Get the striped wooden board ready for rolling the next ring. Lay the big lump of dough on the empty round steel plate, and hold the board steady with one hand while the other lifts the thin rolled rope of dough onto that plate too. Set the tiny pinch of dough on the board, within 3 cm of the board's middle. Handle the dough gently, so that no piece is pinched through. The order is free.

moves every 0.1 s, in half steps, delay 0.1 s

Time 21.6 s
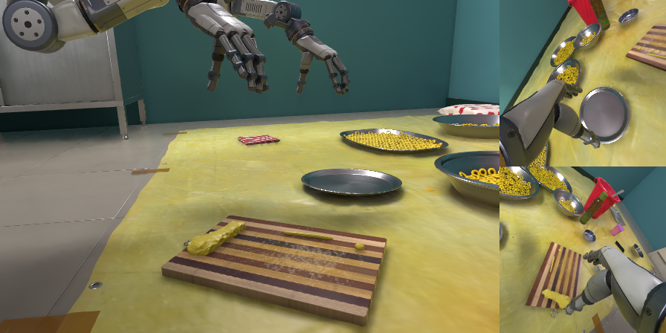C515 R494504414500600500577500436096t515488623i521606624m504606625r487607622l472604602e411477417 L544512490500600500424500565096t515512623i521394624m504394625r487393622l472396602e476444545

hold
R500506500 L500506500
R500518500e500518500 L500518500e500518500
R500536500e500536500 L500534500e500536500
R500548500e498544501 L500546500e500544500
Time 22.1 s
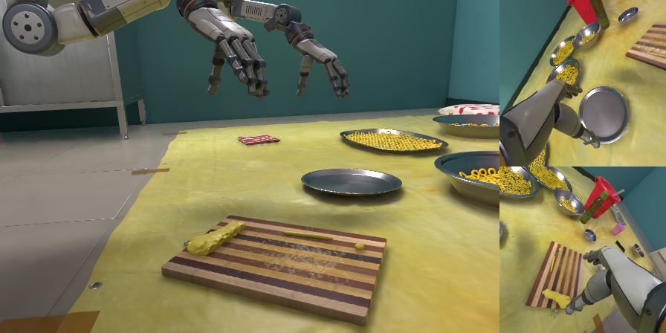C515 R494508414500600500577500436096t515488623i521606624m504606625r487607622l472604602e411478417 L544516490499600500424499565096t515512623i521394624m504394625r487393622l472396602e476446545

R500550500e497542500 L500550500e500544497
R500544500e497540500 L500546500e502542499
R500540500e500540500 L500540500e500540500
R500534500e503540500 L500534500e498538501
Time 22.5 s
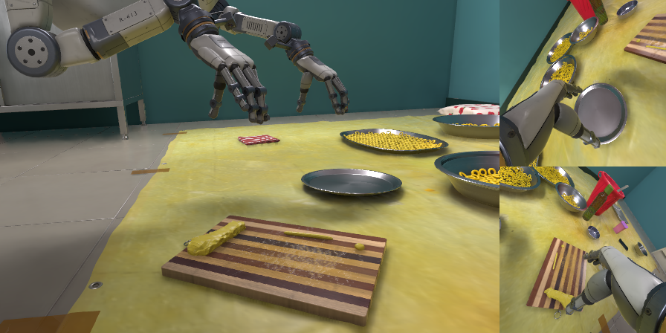C515 R494518414500600500577500436096t515488623i521606624m504606625r487607622l472604602e410487417 L544526490499600500424499565096t515512623i521394624m504394625r487393622l472396602e476456545

R500522500e506538501 L500524500e500532503
hold
hold
hold
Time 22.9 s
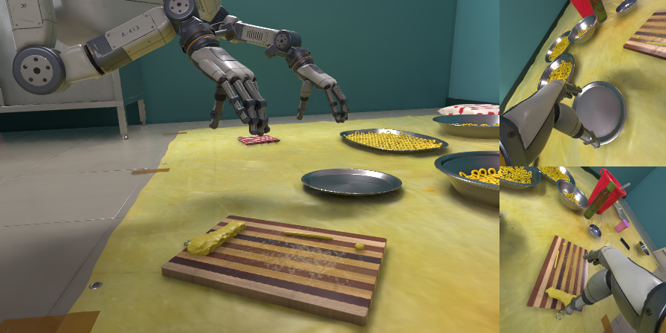C515 R494522414500600500577500436096t515488623i521606624m504606625r487607622l472604602e411495417 L544530490500600500424500565096t515512623i521394624m504394625r487393622l472396602e476462545

hold
hold
R489506491e488500477 L489504485t500491501i500509501m500509500r500510500l500507504
R476512481500498500500e473498456 L478510469t500489501i500512501m500512500r500512500l500509505
R461518467500496500500e452494451 L465516449498500501500t500487501i500514501m500512500r500512500l501509504
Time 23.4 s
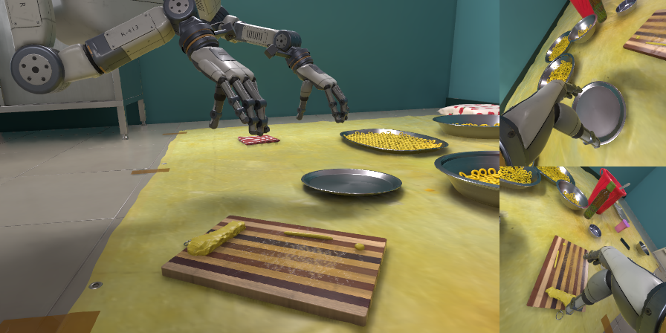C515 R493522414500600500577500436096t515488623i521606624m504606625r487607622l472604602e410494415 L543530489499600500424499565096t515510624i521397625m504396625r487395622l472397603e475463545

R448524456500494500500e432490465 L453520433t500488500i500511500m500512500r500512500l501510504
R438530446500494500500e416482467 L444522424498500501500t500496500i500502500m500501500r500506500l500505502
R433530442500494500500 L441524419t501482500i500508500m500505500r500506500l500505502
R428532439500492500500 L439524413498500501500t500497500i500501500m500501500r500503500l500503501
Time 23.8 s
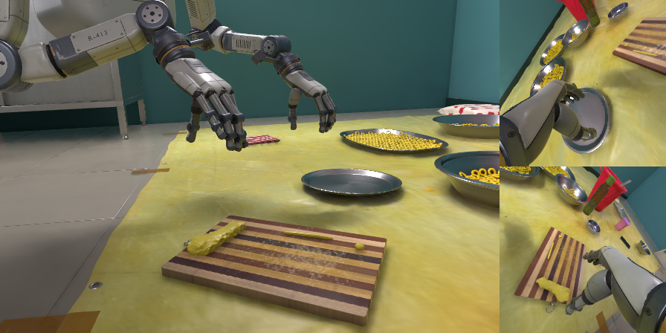C515 R482527405500600500579500439096t515488623i521606624m504606625r487607622l472604602e396492406 L533534476499600499424500565069t515495624i521412626m504410625r488411622l472409609e469472538

R428532439500492500500 L439524413t501482499i500509500m500507500r500503500
R431532439500494500500 L439524413497500500500t499504500i500500499m500504500
R432530441500494500500 L440524415496500501500l500499499e458532439
R429532440500492500500 L437524414i500497500e479524451
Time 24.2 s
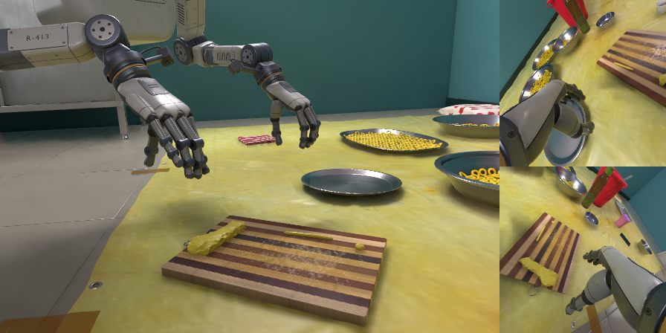C515 R466534391500600500582500443096t515488623i521606624m504606625r487607622l472604602e378482396 L520539457499600498424500565051t516483624i521418626m504414625r488414622l472412610e459482524

R432532441500492500500 L437524414498500501500l500501500e497520462
R437530444500494500500 L439524413498500501500l500501500e504518462
R446524453498496501500 L440524415e509518459
R460518465498496501500 L440524415498500501500e513520456
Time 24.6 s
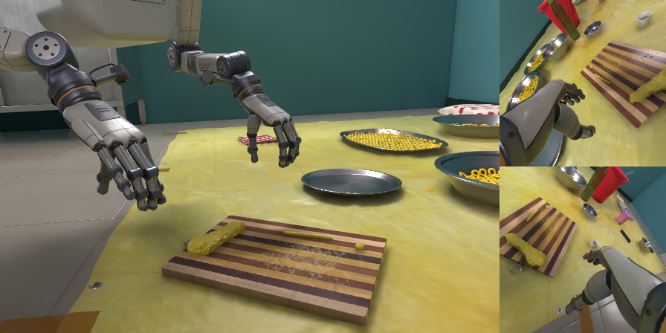C515 R451541379500600501585500448096t515488623i521606624m504606625r487607622l472604602e366468386 L506545438498600496424501565061t515491625i521415625m504415625r488414622l472413609e456487514

R472514476 L439524416497500502500e517520453
R486506488 L439522416e519518449
R495502496500500500500 L441524417497500500500e523516443
L448530426497500500500e524514445
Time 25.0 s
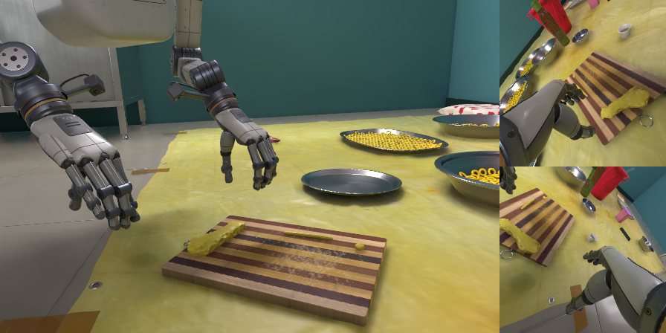C515 R445544373500600500586500449096t515488623i521606624m504606625r487607622l472604602e364463384 L493550419497600495424501565061t515491625i521415626m504415625r488414622l472413609e459492503

L459534444e522510449
L476536468e514504468
L491534487e504502482
L498520497
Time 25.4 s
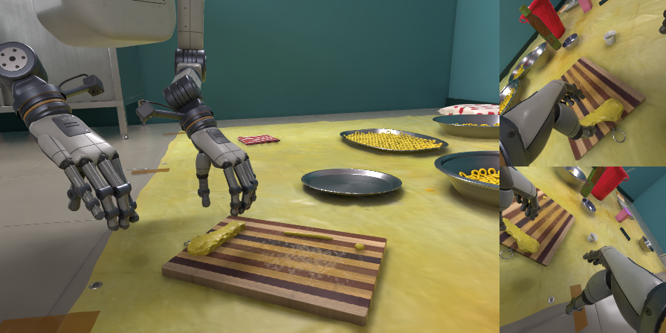C515 R444544373500600500586500449096t515488623i521606624m504606625r487607622l472604602e364463384 L484557406497600494424502565061t515491625i521415626m504415625r488414622l472413609e463494492

L500506500498500501500
hold
hold
hold
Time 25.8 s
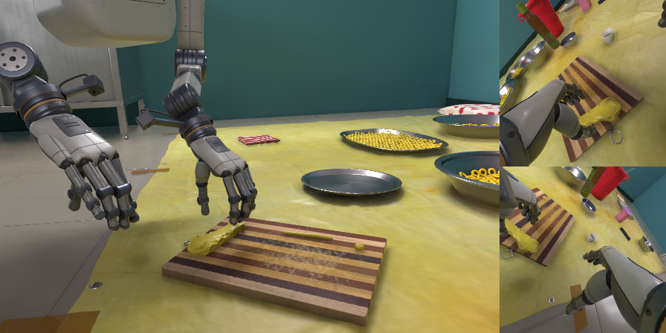C515 R444544373500600500586500449096t515488623i521606624m504606625r487607622l472604602e364463384 L483560406497600493424502565061t515491625i521415626m504415625r488414622l472413609e463494491

Le526502501
L502500499e550502501
L502500499e558500497
Le556498496
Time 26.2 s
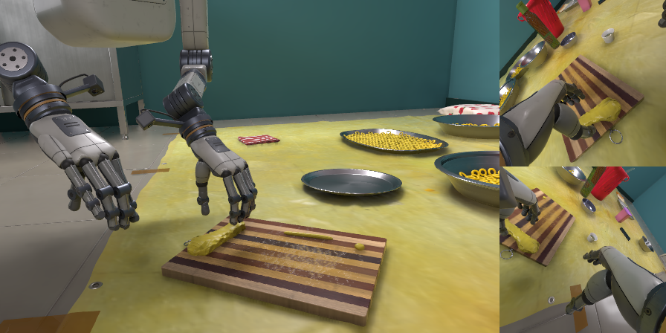C515 R444544373500600500586500449096t515488623i521606624m504606625r487607622l472604602e364463384 L483560406497600493424502565061t515491625i521415626m504415625r488414622l472413609e469494491

Le556496491
L500498500e556494489
L500500500e551492485
L497512492502500499500e533494474
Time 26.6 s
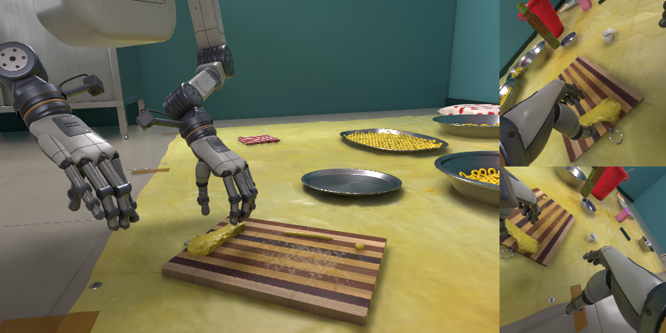C515 R444544373500600500586500449096t515488623i521606624m504606625r487607622l472604602e364463384 L483560406497600493424502565061t515491625i521415626m504415625r488414622l472413609e481493490

L492524486506500498500e506498464
L489530481508500497500e484502457
L487536479509500496500e477502455
L489532485e481500464
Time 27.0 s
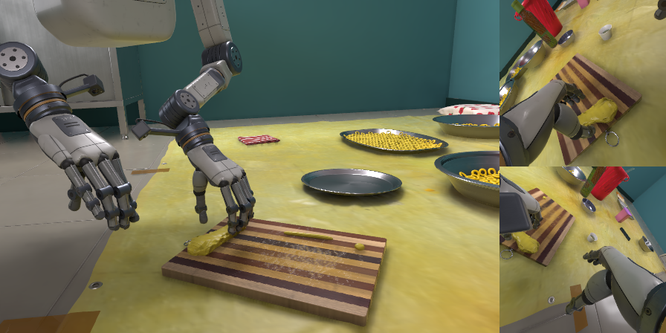C515 R445544373500600500586500449096t515488623i521606624m504606625r487607622l472604602e364463384 L482564404499600497424501564061t515491625i521415626m504415625r488414622l472413609e483493483

L494524492502500499500
L499522498
L500520500
L500518503t501500500
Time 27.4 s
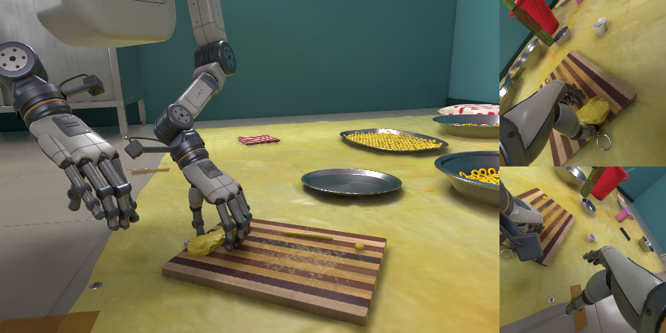C515 R444544373500600500586500449096t515488623i521606624m504606625r487607622l472604602e364463384 L481570401500600499424501565062t514492625i521415626m504415625r488414622l472413609e480492477

Lt502494500i500502500m500501500
Lt503489500i500505500m500502500
L497516510t503485500i500506500
Lt503486500
Lt503488500i500505500
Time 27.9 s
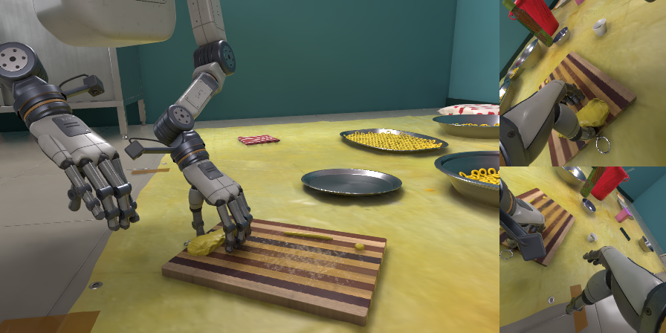C515 R445544373500600500586500449096t515488623i521606624m504606625r487607622l472604602e364463384 L481570401500600499424501565062t512493624i521416625m504417625r488414622l472413609e480492477

Lt503492500i500502500m501500500
L501510509t503494500m500501500r500508500l500503500
L501502509t503494500i500503500m500502500l500508500
Lt503493500i500504500r500507500
L501500504t501494500i500504500m500502500r500504500l500505500
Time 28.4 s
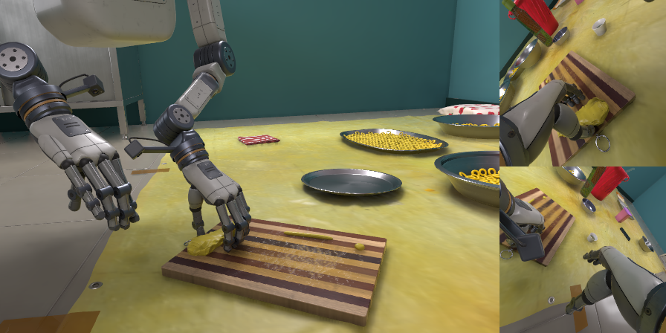C515 R445544373500600500586500449096t515488623i521606624m504606625r487607622l472604602e364463384 L480570401500600499424500565056t514488624i521417625m504418625r488420622l473417609e480493477

Lt501494500i500504500m500502500l500503500
Lt500494500i500503500m500503500r500503500l500503500
L502492499i500503500m500503500r500503500l500503500
L502480499t500494499i500503499m500503500r500503500l500503500
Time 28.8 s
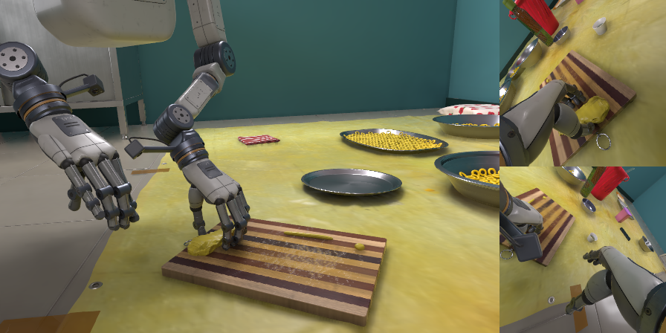C515 R444544373500600500586500449096t515488623i521606624m504606625r487607622l472604602e364463384 L480570402500600500424500565048t515484624i521422625m504421625r488424622l472423609e480493478

L500466500t500495499i500504499m500504500r500503500l500503500
L500458500t500498500i500503500r500504500l500504500
L500454500t500492501i500510501m500511501r500505500l500505500
L500468500t500500501i500499500m500499500r500501500l500501500
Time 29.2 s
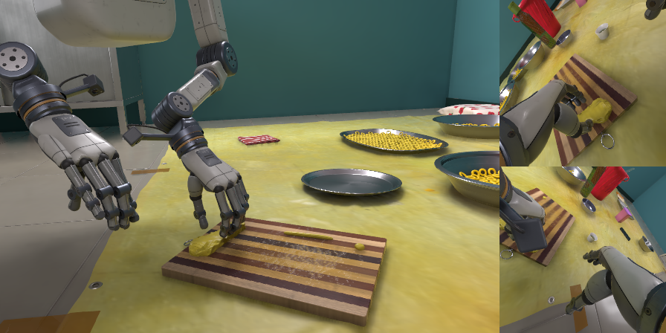C515 R444544373500600500586500449096t515488623i521606624m504606625r487607622l472604602e364463384 L481563402500600499424500565038t515478624i521426625m504425625r488428622l472426609e482493480

L500490500i500501500m500501500r500501500l500501500
Lt500499500i500501500m500501500r500504500l500504500
L500500500t500493499i500506500m500505500
Lt500494500i500504500m500505500
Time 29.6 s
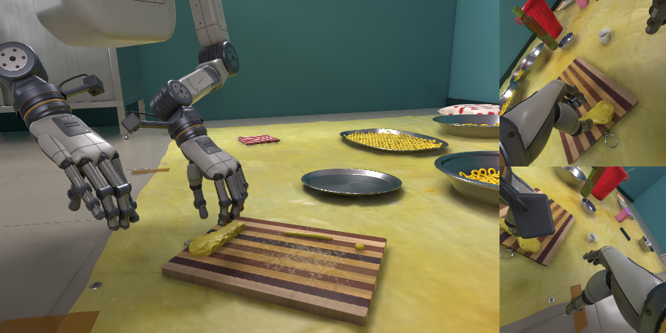C515 R444544373500600500586500449096t515488623i521606624m504606625r487607622l472604602e364463384 L481559402500600500424500564033t515477625i521429625m504428625r488431622l472430609e482493481

Lt500496500i500504500m500505500
Lt500497500i500501500m500501500
Lt500504500i500498500m500498500r500496500l500496500
Lt500516500i500485500m500485500r500485500l500484500
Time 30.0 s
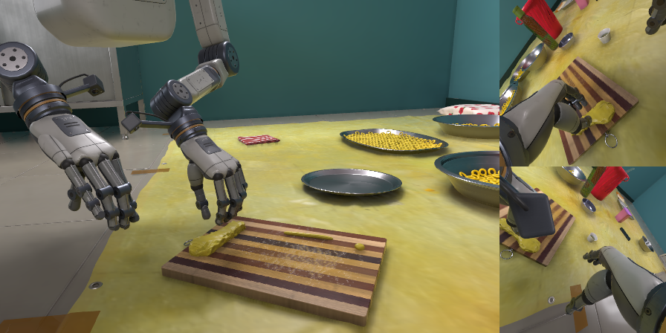C515 R445544373500600500586500449096t515488623i521606624m504606625r487607622l472604602e364463384 L481559402500600500424500564021t515470624i521434625m504434625r488435622l472433609e482493481

Lt500521500i500481500m500483500r500485500l499481500
Lm500485500r500487500l501485500
Lm500493500r500492500
hold
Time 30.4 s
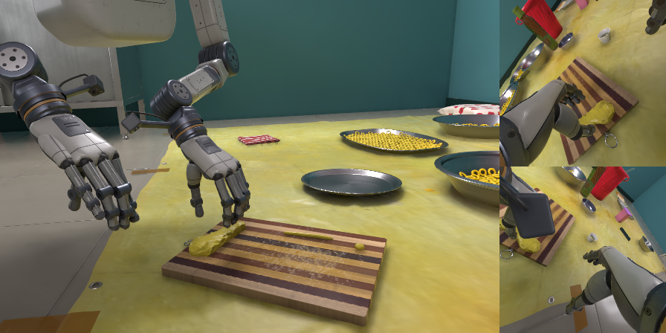C515 R445544373500600500586500449096t515488623i521606624m504606625r487607622l472604602e364463384 L481559402500600500424500564059t515490625i521416625m504416625r488418622l472413609e482493481

hold
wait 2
L500510500
L500522500
L500530500
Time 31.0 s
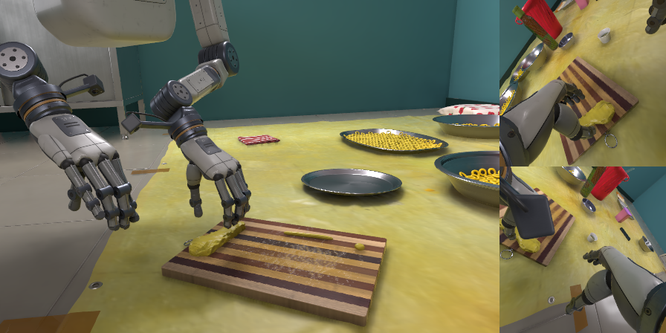C515 R444544373500600500586500449096t515488623i521606624m504606625r487607622l472604602e364463384 L481560402500600500424500564062t515492624i521415625m504415625r488415622l473412609e482493481

L500532500
L499528498
L500522500
L500520500
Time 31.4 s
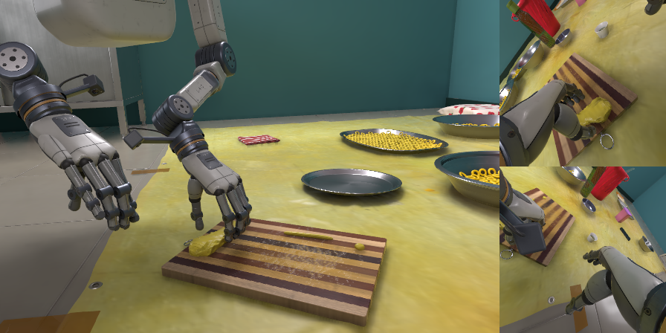C515 R444544373500600500586500449096t515488623i521606624m504606625r487607622l472604602e364463384 L481566402500600500424500564062t515492624i521415625m504415625r488415622l473412609e480493479

L500518500
L500512500
hold
hold
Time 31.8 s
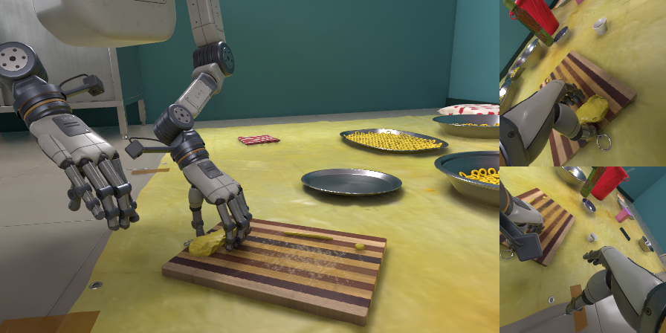C515 R444544373500600500586500449096t515488623i521606624m504606625r487607622l472604602e364463384 L481570402500600499424501564062t515492624i521415625m504416625r488415622l473412609e479493478

Lt500491500i500509500m500508500r500508500l500507500
Lt500487500i500512500m500512500r500512500l500511500
Li500512500m500512500r500512500l500510499
Lt500489500i500512500m500512500r500512500l499509499
Lt500489500i500510500m500505500r500506500l500510500
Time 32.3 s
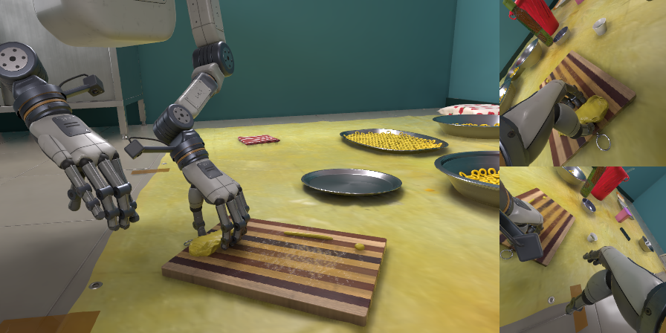C515 R444544373500600500586500449096t515488623i521606624m504606625r487607622l472604602e364463384 L480570401500600499424500565043t515484625i521426625m504426625r488426622l473423609e479493478

Lt500489500i500505500m500505500r500506500l500505500
Lt501497500i500502500m500501500r500506500l500507500
Lt501492498i500506498m500504499r500507500l500507500
Lt501490498i500508499m500505499r500507499l500507500
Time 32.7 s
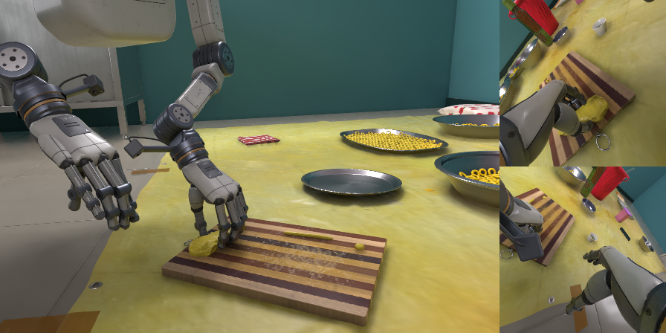C515 R445544373500600500586500449096t515488623i521606624m504606625r487607622l472604602e364463384 L480569401500600499424500565034t514481625i521431626m504432625r488434622l473431609e479493478

Lt501490498i500507499
hold
Lr500502500l500501500
Li500505499r500502500
Ll500501500
Lt500492499m500502500
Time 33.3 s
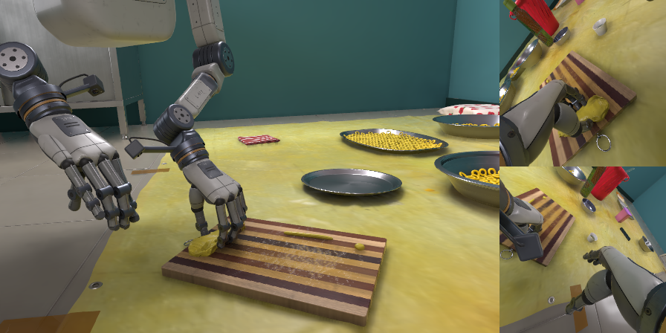C515 R445544373500600500586500449096t515488623i521606624m504606625r487607622l472604602e364463384 L481570401500600499424501565027t515477624i521435626m504436625r487440622l472439609e479493478

L500500503i500505499l500501500
L500490503r500502500
L500476503i500505499m500503500r500503500l500501500
L500464500t500493499i500505499l500501500
L500454500t500492499i500505499l500501500
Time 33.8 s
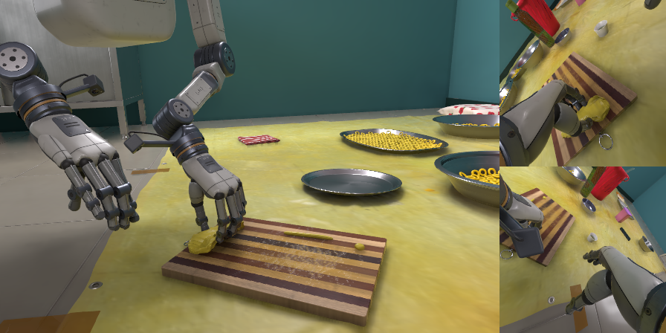C515 R444544373500600500586500449096t515488623i521606624m504606625r487607622l472604602e364463384 L481566402500600499424500564024t515476624i521436626m504437625r487441622l472440609e480493479

L500446500i500506499m500503499r500502499l500502500e515498511
L500448500r500502499
L502456499t500494499r500502500l500502500
L500470500t500495499r500502500
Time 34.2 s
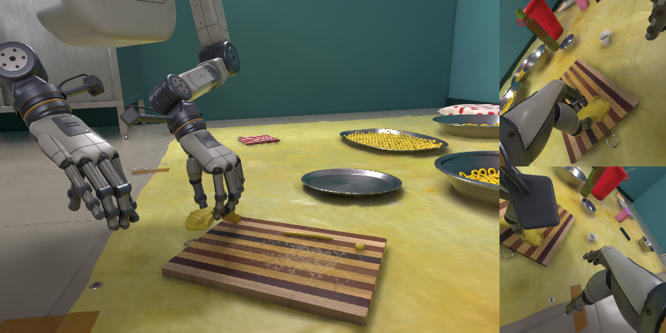C515 R444544373500600500586500449096t515488623i521606624m504606625r487607622l472604602e364463384 L481555402500600499424501564022t515475625i522438626m503438626r487444622l472442609e483493482

L499486498t500496499i499504499
L500496500l500501500
hold
Lt500496500i500503500
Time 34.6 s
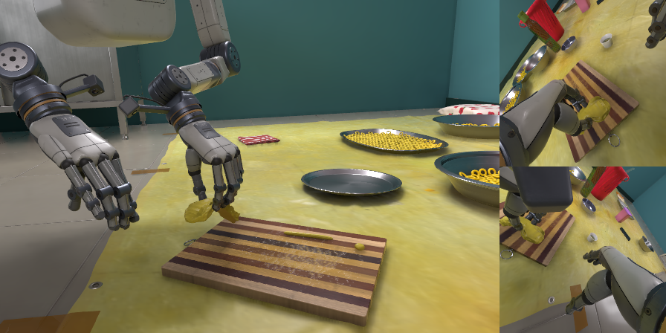C515 R444544373500600500586500449096t515488623i521606624m504606625r487607622l472604602e364463384 L481552402500600500424500564021t515475624i521439626m503439625r487445622l472443609e483493483

Lt500497500
Lr500501500
Lt500496499m501503500r500502500l500501500
Li500503499
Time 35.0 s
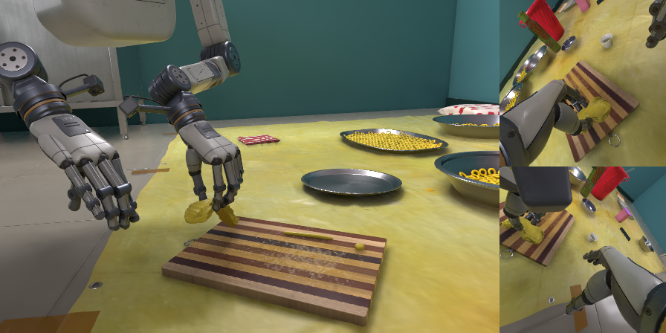C515 R445544373500600500586500449096t515488623i521606624m504606625r487607622l472604602e364463384 L481552402500600500424500564021t515475625i521439626m504440625r487446622l472444609e483493483

hold
Li500503499
hold
L504498502
L514498512500496500500
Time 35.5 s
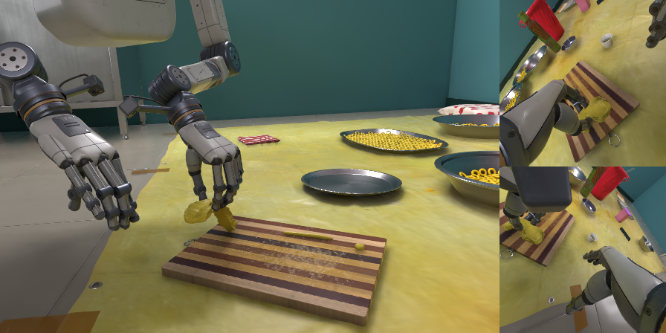C515 R445544373500600500586500449096t515488623i521606624m504606625r487607622l472604602e364463384 L481552402500600500424500564020t515475625i521440626m504441626r487447622l472445609e483493483

L527496527500494500500
L545494544500490500500t500496500
L560492558500488500500
L570492568500486500500e539486560
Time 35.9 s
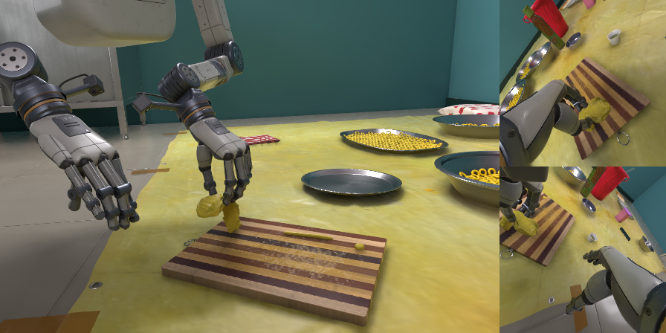C515 R445544373500600500586500449096t515488623i521606624m504606625r487607622l472604602e364463384 L487551407500600499421500561019t515475625i521440626m504441626r487447622l472445609e486492488

L573490573500484500500t500496499i500503499r500501500l501501500e542480564
L576490573502484499500t500495499m500502499e536476563
L578490572502484499500e532472561
L577490575500482500500l500501500e532466561
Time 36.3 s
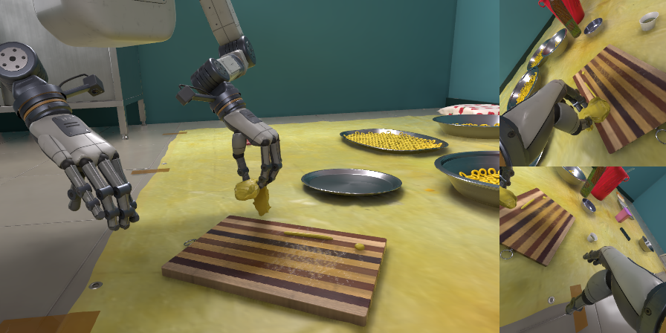C515 R444544373500600500586500449096t515488623i521606624m504606625r487607622l472604602e364463384 L502549423500600500414500552018t515474625i521440626m504441626r487448622l473445609e494488502

L576492573500484500500e530464558
L577494575500484500500e530460555
L576496573500484500500
L576496573500484500500
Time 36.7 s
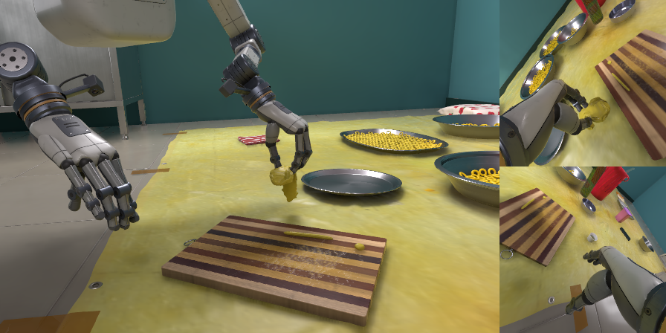C515 R444544373500600500586500449096t515488623i521606624m504606625r487607622l472604602e364463384 L519548439500600500409500540017t515474625i521441626m504441625r487448622l473446609e501480515

L577496575502484499500
L577498575502484499500
L577500575500482500500e522454531
L577502575500482500500
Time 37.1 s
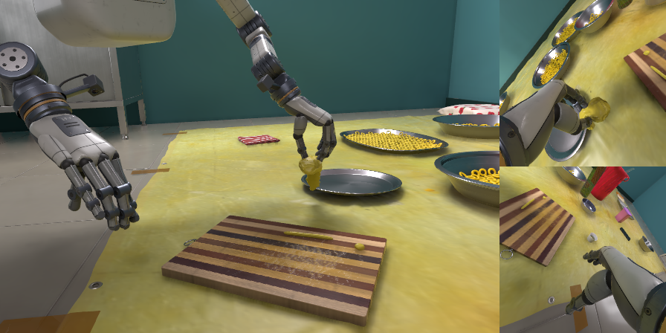C515 R445544373500600500586500449096t515488623i521606624m504606625r487607622l472604602e364463384 L536547455500600500404500529017t515473625i521441626m504442625r487448622l473446609e506471525

L578502572500484500500
L576502573500484500500
L576502573500484500500
L576504576502484499500
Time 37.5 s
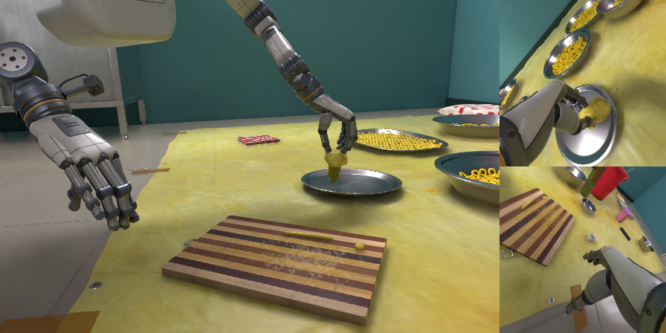C515 R444544373500600500586500449096t515488623i521606624m504606625r487607622l472604602e364463384 L553548471500600500401500517017t515473625i521441626m504442625r487448622l473446609e509462529

L572506571500484497500
L561518560499488498500
L544534540500492500500
L523550521
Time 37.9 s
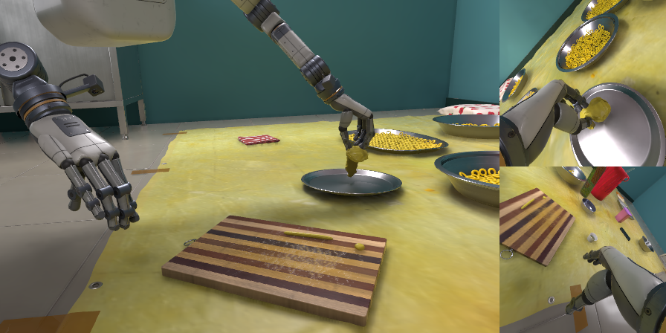C515 R445544373500600500586500449096t515488623i521606624m504606625r487607622l472604602e364463384 L569550486500600500400500506016t515473625i521441626m504442625r487448622l473446609e511460530

L507554502502498499500
L499550491
L497540485e498530470
L497536485500500500500
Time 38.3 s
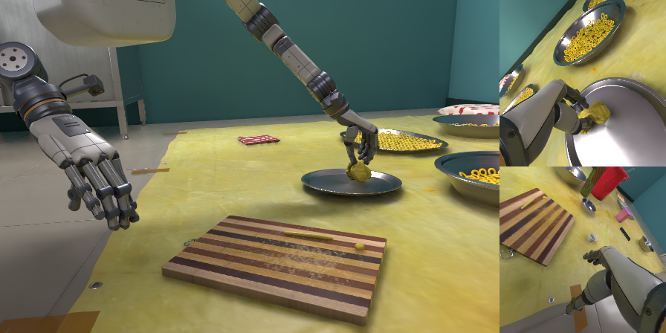C515 R444544373500600500586500449096t515488623i521606624m504606625r487607622l472604602e364463384 L572561488500600500400500503016t515472625i521441625m504442625r487448622l473446609e510468523

L498534484
L497534482
L499526486
L501514492
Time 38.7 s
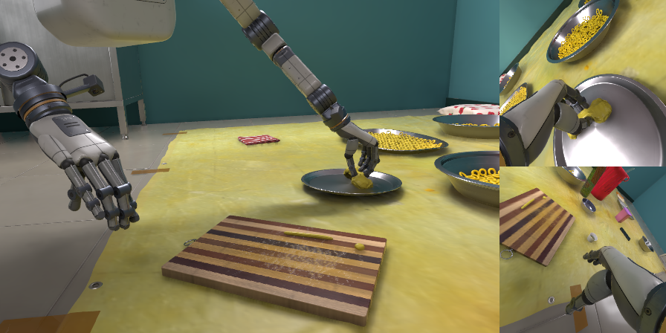C515 R445544373500600500586500449096t515488623i521606624m504606625r487607622l472604602e364463384 L572568485500600500400500504015t515472625i521442625m504442625r487448622l473446609e509473517

L499506498
hold
hold
hold
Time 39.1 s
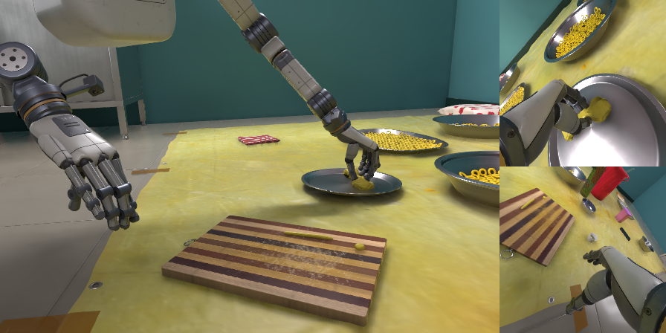C515 R444544373500600500586500449096t515488623i521606624m504606625r487607622l472604602e364463384 L572570484500600500400500503015t515472625i521442625m504442625r487448622l473446609e509475515

Lt500498500i500501500l500499500
Lt500502500i500495501m500495501r500492501l499492501
Lt500509500i500486501m500486501r500481501l498482501
Lt500512500i500481500m500486500r500477500l500477500
Lt501511500m500485500r501485499
Lr500490499l501489499
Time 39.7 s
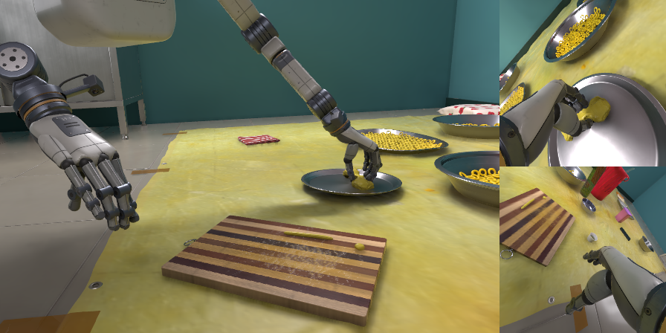C515 R444544373500600500586500449096t515488623i521606624m504606625r487607622l472604602e364463384 L571570483500600500400500504034t515479625i521430626m504431626r487432622l471430610e509475515

Lr500495500
Lt500501500r500496500
hold
Ll501500500
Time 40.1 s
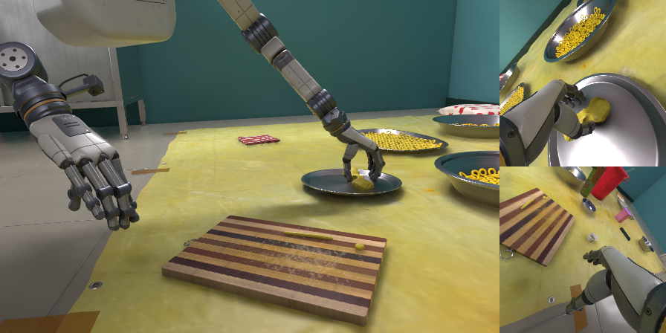C515 R444544373500600500586500449096t515488623i521606624m504606625r487607622l472604602e364463384 L571570483500600500400500504048t515485625i521422626m504422626r487421622l472419609e509475515

L500496500
L500486500
L501472502
L501460502
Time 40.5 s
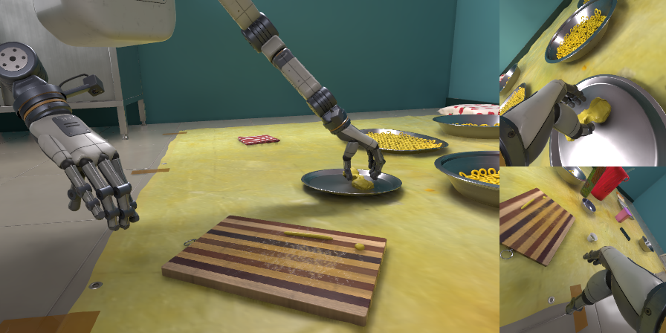C515 R444544373500600500586500449096t515488623i521606624m504606625r487607622l472604602e364463384 L571568483500600500400500503048t515485625i521422626m504422626r488421622l473419609e509474516

L502454499
L500460500
L500472500
L500486500
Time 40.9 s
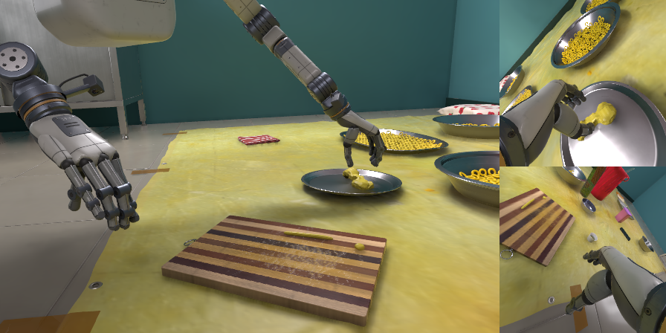C515 R444544373500600500586500449096t515488623i521606624m504606625r487607622l472604602e364463384 L572559484500600500400500503048t515485625i521422626m504422626r488421622l473419609e510468522

hold
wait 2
Lt500501500i500498500m500501499
Lt500507501i498491501m500513493r500507498l500502500
Lt500517501i496481501m500527478r501527485l502518497
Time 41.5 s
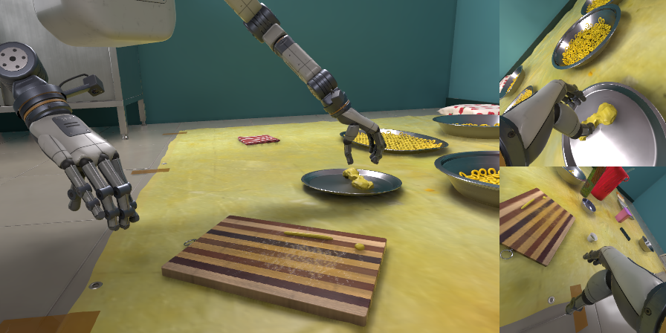C515 R444544373500600500586500449096t515488623i521606624m504606625r487607622l472604602e364463384 L572558484500600500400500503049t515486625i521421626m504423625r488421622l473419609e511467523

Lt500523499i495478499m501531460r502536466l506538480
Lt500520497i496483496m502520459r502529453l506537461
Lm501506476r502513464l504522457
Lm501502491l501504474
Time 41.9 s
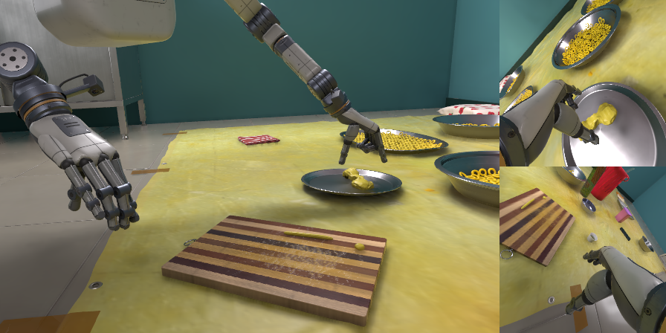C515 R445544373500600500586500449096t515488623i521606624m504606625r487607622l472604602e364463384 L572558484500600500400500503068t515509624i516398625m506456581r490460580l479460580e511467523

Lm500501495l500500490
Lm500501496r500500498
Lr500499496l500500496
Ll500499497
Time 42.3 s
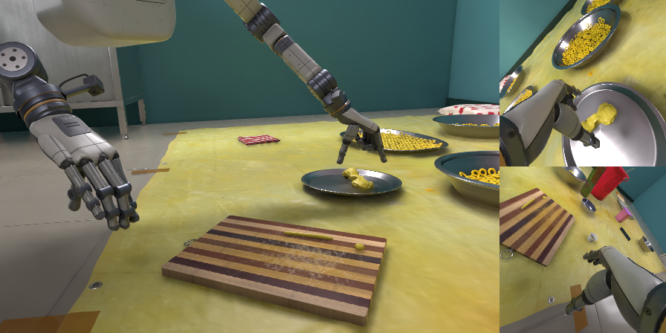C515 R444544373500600500586500449096t515488623i521606624m504606625r487607622l472604602e364463384 L572558484500600500400500503070t515513623i516399625m506457575r490460569l479462563e511467523

Lr500500498l500500498
Rt507504501i500503499m500501500 Ll500500499
Rt537527501i501509496m500509499r500504499
Rt558557487i503525486m500522495r499513495l497504497
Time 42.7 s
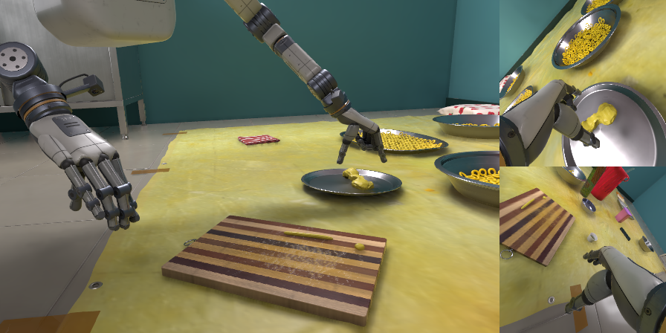C515 R445544373500600500586500449096t519490624i521607624m504607625r487607622l472604602e364463384 L572558484500600500400500503070t515513623i516399625m506457575r490460566l479461560e511467523

Rt551582467i505530479m500539482r496528485l494509493
Rt511588453i505530475m500535479r495531480l490516486
Rt486562464i503516485m501522484l491516485
Ri501508491m501509491r498511489l493513487
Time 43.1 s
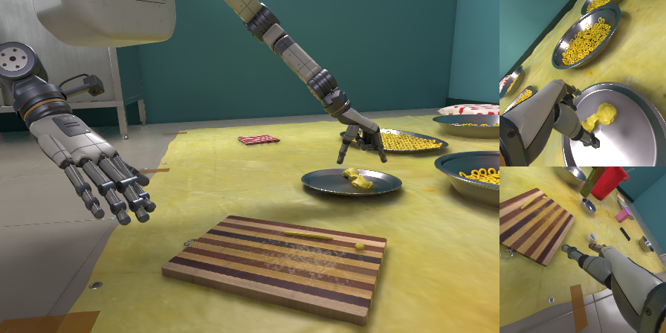C515 R445544373500600500586500449045t577583585i526638603m504648607r483638605l465614595e364463384 L572558484500600500400500503070t515513623i516399625m506457575r490460566l479461559e511467523

Rt487510495l497505494
Rt492505498i500501499l499503496
Rt495503499i500501499r500501499
hold
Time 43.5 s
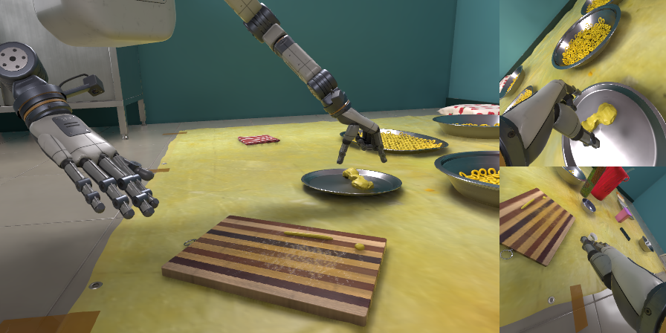C515 R445544373500600500586500449029t558603575i526641600m505653602r482644598l460623586e364463384 L572558484500600500400500503070t515513623i516399625m506457575r490460566l479461559e511467523

Rt498501499i500501498
R506504501 L499500496500502500500t500485501i499509500
R519512506501496502500 L493500488500508500500t500483499i499511500
R537522510504492505500i500501499 L488500477500514500500t500484497
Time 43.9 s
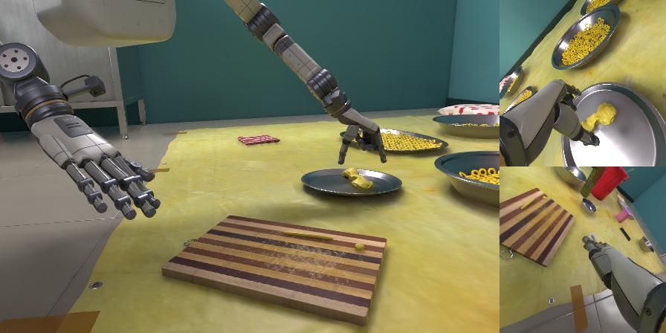C515 R445545373499600500586501450027t555604574i526640601m505653602r482645597l460623585e364463384 L571558483500600500400500505060t515505624i515404626m506457575r490460566l479461559e511467523

R558534515503488508500i500501499 L482498466500522500500t500489491i500510489
R573544518504484509500 L477498455502528499500t501488485i501512483
R584550523504482509500i500502498 L472498448502534499500t501489487i501511484
R584550523504482509500i501503496 L471500444501536502500t501489491i502509491
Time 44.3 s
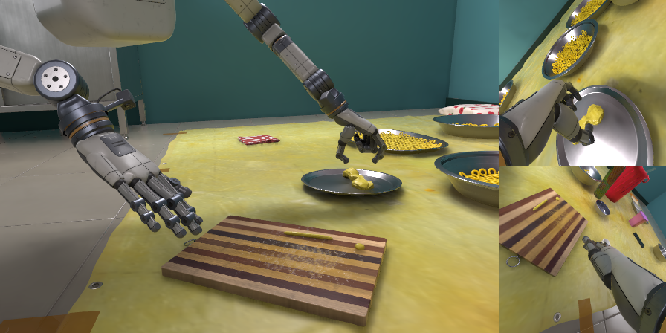C515 R459553377493600503591508459028t555604574i526641600m505653602r482645597l460623585e375473383 L567558475501600501403500523033t516486612i515421612m506457575r490460566l479461559e511467523

R575550522503484508500 L471498444501534502500t501490497i502510498
R561550515502488506500i500501499 L469498444502534499500t501488499i501512500e512498489
R534552510i500500499 L469498444502536499500t500497499i500503499m500500499r500499499
R511548505500498500500i500501499 L470500442500536500500t499504500i500501500m500499500
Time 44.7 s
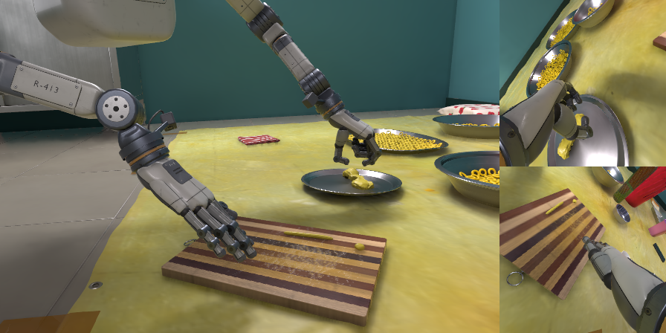C515 R474564381486599504594514469028t555604574i527642599m505653602r482645597l460623585e394483384 L560558463501600502412500548014t517474607i517433608m506457574r490460566l479461559e512467521

R501538502i500501498 L470500442500536500500t500497500i500503500
R500528500 L471500444502536499500t500497498i502510497m500500499r500500499l500500499
R499526498i500500499 L471502444500536500500t500502500i500502500m501500500r500500501l501500500
R500520500i500499500 L471504447500534500500t501497500i500501500
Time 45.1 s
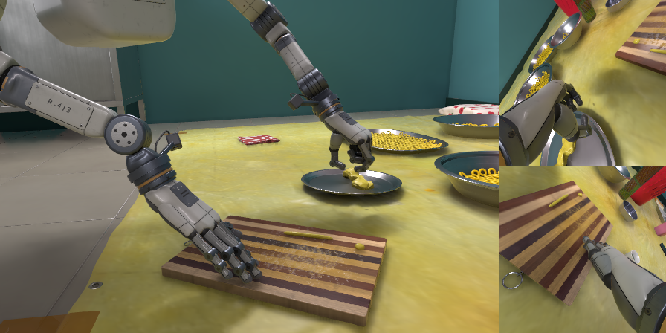C515 R474572381487599504594514470028t555604574i526641600m505653602r482645597l460623585e399486386 L554558450502600502429500570010t517472606i518438606m506456574r490459565l478461559e515468516

R500510500i500503496m500499502 L470504445500534500500t501496499i500503499m501500500r499500500
Rm499499502 L470504442502536499500t500499500i500500501m499500500r499500500
L470506442500536497500t500498499i500503499m499500500
Ri501503495 L469508444499536498500t500499501i500498501
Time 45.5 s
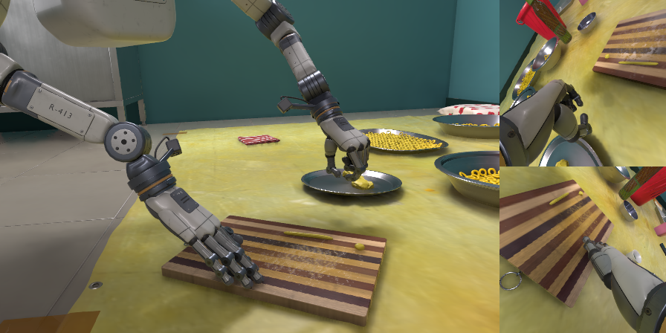C515 R474574381488599503594513470029t555604574i526641600m505654600r482645597l460623585e400486388 L547559438504600502450500587009t517471606i518438607m506456574r490460566l479461559e519468509

Ri500499500 L469510444500536500500
Ri501502497 L471510444500536500500
Ri500500499m499498503 L470510442500536500500
Ri500504495 L469510444502536499500
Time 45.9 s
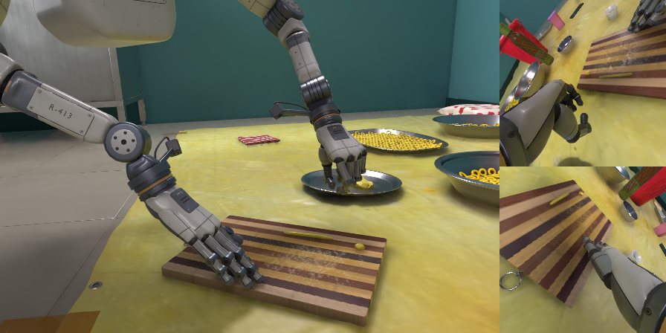C515 R474574381488599503595512470028t555604574i526640601m504654601r482645597l460623585e400486388 L540561426505600501476500597008t517469606i518437607m506456574r490460566l479461559e523467498

Ri500504494 L470512445500534497500
Ri501505493m500499501 L469512444499534498500
Ri501503495 L470512445500536500500
Ri500500499 L474510447502534499500
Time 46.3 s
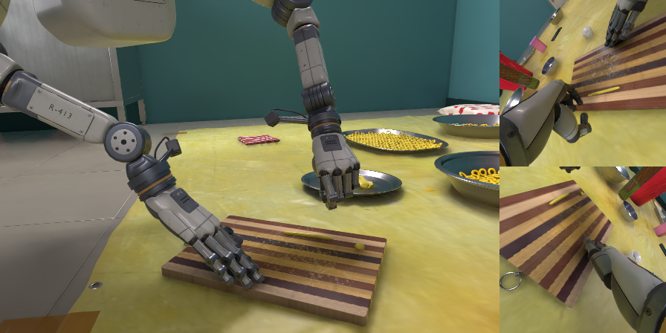C515 R474574381488599503595512470029t555604574i526642599m504655601r482645597l460623585e400486388 L533564413506600499502501600008t517469606i518437607m506456574r490460566l479461559e527463479

Rm499498503 L476510453500532497500e473500423
Rm499497503 L476510463502526499500e469512448
Ri500504495m499498503 L480510473500520500500e473512463
Ri501504494m500498502 L487506482500512500500e481510477
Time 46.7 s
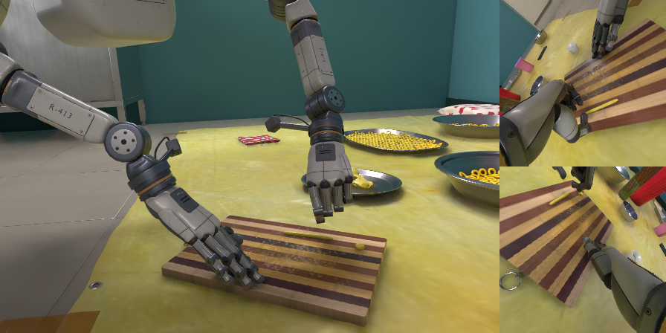C515 R474574381488599503595512470028t555604574i526640602m504654601r482645597l460623585e400486388 L529565404507600498524500597008t517469606i518437607m506456574r490460566l479461559e522461461

Ri501505494m500497503
Ri501503495m500496504 L499500498
Ri500500499m500498502
Rm500498501
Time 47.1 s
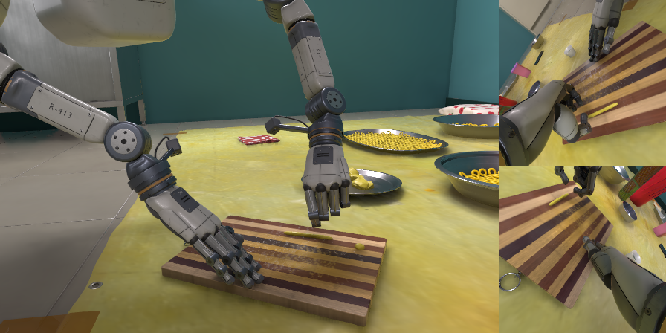C515 R475574381489599503595512470028t555604574i527642599m504653603r482645597l460623585e400486388 L527566402507600498527500596008t517469606i518437607m506456574r490460566l479461559e519462458

L497506502
Ri500504495m500499500 L488516511
Rm500499500 L480524517
Rm500499499 L479530518e491528521
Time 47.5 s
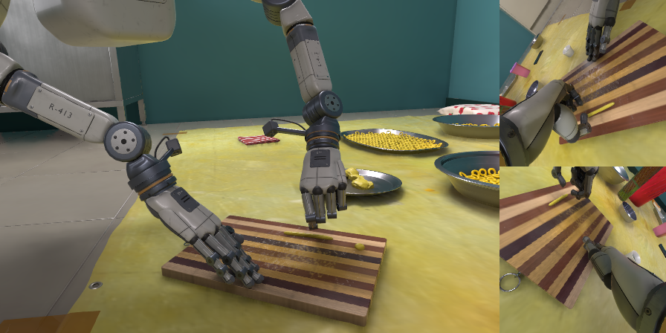C515 R475574381489599503595512470027t555604574i526640601m504653603r482645597l460623585e400486388 L526568403507600498527500596008t517469606i518437607m506456574r490460566l479461559e519463459

Rm500500498 L483530515e485530516
Rm500501497 L494528509e476528505
Rm500502496 L498520501e476522498
Rm500502495 Le486512498
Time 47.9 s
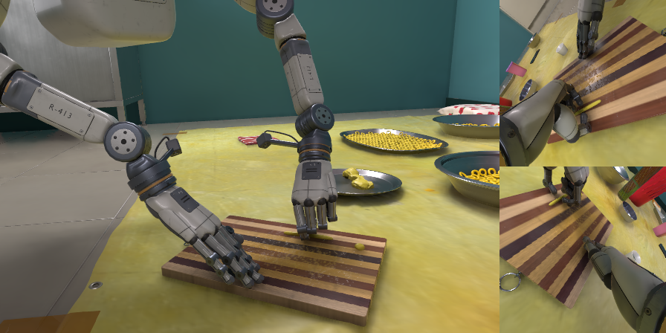C515 R475574381489599503595512470028t555604574i526641600m504653602r482645597l460623585e400486388 L523574406507600498527500596008t517469606i518437607m506456574r490460566l479461559e515469462

Rm500503494
Rm500503494 L500500500
Rm499499498
Rm500499502
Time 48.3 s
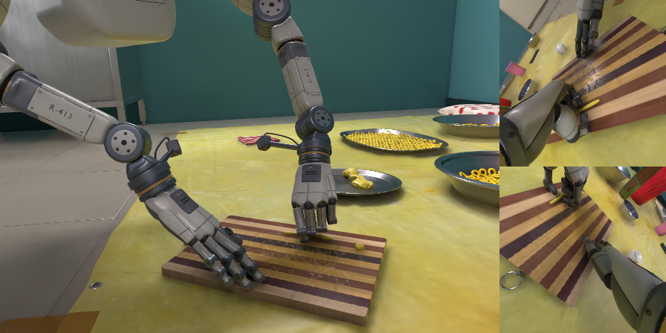C515 R474574381487599504594513470030t555604574i526642599m505657596r482645597l460623585e400486388 L523575406507600498527500596008t517469606i518437607m506456574r490460566l479461559e513471461

Ri501502496m500497506 L500502500
Ri501502496 L500504500
Ri501503495m500497505 Li499499501
Ri500501498m500497504
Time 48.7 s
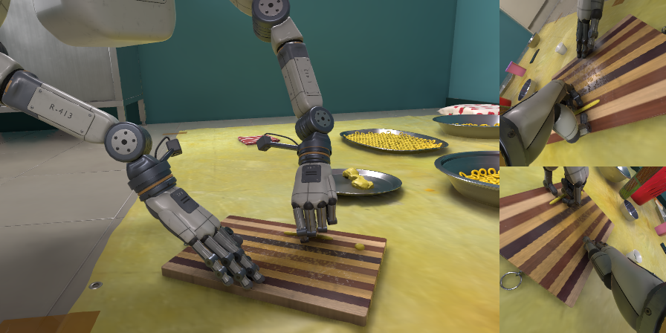C515 R474574381488599504594513470030t555604574i527642599m504656600r482645597l460623585e400486388 L523575406507600498527500596007t517469606i518437607m506456574r490460566l479461559e513471461

Ri500500499 Lt500501500
Rm500497504
Ri500503496m500497504 Lt500495500i500504501
Rm500496504 Lt500495500
Ri501504494m500495504 L500504503i500504501
Ri501503496m500496504 Lt500498500i500504500
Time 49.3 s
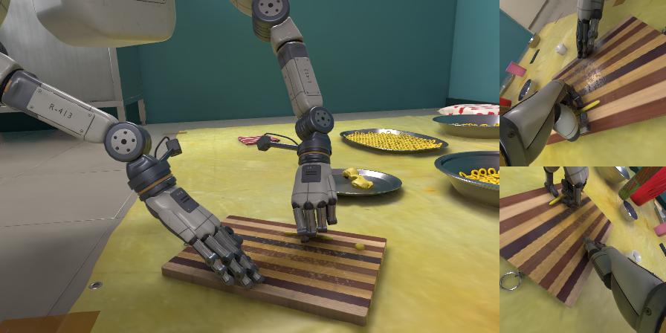C515 R474574381488599503594512470029t555604574i526641601m504654601r482645597l460623585e400486388 L523575405506600498527501596002t517466606i518440607m506456574r490460566l479461559e513471461

Rm500497503
Ri500500499m500496504 Lt500499500
Rm500497504 Lt500501499
Ri500500499m500496504 Lt500499499i500503499m500500497r500500497l500500498
Ri500504495m500496505 Ll500500497
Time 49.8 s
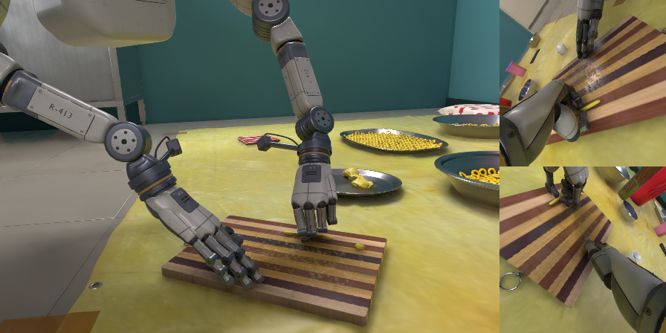C515 R474574381488599503594512470028t555604574i527639602m504654601r482645597l460623585e400486388 L523575405506600498527501596000t517464606i518442607m506456574r490460566l479461559e513471461

Ri500505494 Lm500500497
Ri500505493 Li500502500m500500497r500500497l501500497
Ri500503495 Lt500499499m500500497l501499498
Ri500500499 L500500503m500500497r500500497
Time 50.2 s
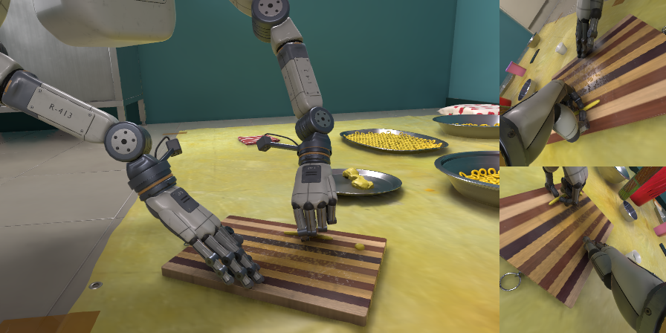C515 R474574381488599503594512470029t555604574i526642599m504654601r482645597l460623585e400486388 L523575406507600498527500596000t517463605i519445606m506456569r490460562l479461556e513472461

L500494503t500498500r500499498l500499499
Ri501500500 L500486500i500501500l500499499
Ri501504495 L502480499i500502500m500499499
L500474500r500499499
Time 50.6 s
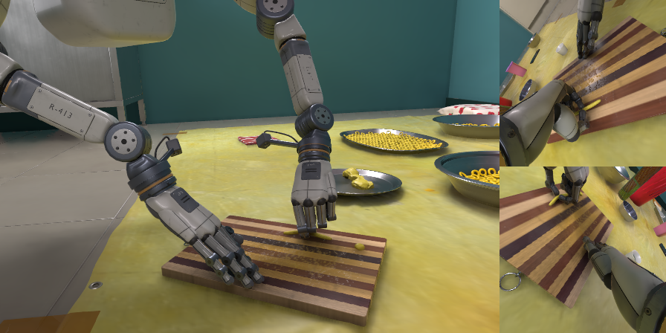C515 R474574381488599503594512470028t555604574i526640602m504654602r482645597l460623585e400486388 L523573406507600498527500596000t517462605i519446607m506456567r490459560l479459554e515470462

L500466500
L499460498m500500501r500499500
Ri500499500 L500466500i500501500m500501502r500500501l500501501
Rm500496505 L500476500m500501503r500501502l500501502
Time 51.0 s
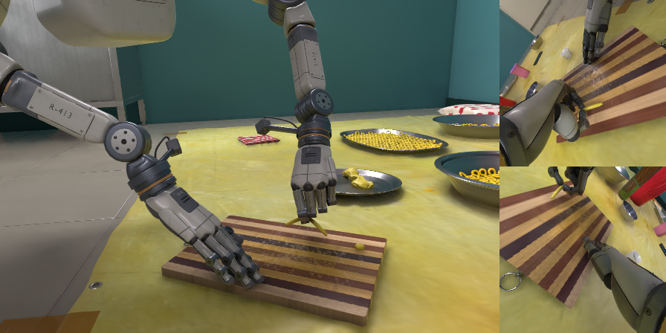C515 R474574381488599503594512470028t555604574i527641600m504654602r482645597l460623585e400486388 L523566406507600498527500596000t517462606i519446607m506456567r490458560l479459554e522463465

Lm500500503r500501503
Ri500505494 Lm500500503l501500502
Ri500506493m500497503 Lr500500502l501500502
Ri500506492 L498500501t500500501m500500502
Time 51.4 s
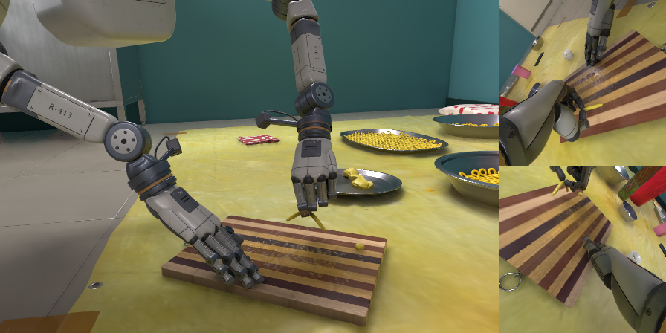C515 R474574381488599503595512470028t555604574i526640602m504654602r482645597l460623585e400486388 L523564406507600498527500596000t517462606i519446608m506457570r490459562l479460556e524460466

Ri501503496 Lr500500501
Ri501500500m500496504 Lm500500502r500500501
Rm500495505 Ll500500501
Ri500499500
hold
L502500503
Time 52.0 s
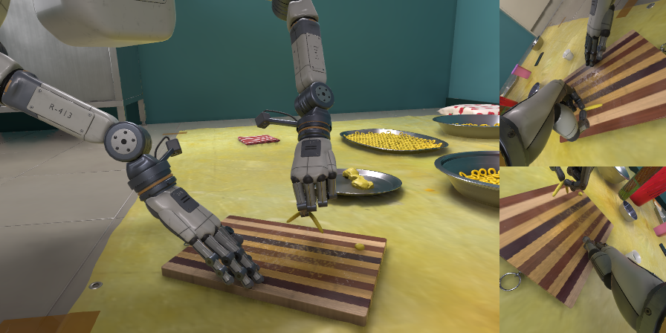C515 R474574381488599503594512470028t555604574i527640601m504653602r482645597l460623585e400486388 L523563406507600498527500596000t517462607i519446608m506457572r490459564l479460558e525460466

R496508501i500505494 L504500512500494500500
Ri500506493 L509496523501484502500
Ri500506492 L514494537501476502500r500500501
Ri500503496 L519492546503472500500
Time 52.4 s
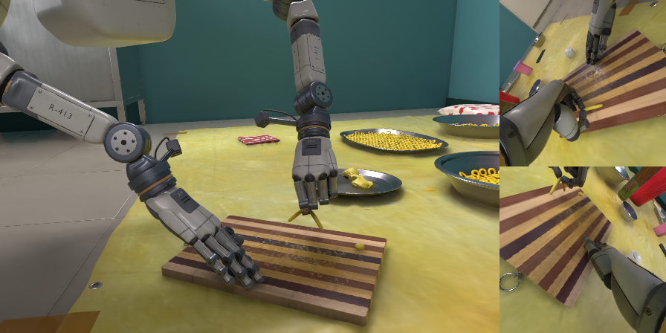C515 R475574381489599503595512470028t555604574i526641600m504653602r482645597l460623585e400486388 L524563409506600499522500598000t517462607i519447608m506457572r490459564l479460558e526460470

L522492553503468500500
L524490557501464502500e502508580
Ri500499500 L525492561501462502500e497508577
L524492557501464502500e490508571
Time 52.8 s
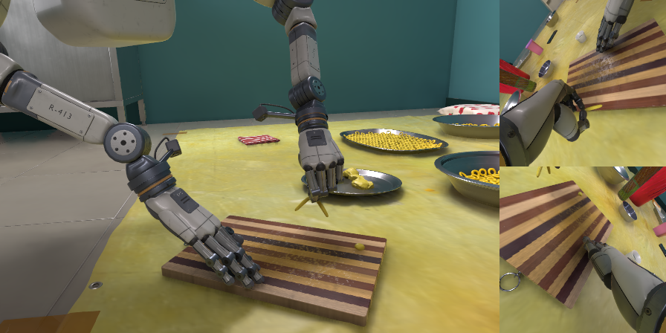C515 R475574381489599503595512470028t555604574i526641600m505653602r482645597l460623585e400486388 L529561420506600502498498600000t517462607i519447608m506457572r490459565l479460558e528462487

Rm500495505 L524492557502464503500
Ri501504494 L525490558502464503500
Ri501505493m500495506 L523492558501464502500
Ri501505493 L523494558501464502500
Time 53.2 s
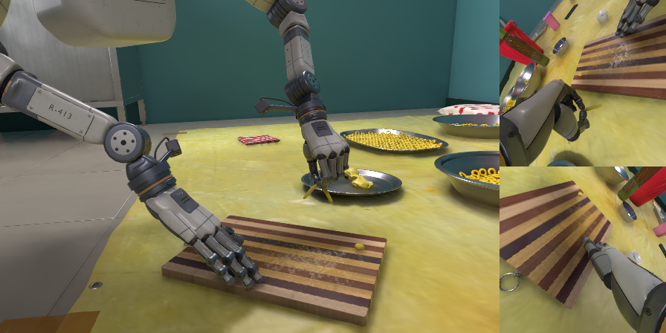C515 R475574381489599503595511470027t555604574i526639602m505653602r482645597l460623585e400487388 L534559432503600504470497595000t517462607i519447608m506457572r490459565l479460558e526463502

Ri500503495 L524496559502464503500
Ri500499500m500495505 L524496557502464503500
L523498558501464502500
L523500558501464502500
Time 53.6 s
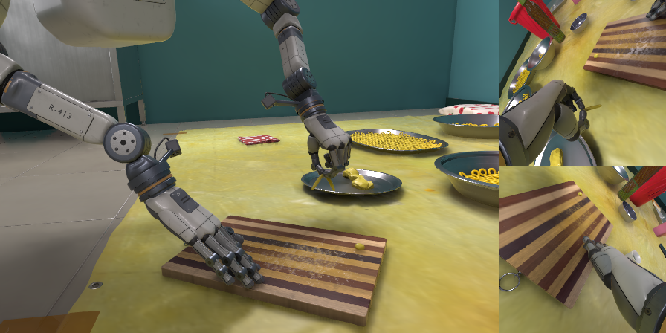C515 R475574381489599503595511470028t555604574i526641600m505653602r482645597l460623585e400486388 L539557445500600506445495584000t517462607i519447608m506457572r490459565l479460558e522462512

Ri501505494 L523500558501464502500
Ri501505493 L525500558501464502500
Ri501505493 L524502557500464503500
Ri500503496 L524504559500464503500e496488518
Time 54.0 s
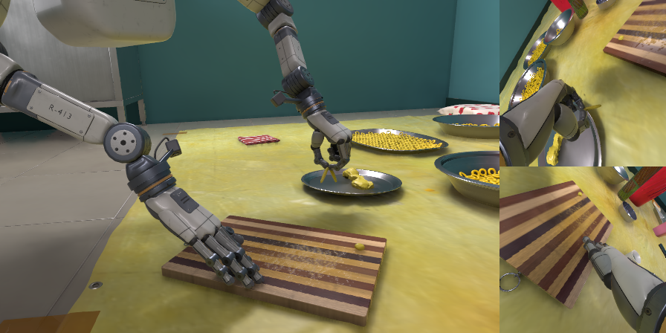C515 R475574381489599503595511470028t555604574i527641600m505653602r482645597l460623585e400487388 L544557458497600506425494566000t517462607i519447608m506457572r490459565l479460558e519461519

Ri500499500 L524504559500464503500
L524504557500464503500
Rm499496506 L524506559502462503500
Ri500505494 L523506558500464503500
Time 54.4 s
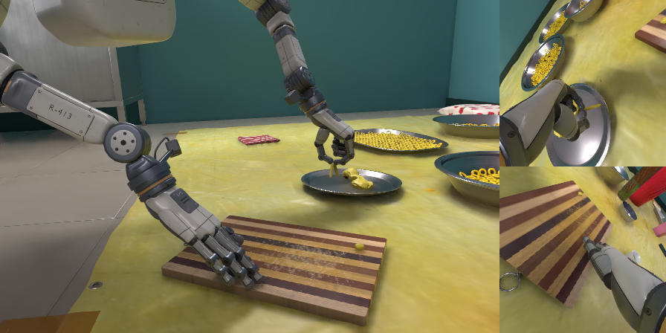C515 R475574381489599503595512470027t555604574i526639602m505653602r482645597l460623585e400486388 L549558470493600504410492542000t517462607i519447608m506457572r490459565l479460558e518458523

Ri500505493 L523506558500464503500
Ri501505493m500494507 L523508558500464503500
Ri500500499m500493508 L522512553500466503500
Rm500492508 L518522541500474500500
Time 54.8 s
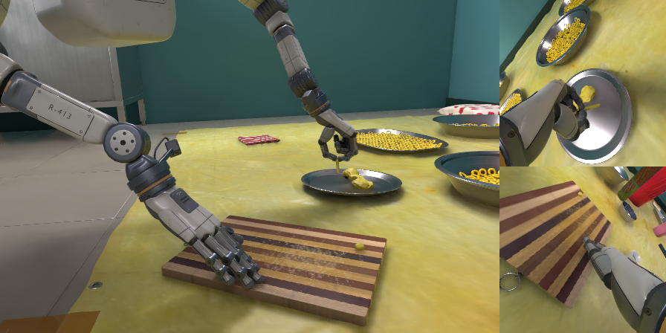C515 R475574381489599503595511470028t555604574i526641600m504653603r482645597l460623585e400486388 L554559483490599502402490516000t517462607i519447608m506457572r490459565l479460558e517457526

Ri500499500m499492508 L509542523500486500500
Ri501504495m499497502 L500552507
L498546501
L500538500
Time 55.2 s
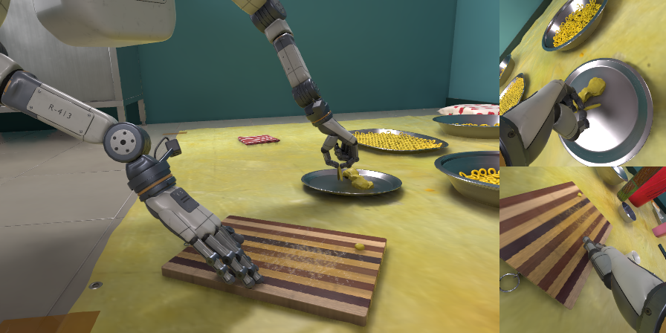C515 R475574381490599503595511470026t555604574i526638603m504652604r482645597l460623585e400486388 L557567489489599500401489503000t517462607i519447608m506457572r490459565l479460558e515462523

Ri500504495m500497503 L500534500
Rm500496504 L500526500
L500514500
Rm500495505
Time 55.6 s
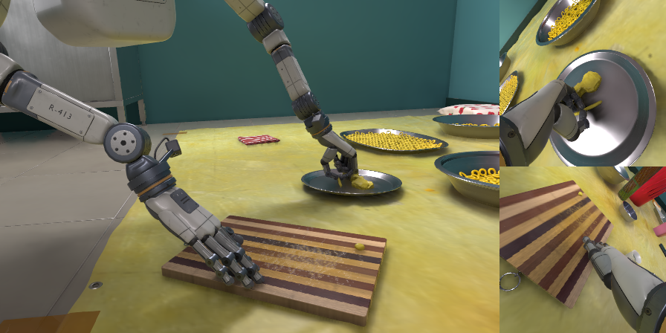C515 R474574381489599503595512470028t555604574i526641601m504654601r482645597l460623585e400486388 L557575489490599500401490504000t517462607i519447608m506457572r490459565l479460558e513468519

R497506502m500495506
Ri500499500
Ri501503496 Li500499500
Lt500502500i499497501m500500501l500501501
Rm500496505 Lt500505500i499493501m500500502
Lt500506500i499492500r500501501
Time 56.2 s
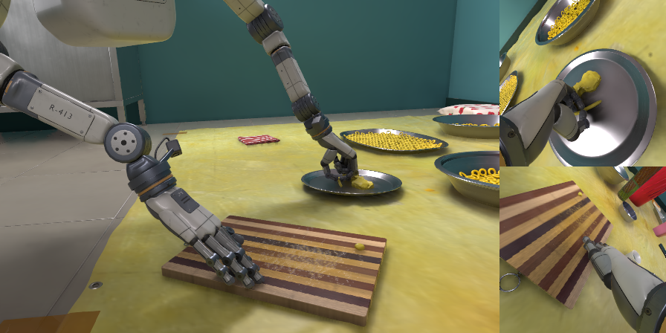C515 R475574381489599503595511470028t555604574i527640601m504653602r482645597l460623585e400487388 L557575489490599500401490504000t517463607i519446608m506457573r490459565l479461559e513469519

Ri500499500 L500500500i499493500m500499501
Ri500503497 Li499494500r500500501
Rm500496504
Ri500504495
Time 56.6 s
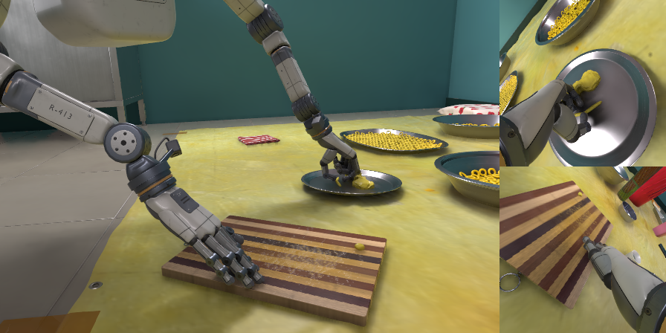C515 R475574381489599503595511470028t555604574i527640602m504653602r482645597l460623585e400487388 L557575489490599501401490504006t517468607i518437608m506456574r490460566l478461559e513469519

Ri500500499 L500496500e507492500
R496506501 L500484500
Ri500499500 L502470499i500501500
Ri500504495m500496505 L500458500i500502500
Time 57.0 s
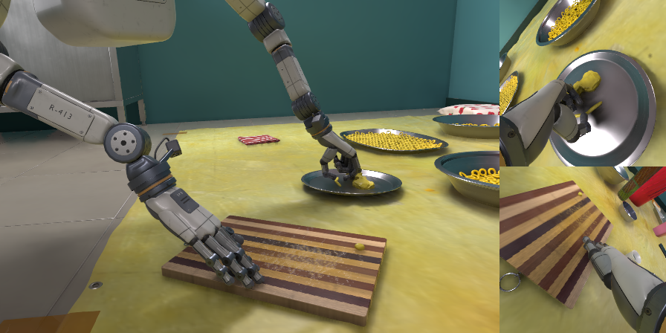C515 R475574381489599503595511470028t555604574i526640601m504654602r482645597l460623585e400486388 L557573489490599501401490504008t517468607i517435608m506456574r490460566l478461559e514467519

L500454500
Ri501505493 L498462501
Ri501503495m500496504 L499476498
L500488500
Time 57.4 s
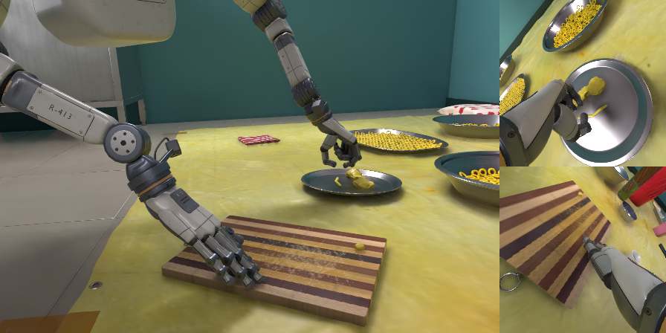C515 R475574381489599503595511470028t555604574i526641600m504654602r482645597l460623585e400486388 L557565489490599501401490504007t517469607i518437608m506456574r490460566l478461559e516460524

Ri500499500
hold
Ri500503496
Rm500496505 Li500500501
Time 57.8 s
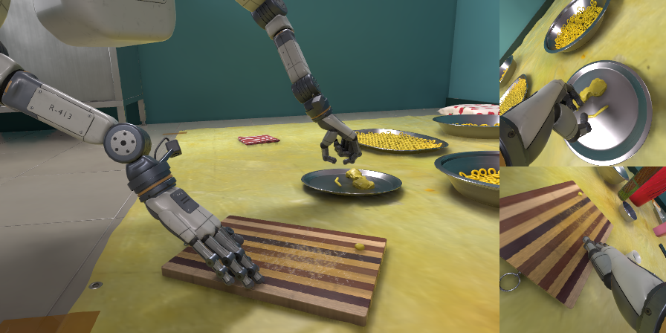C515 R475574381489599503595511470028t555604574i526640601m504654602r482645597l460623585e400486388 L557563489490599501401490504007t517469607i518437608m506456574r490460566l478461559e516459525

Ri500505494 Lt501505506i499493509
Ri500503495 Lt500519516i497478516
Ri500499500 Lt499534517i497465514
Ri500499500m500496504 Lt498534510i499470506
Ri500499500 Lt499525501
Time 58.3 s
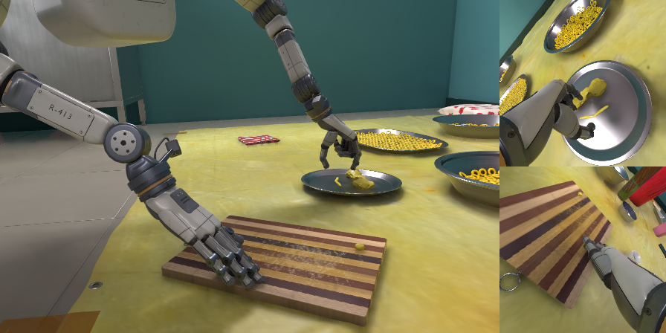C515 R475574381489599503595511470028t555604574i526640602m504654602r482645597l460623585e400486388 L557563489490599501401490504047t517494624i514407625m506456574r490460566l478461559e516459525

Ri501505494 Lt498512498i501491498
Ri501505493m500496504 Lt499506499
Ri501505492
Ri500500499
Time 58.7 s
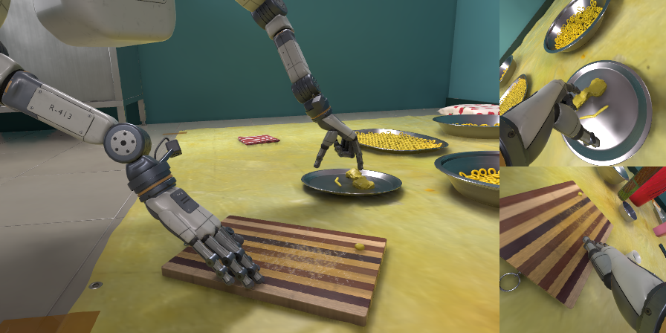C515 R475574381489599503595511470028t555604574i527641600m504654601r482645597l460623585e400486388 L557563489490599501401490504072t515512623i515394623m506456574r490460566l478461559e516459525

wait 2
Ri500504495
Ri501505494
Ri501505493m500495505
R494498502i501503495 L500500493t500485501i500518502
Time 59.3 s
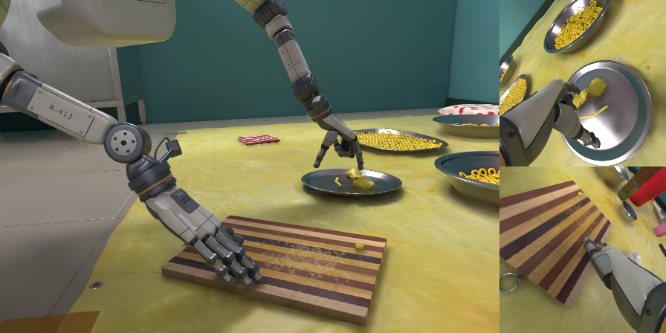C515 R475574381489599503595512470028t555604574i526641601m504653601r482645597l460623585e400486388 L557563489490599501401490504072t516512623i515394623m506456574r490460566l478461559e516459525

R494484502i500499500m500495506 L498498477499504498500t500483501i500519502
R494464502m500495506 L493494453500512497500t500485501i500516501
R491444501502502503500i500499500m500500501 L490492433499516496500t500488500i500512500
R477434502501504502500i500504494m500504496 L487490418499520496500t500486500i500512500
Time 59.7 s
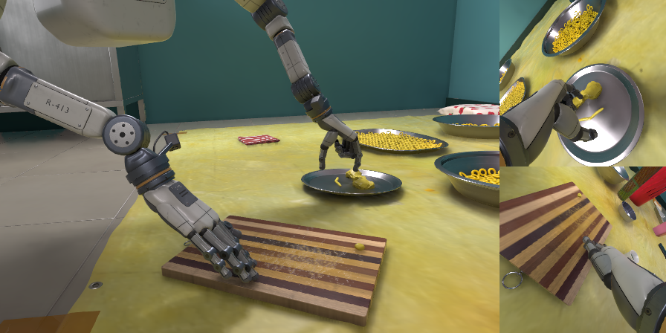C515 R474570381487599504594513470025t555604574i527639602m504649607r482645597l460623585e398485386 L556562483491600501401491508047t515497624i515412625m506456574r490460566l478461559e516460524

R455434506500506500500m500505495 L486490406501524494500t500487500i500512500
R437432509500508500500 L484490397500526493500t500489500i500512500e510522460
R430432509501508502500 L485492395498526494500t500491500i500505500
R430436509501508502500 L486494396498524494500t500492500i500505500
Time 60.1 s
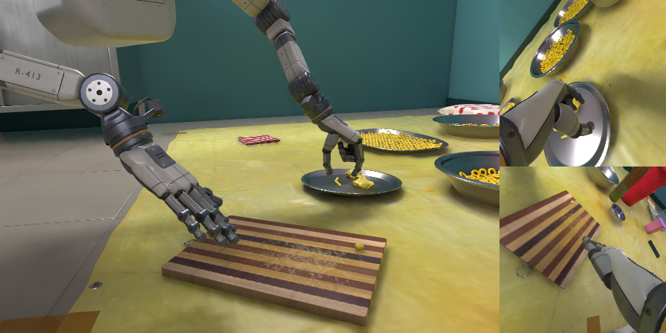C515 R465555382488599505593513465028t555604574i526640601m504654602r482645597l460623585e385479384 L553560464495600502403495525026t515482624i515427625m506456574r490460566l478461559e518464517

R437444509500508500500e443446483 L484496400498524494500t500498499i500505499
R446454507500508500500i500499500 L483498396497526492500t501487497i502519496m500500498r500500498l501499498
R461466504i500503496 L486500396495526494500t500496499i500505499m500501500r500500499l501500500
R478480504501502502500 L484502397496526495500t501484496i502513496m500500498r500500498l500500499
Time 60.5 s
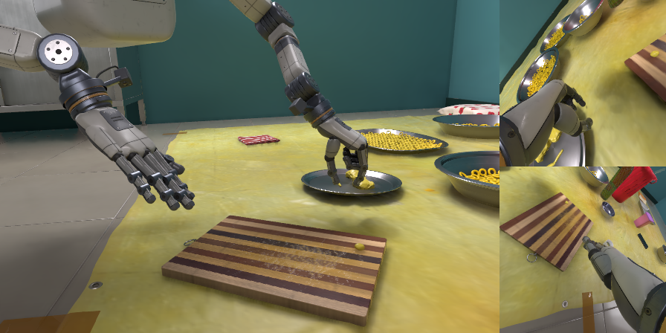C515 R451543384488599505591513460028t555604574i526640601m504654602r482645597l460623585e371468380 L550559441500600500410500543013t516474624i516436624m506456574r490460566l479461559e518470506

R491492501 L486502399496524495500t499505501i498490502m500500501r500500501l500500501e500516428
L486504396495524494500t499506502l500500501e496514424
Ri501503496 L486508399495526494500e489512421
Ri500499500 L485510405496524495500e485510422
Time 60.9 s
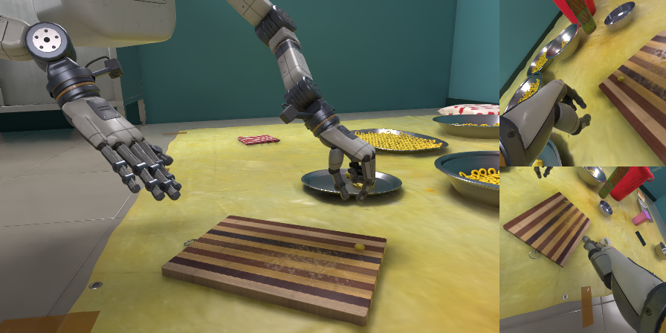C515 R448540385488599506590514459028t555604574i526641600m504654602r482645597l460623585e369465379 L547560418504600497419505559009t515470623i515436625m507456574r490460566l479461559e518474490

Ri501503496 L487508411496522495500i500499500
L490506428495518496500
L491504447496514498500
L495502469499508498500
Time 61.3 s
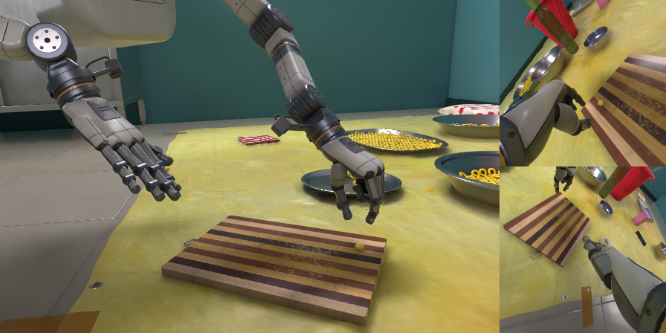C515 R448540385487599506590514459028t555604574i526640601m504654602r482645597l460623585e369465379 L544562399506600493431509572015t515474624i515432625m507456574r490460566l479461559e514476474

L498502487
Ri500499500
Ri500503496
Ri500503496
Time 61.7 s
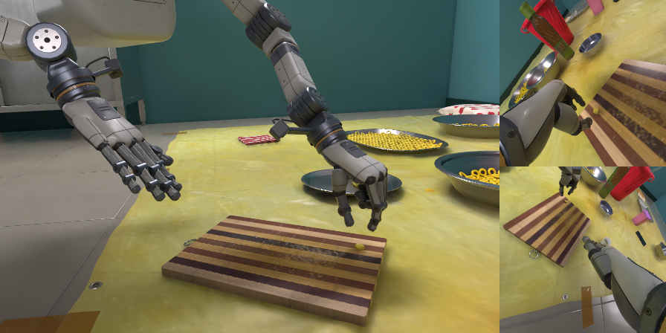C515 R448540385487599506590514459028t555604574i527640601m504654602r482645597l460623585e369465379 L543562395507599493434510574015t515474624i515432625m507456574r490460566l479461559e512476469

L499504498t500502500i500498500
L492516493
L489526488t500502500
L492526489
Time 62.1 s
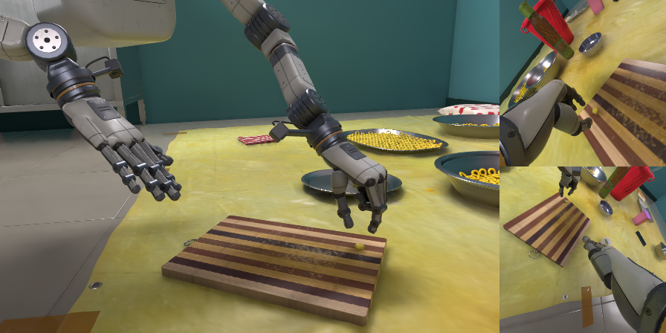C515 R448540385487599506590514459028t555604574i526640601m504654602r482645597l460623585e369465379 L543564394507599493434510574017t515475624i515431625m507456574r490460566l479461559e510477468

L495524494
L497522500
L498518501
hold
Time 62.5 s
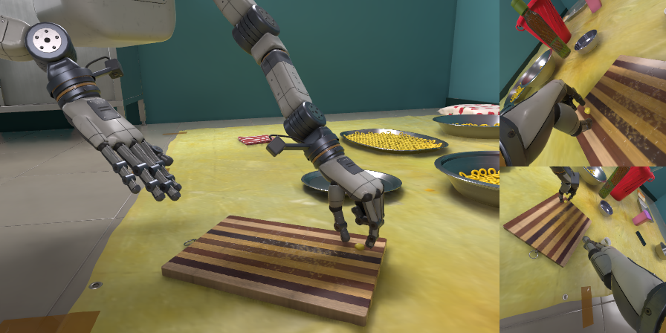C515 R448540385487599506590514459028t555604574i526640601m504654602r482645597l460623585e369465379 L542569392507599493434510574018t515476624i515430625m507456574r490460566l479461559e504478460

L498508504
Lt502499500
hold
L500506503t503499500
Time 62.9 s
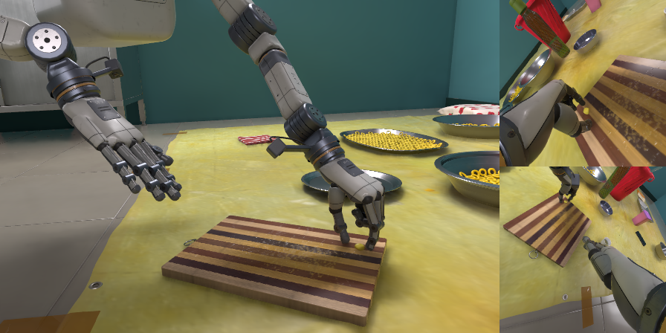C515 R448540385488599506590514459028t555604574i526640601m504654602r482645597l460623585e369465379 L542569392506600493434510574019t513477624i515430625m507456574r490460566l479461559e503478459

L501502502500500500500t503498500
L502500499501500502500
hold
hold
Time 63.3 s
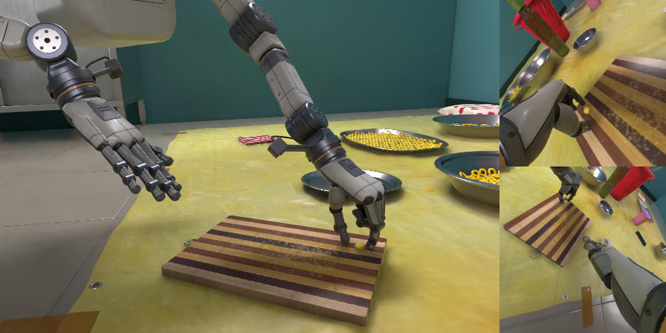C515 R448540385487599506590514459028t555604574i526640601m504654602r482645597l460623585e369465379 L542570392505600494433508574019t515477624i515430625m507456574r490460566l479461559e503477458

Lt502499501
Lt501499501
hold
Lt499494500i500509501
Lt499493499i500510500
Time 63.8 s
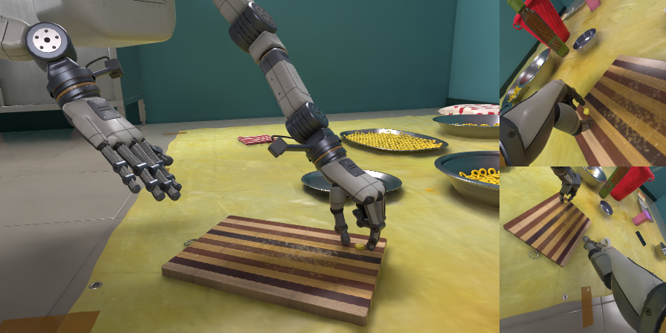C515 R448540385487599506590514459028t555604574i526640601m504654602r482645597l460623585e369465379 L542569392505600494434508574018t516476625i515430625m507456574r490460566l479461559e503477458

L501500502t499493499i500506500
Lt500494500i501504500
Li500502500
Lt500497500
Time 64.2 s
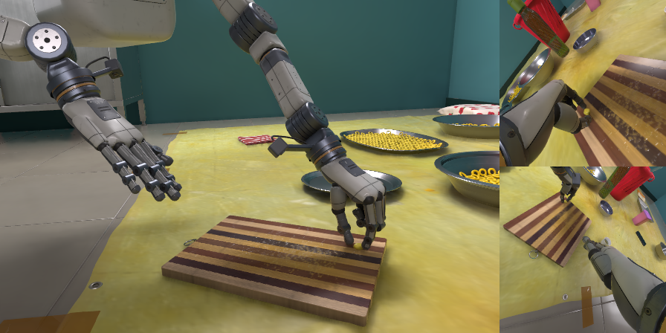C515 R448540385487599506590514459028t555604574i526641601m504654602r482645597l460623585e369465379 L542569392506600494434509574007t515469624i515439626m507456574r490460566l479461559e503477458

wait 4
Ri500499500
Ri500503496
hold
hold
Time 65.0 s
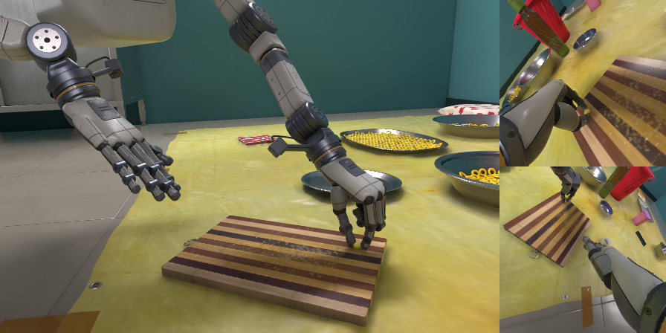C515 R448540385487599506590514459027t555604574i526639602m504654602r482645597l460623585e369465379 L542569392506600493434509574003t515466624i516441626m507456574r490460566l479461559e503477458

L502488499
L500476500
L500470503
Ri500499500 L495472504
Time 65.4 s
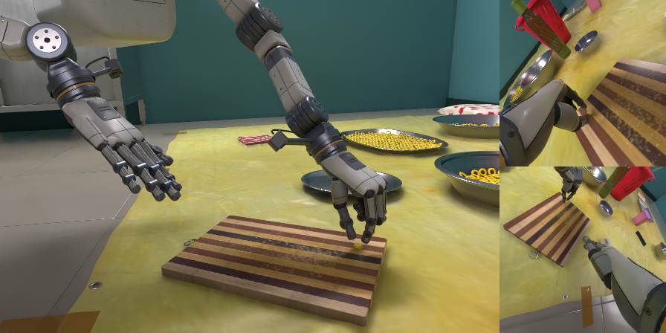C515 R448540385487599506590514459028t555604574i526641601m504654602r482645597l460623585e369465379 L542566392506600493433509574003t515466624i516441626m507456574r490460566l479461559e507477462

Ri501503496 L497482502
hold
hold
L500506500t500506500i500494500
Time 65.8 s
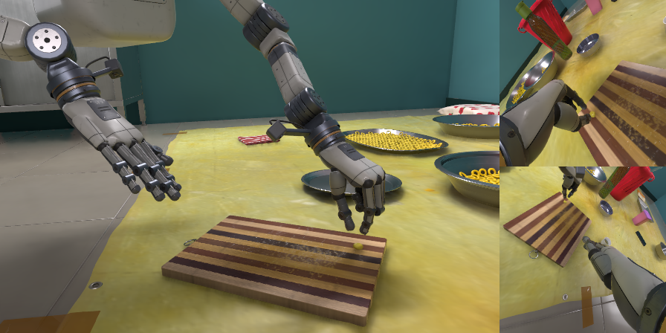C515 R448540385487599506590514459028t555604574i527640601m504654602r482645597l460623585e369465379 L541563392506600494433509574003t515466624i516441626m507456574r490460566l479461559e511477467

L500514500501500502500t500508500i500492500
Ri500499500 L498520501
Ri500503496 L500522500503500500500i499496500
Ri500503496 L498524501504500502500
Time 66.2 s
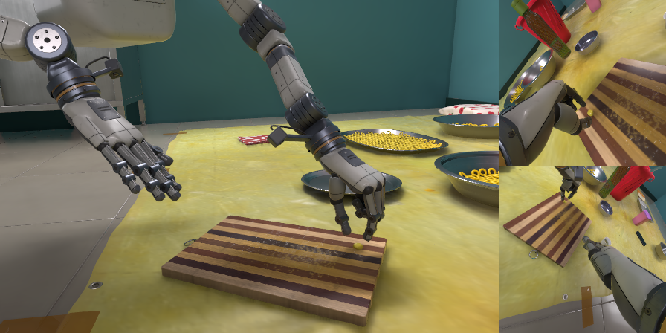C515 R448540385487599506590514459027t555604574i526639602m504654602r482645597l460623585e369465379 L541566393505600494433507574014t515473624i516433626m507456574r490460566l479461559e509477464

L500522500
L500512500501500502500
hold
hold
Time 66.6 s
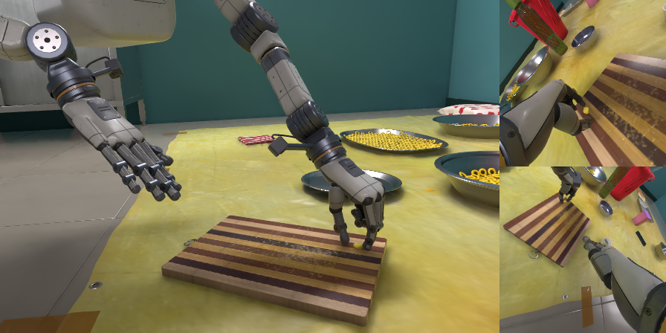C515 R448540385487599506590514459028t555604574i526640601m504654602r482645597l460623585e369465379 L541570393503600496433505574014t515474624i515433626m507456574r490460566l479461559e504477458

Lt500495500i501506500
hold
Lt500495500i501506500
Lt500496500i500505500
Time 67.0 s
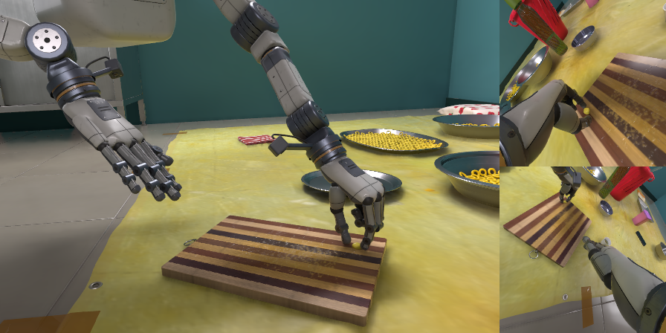C515 R448540385487599506590514459028t555604574i526640601m504654602r482645597l460623585e369465379 L541570393503600496433505574008t515470624i516438626m507456574r490460566l479461559e504477458

Lt500496500
Lt500498499i500503499m500500499
Lt500498499i501504499m500500498r500500498l500500499
Lm499500500r500500499
Lt500498500m500500499r500500499
Lm500500499r500500499l500500499
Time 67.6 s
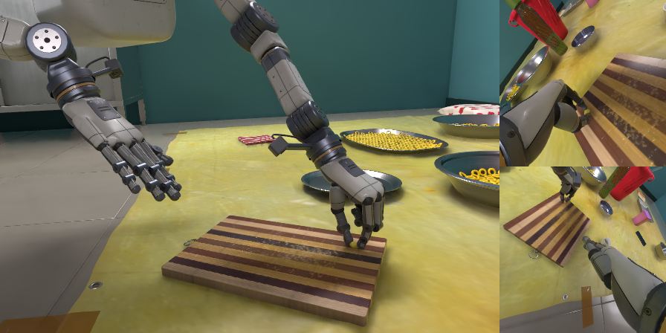C515 R448540385487599506590514459028t555604574i526640601m504654602r482645597l460623585e369465379 L541570393503600496433505574001t515466624i517443625m506456573r490460565l479461559e504477458

Lm500500498r500500498
Ll500499499
hold
Lm500500499
L500494500l501500499
L500488500
L502482499
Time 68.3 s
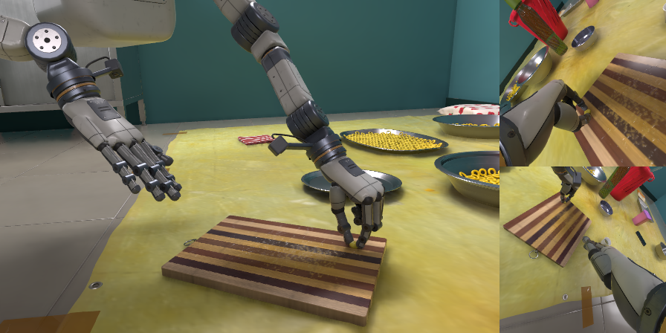C515 R448540385487599506590514459028t555604574i526640601m504654602r482645597l460623585e369465379 L541569393503600496433505574001t515466624i517444625m506456571r490460563l478460557e505477459

L502478499
L500478500e525490521
L498480501
L498488501
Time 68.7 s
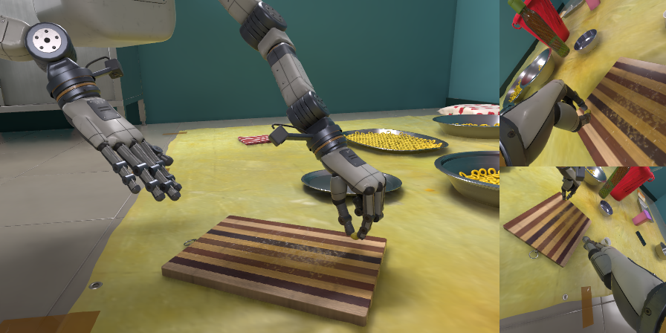C515 R448540385487599506590514459028t555604574i526641601m504654602r482645597l460623585e369465379 L541565392504600496433505574000t515465624i517444625m506456571r490460563l479460557e510476464

hold
hold
L484500499
L462500498501500502500
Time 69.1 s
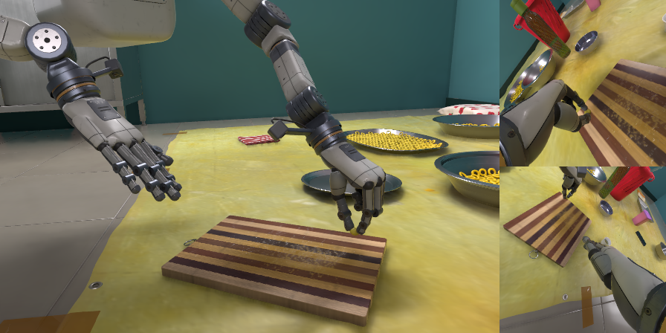C515 R448540385487599506590514459028t555604574i526641601m504654602r482645597l460623585e369465379 L541563393503600496433505574000t515465624i517444625m506456571r490460563l479460557e511475465

L438500500
L421500501504500502500
L410500499504500502500
L406500497502500503500e482516506
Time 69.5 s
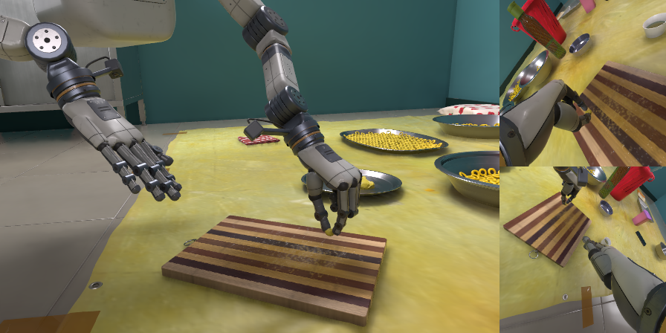C515 R448540385487599506590514459028t555604574i526641601m504654602r482645597l460623585e369465379 L529563393503600498433503574000t515465624i517444625m506456571r490460563l479460557e510478469

Ri500499500 L423506500502500503500
Ri500503496 L440512499502502503500
L463518500
L480522500501500502500
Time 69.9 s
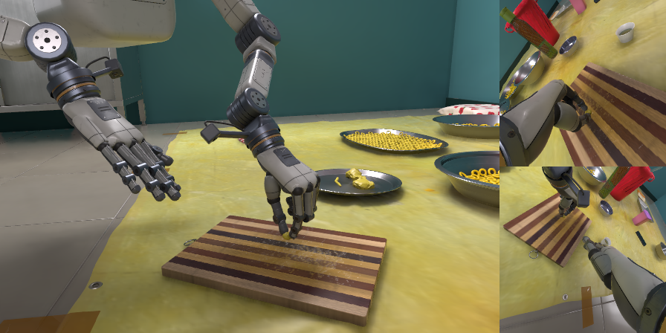C515 R448540385487599506590514459027t555604574i526639603m504654602r482645597l460623585e369465379 L512564393501600499433501575000t515465624i517444625m506456571r490460563l479460557e505481470

L493526500
L497524500
L501516502
Ri500499500
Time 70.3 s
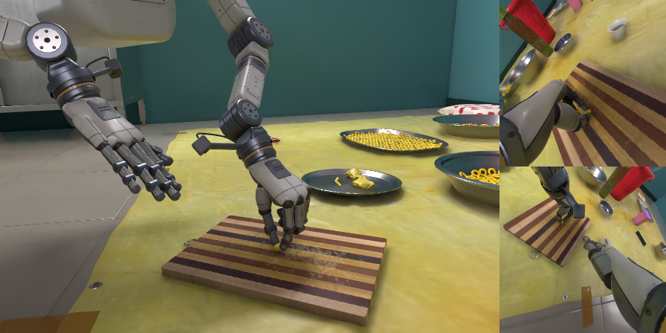C515 R448540385487599506590514459028t555604574i526641601m504654602r482645597l460623585e369465379 L509569393500600500433500575000t515465624i517444625m506456571r490460563l479460557e501483468

Ri501503496
hold
hold
L500500500
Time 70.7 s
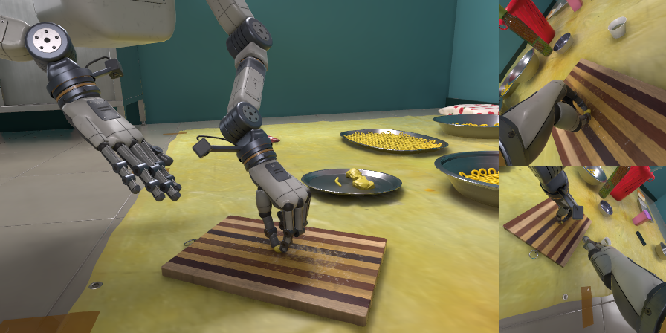C515 R448540385487599506590514459028t555604574i527641600m504654602r482645597l460623585e369465379 L509570393500600500433500575000t515465624i517444625m506456571r490460563l479460557e501483467

hold
Ri500499500 Lt500503500i499496500m500500501r500500501l500500501
Ri500503496 Lt500506500i499491500m500500502r500500502l500500502
Ri500503496 Lt500507500i499490500l500501502
Lm500500502r500500502l500500502
Ll500500501
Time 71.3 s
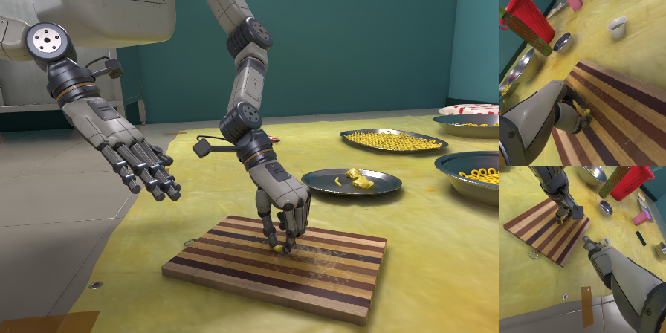C515 R448540385487599506590514459028t555604574i526640601m504654602r482645597l460623585e369465379 L509570393500600500433500575008t515470624i516437625m506456573r490460565l479461558e501483467

L500492500l500500501
L500478500
L500462503
L499448506
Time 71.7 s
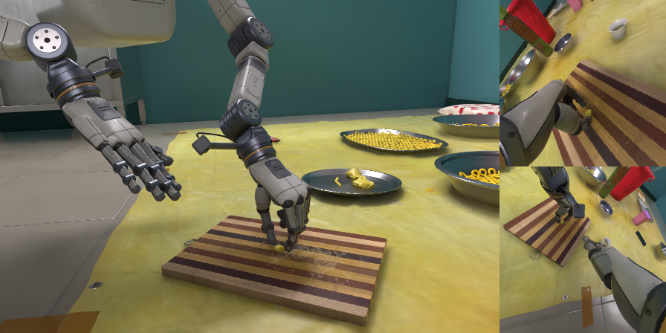C515 R448540385487599506590514459028t555604574i526640601m504654602r482645597l460623585e369465379 L509568393500600500433500575012t515472624i516434625m506456574r490460566l479461560e502483469

L501442519t499513500i499487500e538484534
L503444538e541482546
L503448558t500511500
L502452573i500496500
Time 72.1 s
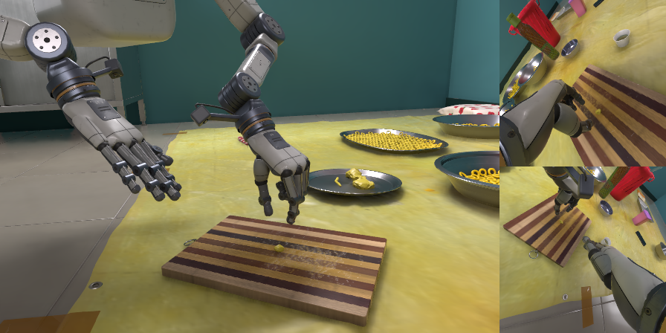C515 R448540385487599506590514459028t555604574i526640601m504654602r482645597l460623585e369465379 L509556397500600499433501575026t515481624i515424625m506456574r490460566l479461560e510480477

L501454583
L503454585
L503454585
L503454585e522458578
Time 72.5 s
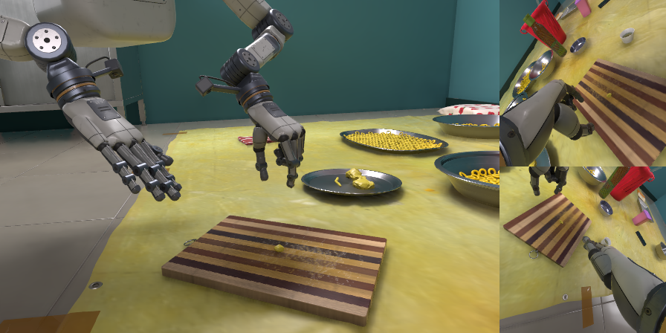C515 R448540385488599506590514459028t555604574i526640601m504654602r482645597l460623585e369465379 L510545414500600499433501575032t515485624i515421625m506456574r490460566l479461560e517475494

L502458578e518454569
L502464570
L501472556
L502478540
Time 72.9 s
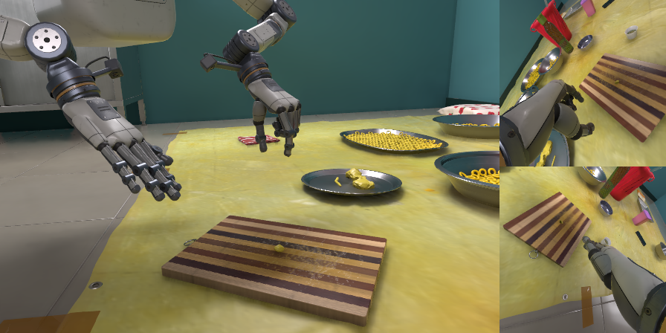C515 R448540385487599506590514459028t555604574i526640601m504654602r482645597l460623585e369465379 L510535431500600499433500574032t515486624i515421625m506456574r490460566l479461560e520466510

L501488524
hold
L500500503502500499500
hold
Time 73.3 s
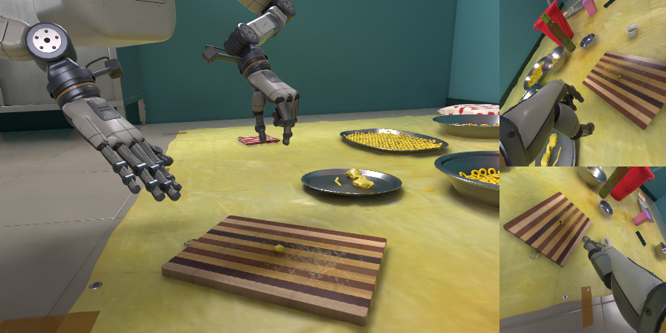C515 R448540385487599506590514459028t555604574i526640601m504654602r482645597l460623585e369465379 L510532437500600500433500575032t515486624i515421625m506456574r490460566l479461560e520462516

hold
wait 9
Ri500499500
Ri500503496
hold
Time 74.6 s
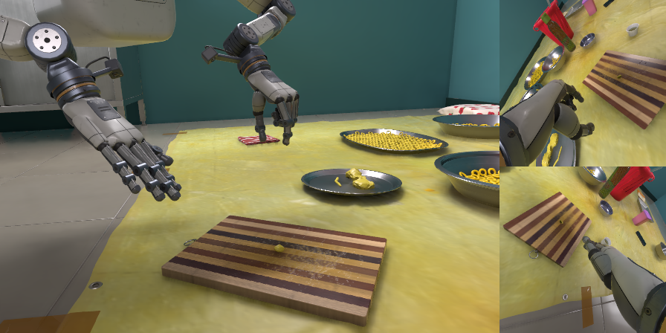C515 R448540385487599506590514459027t555604574i526639602m504654602r482645597l460623585e369465379 L511532437500600500433500575032t515486624i515421625m506456574r490460566l479461560e520462515

hold
hold
Ri501503496
hold
Ri500499500
Ri500503496
hold
hold
hold
Ri500499500
Ri501503496
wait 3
Ri500503496
Ri500499500
Ri500503496
Ri500503496
done
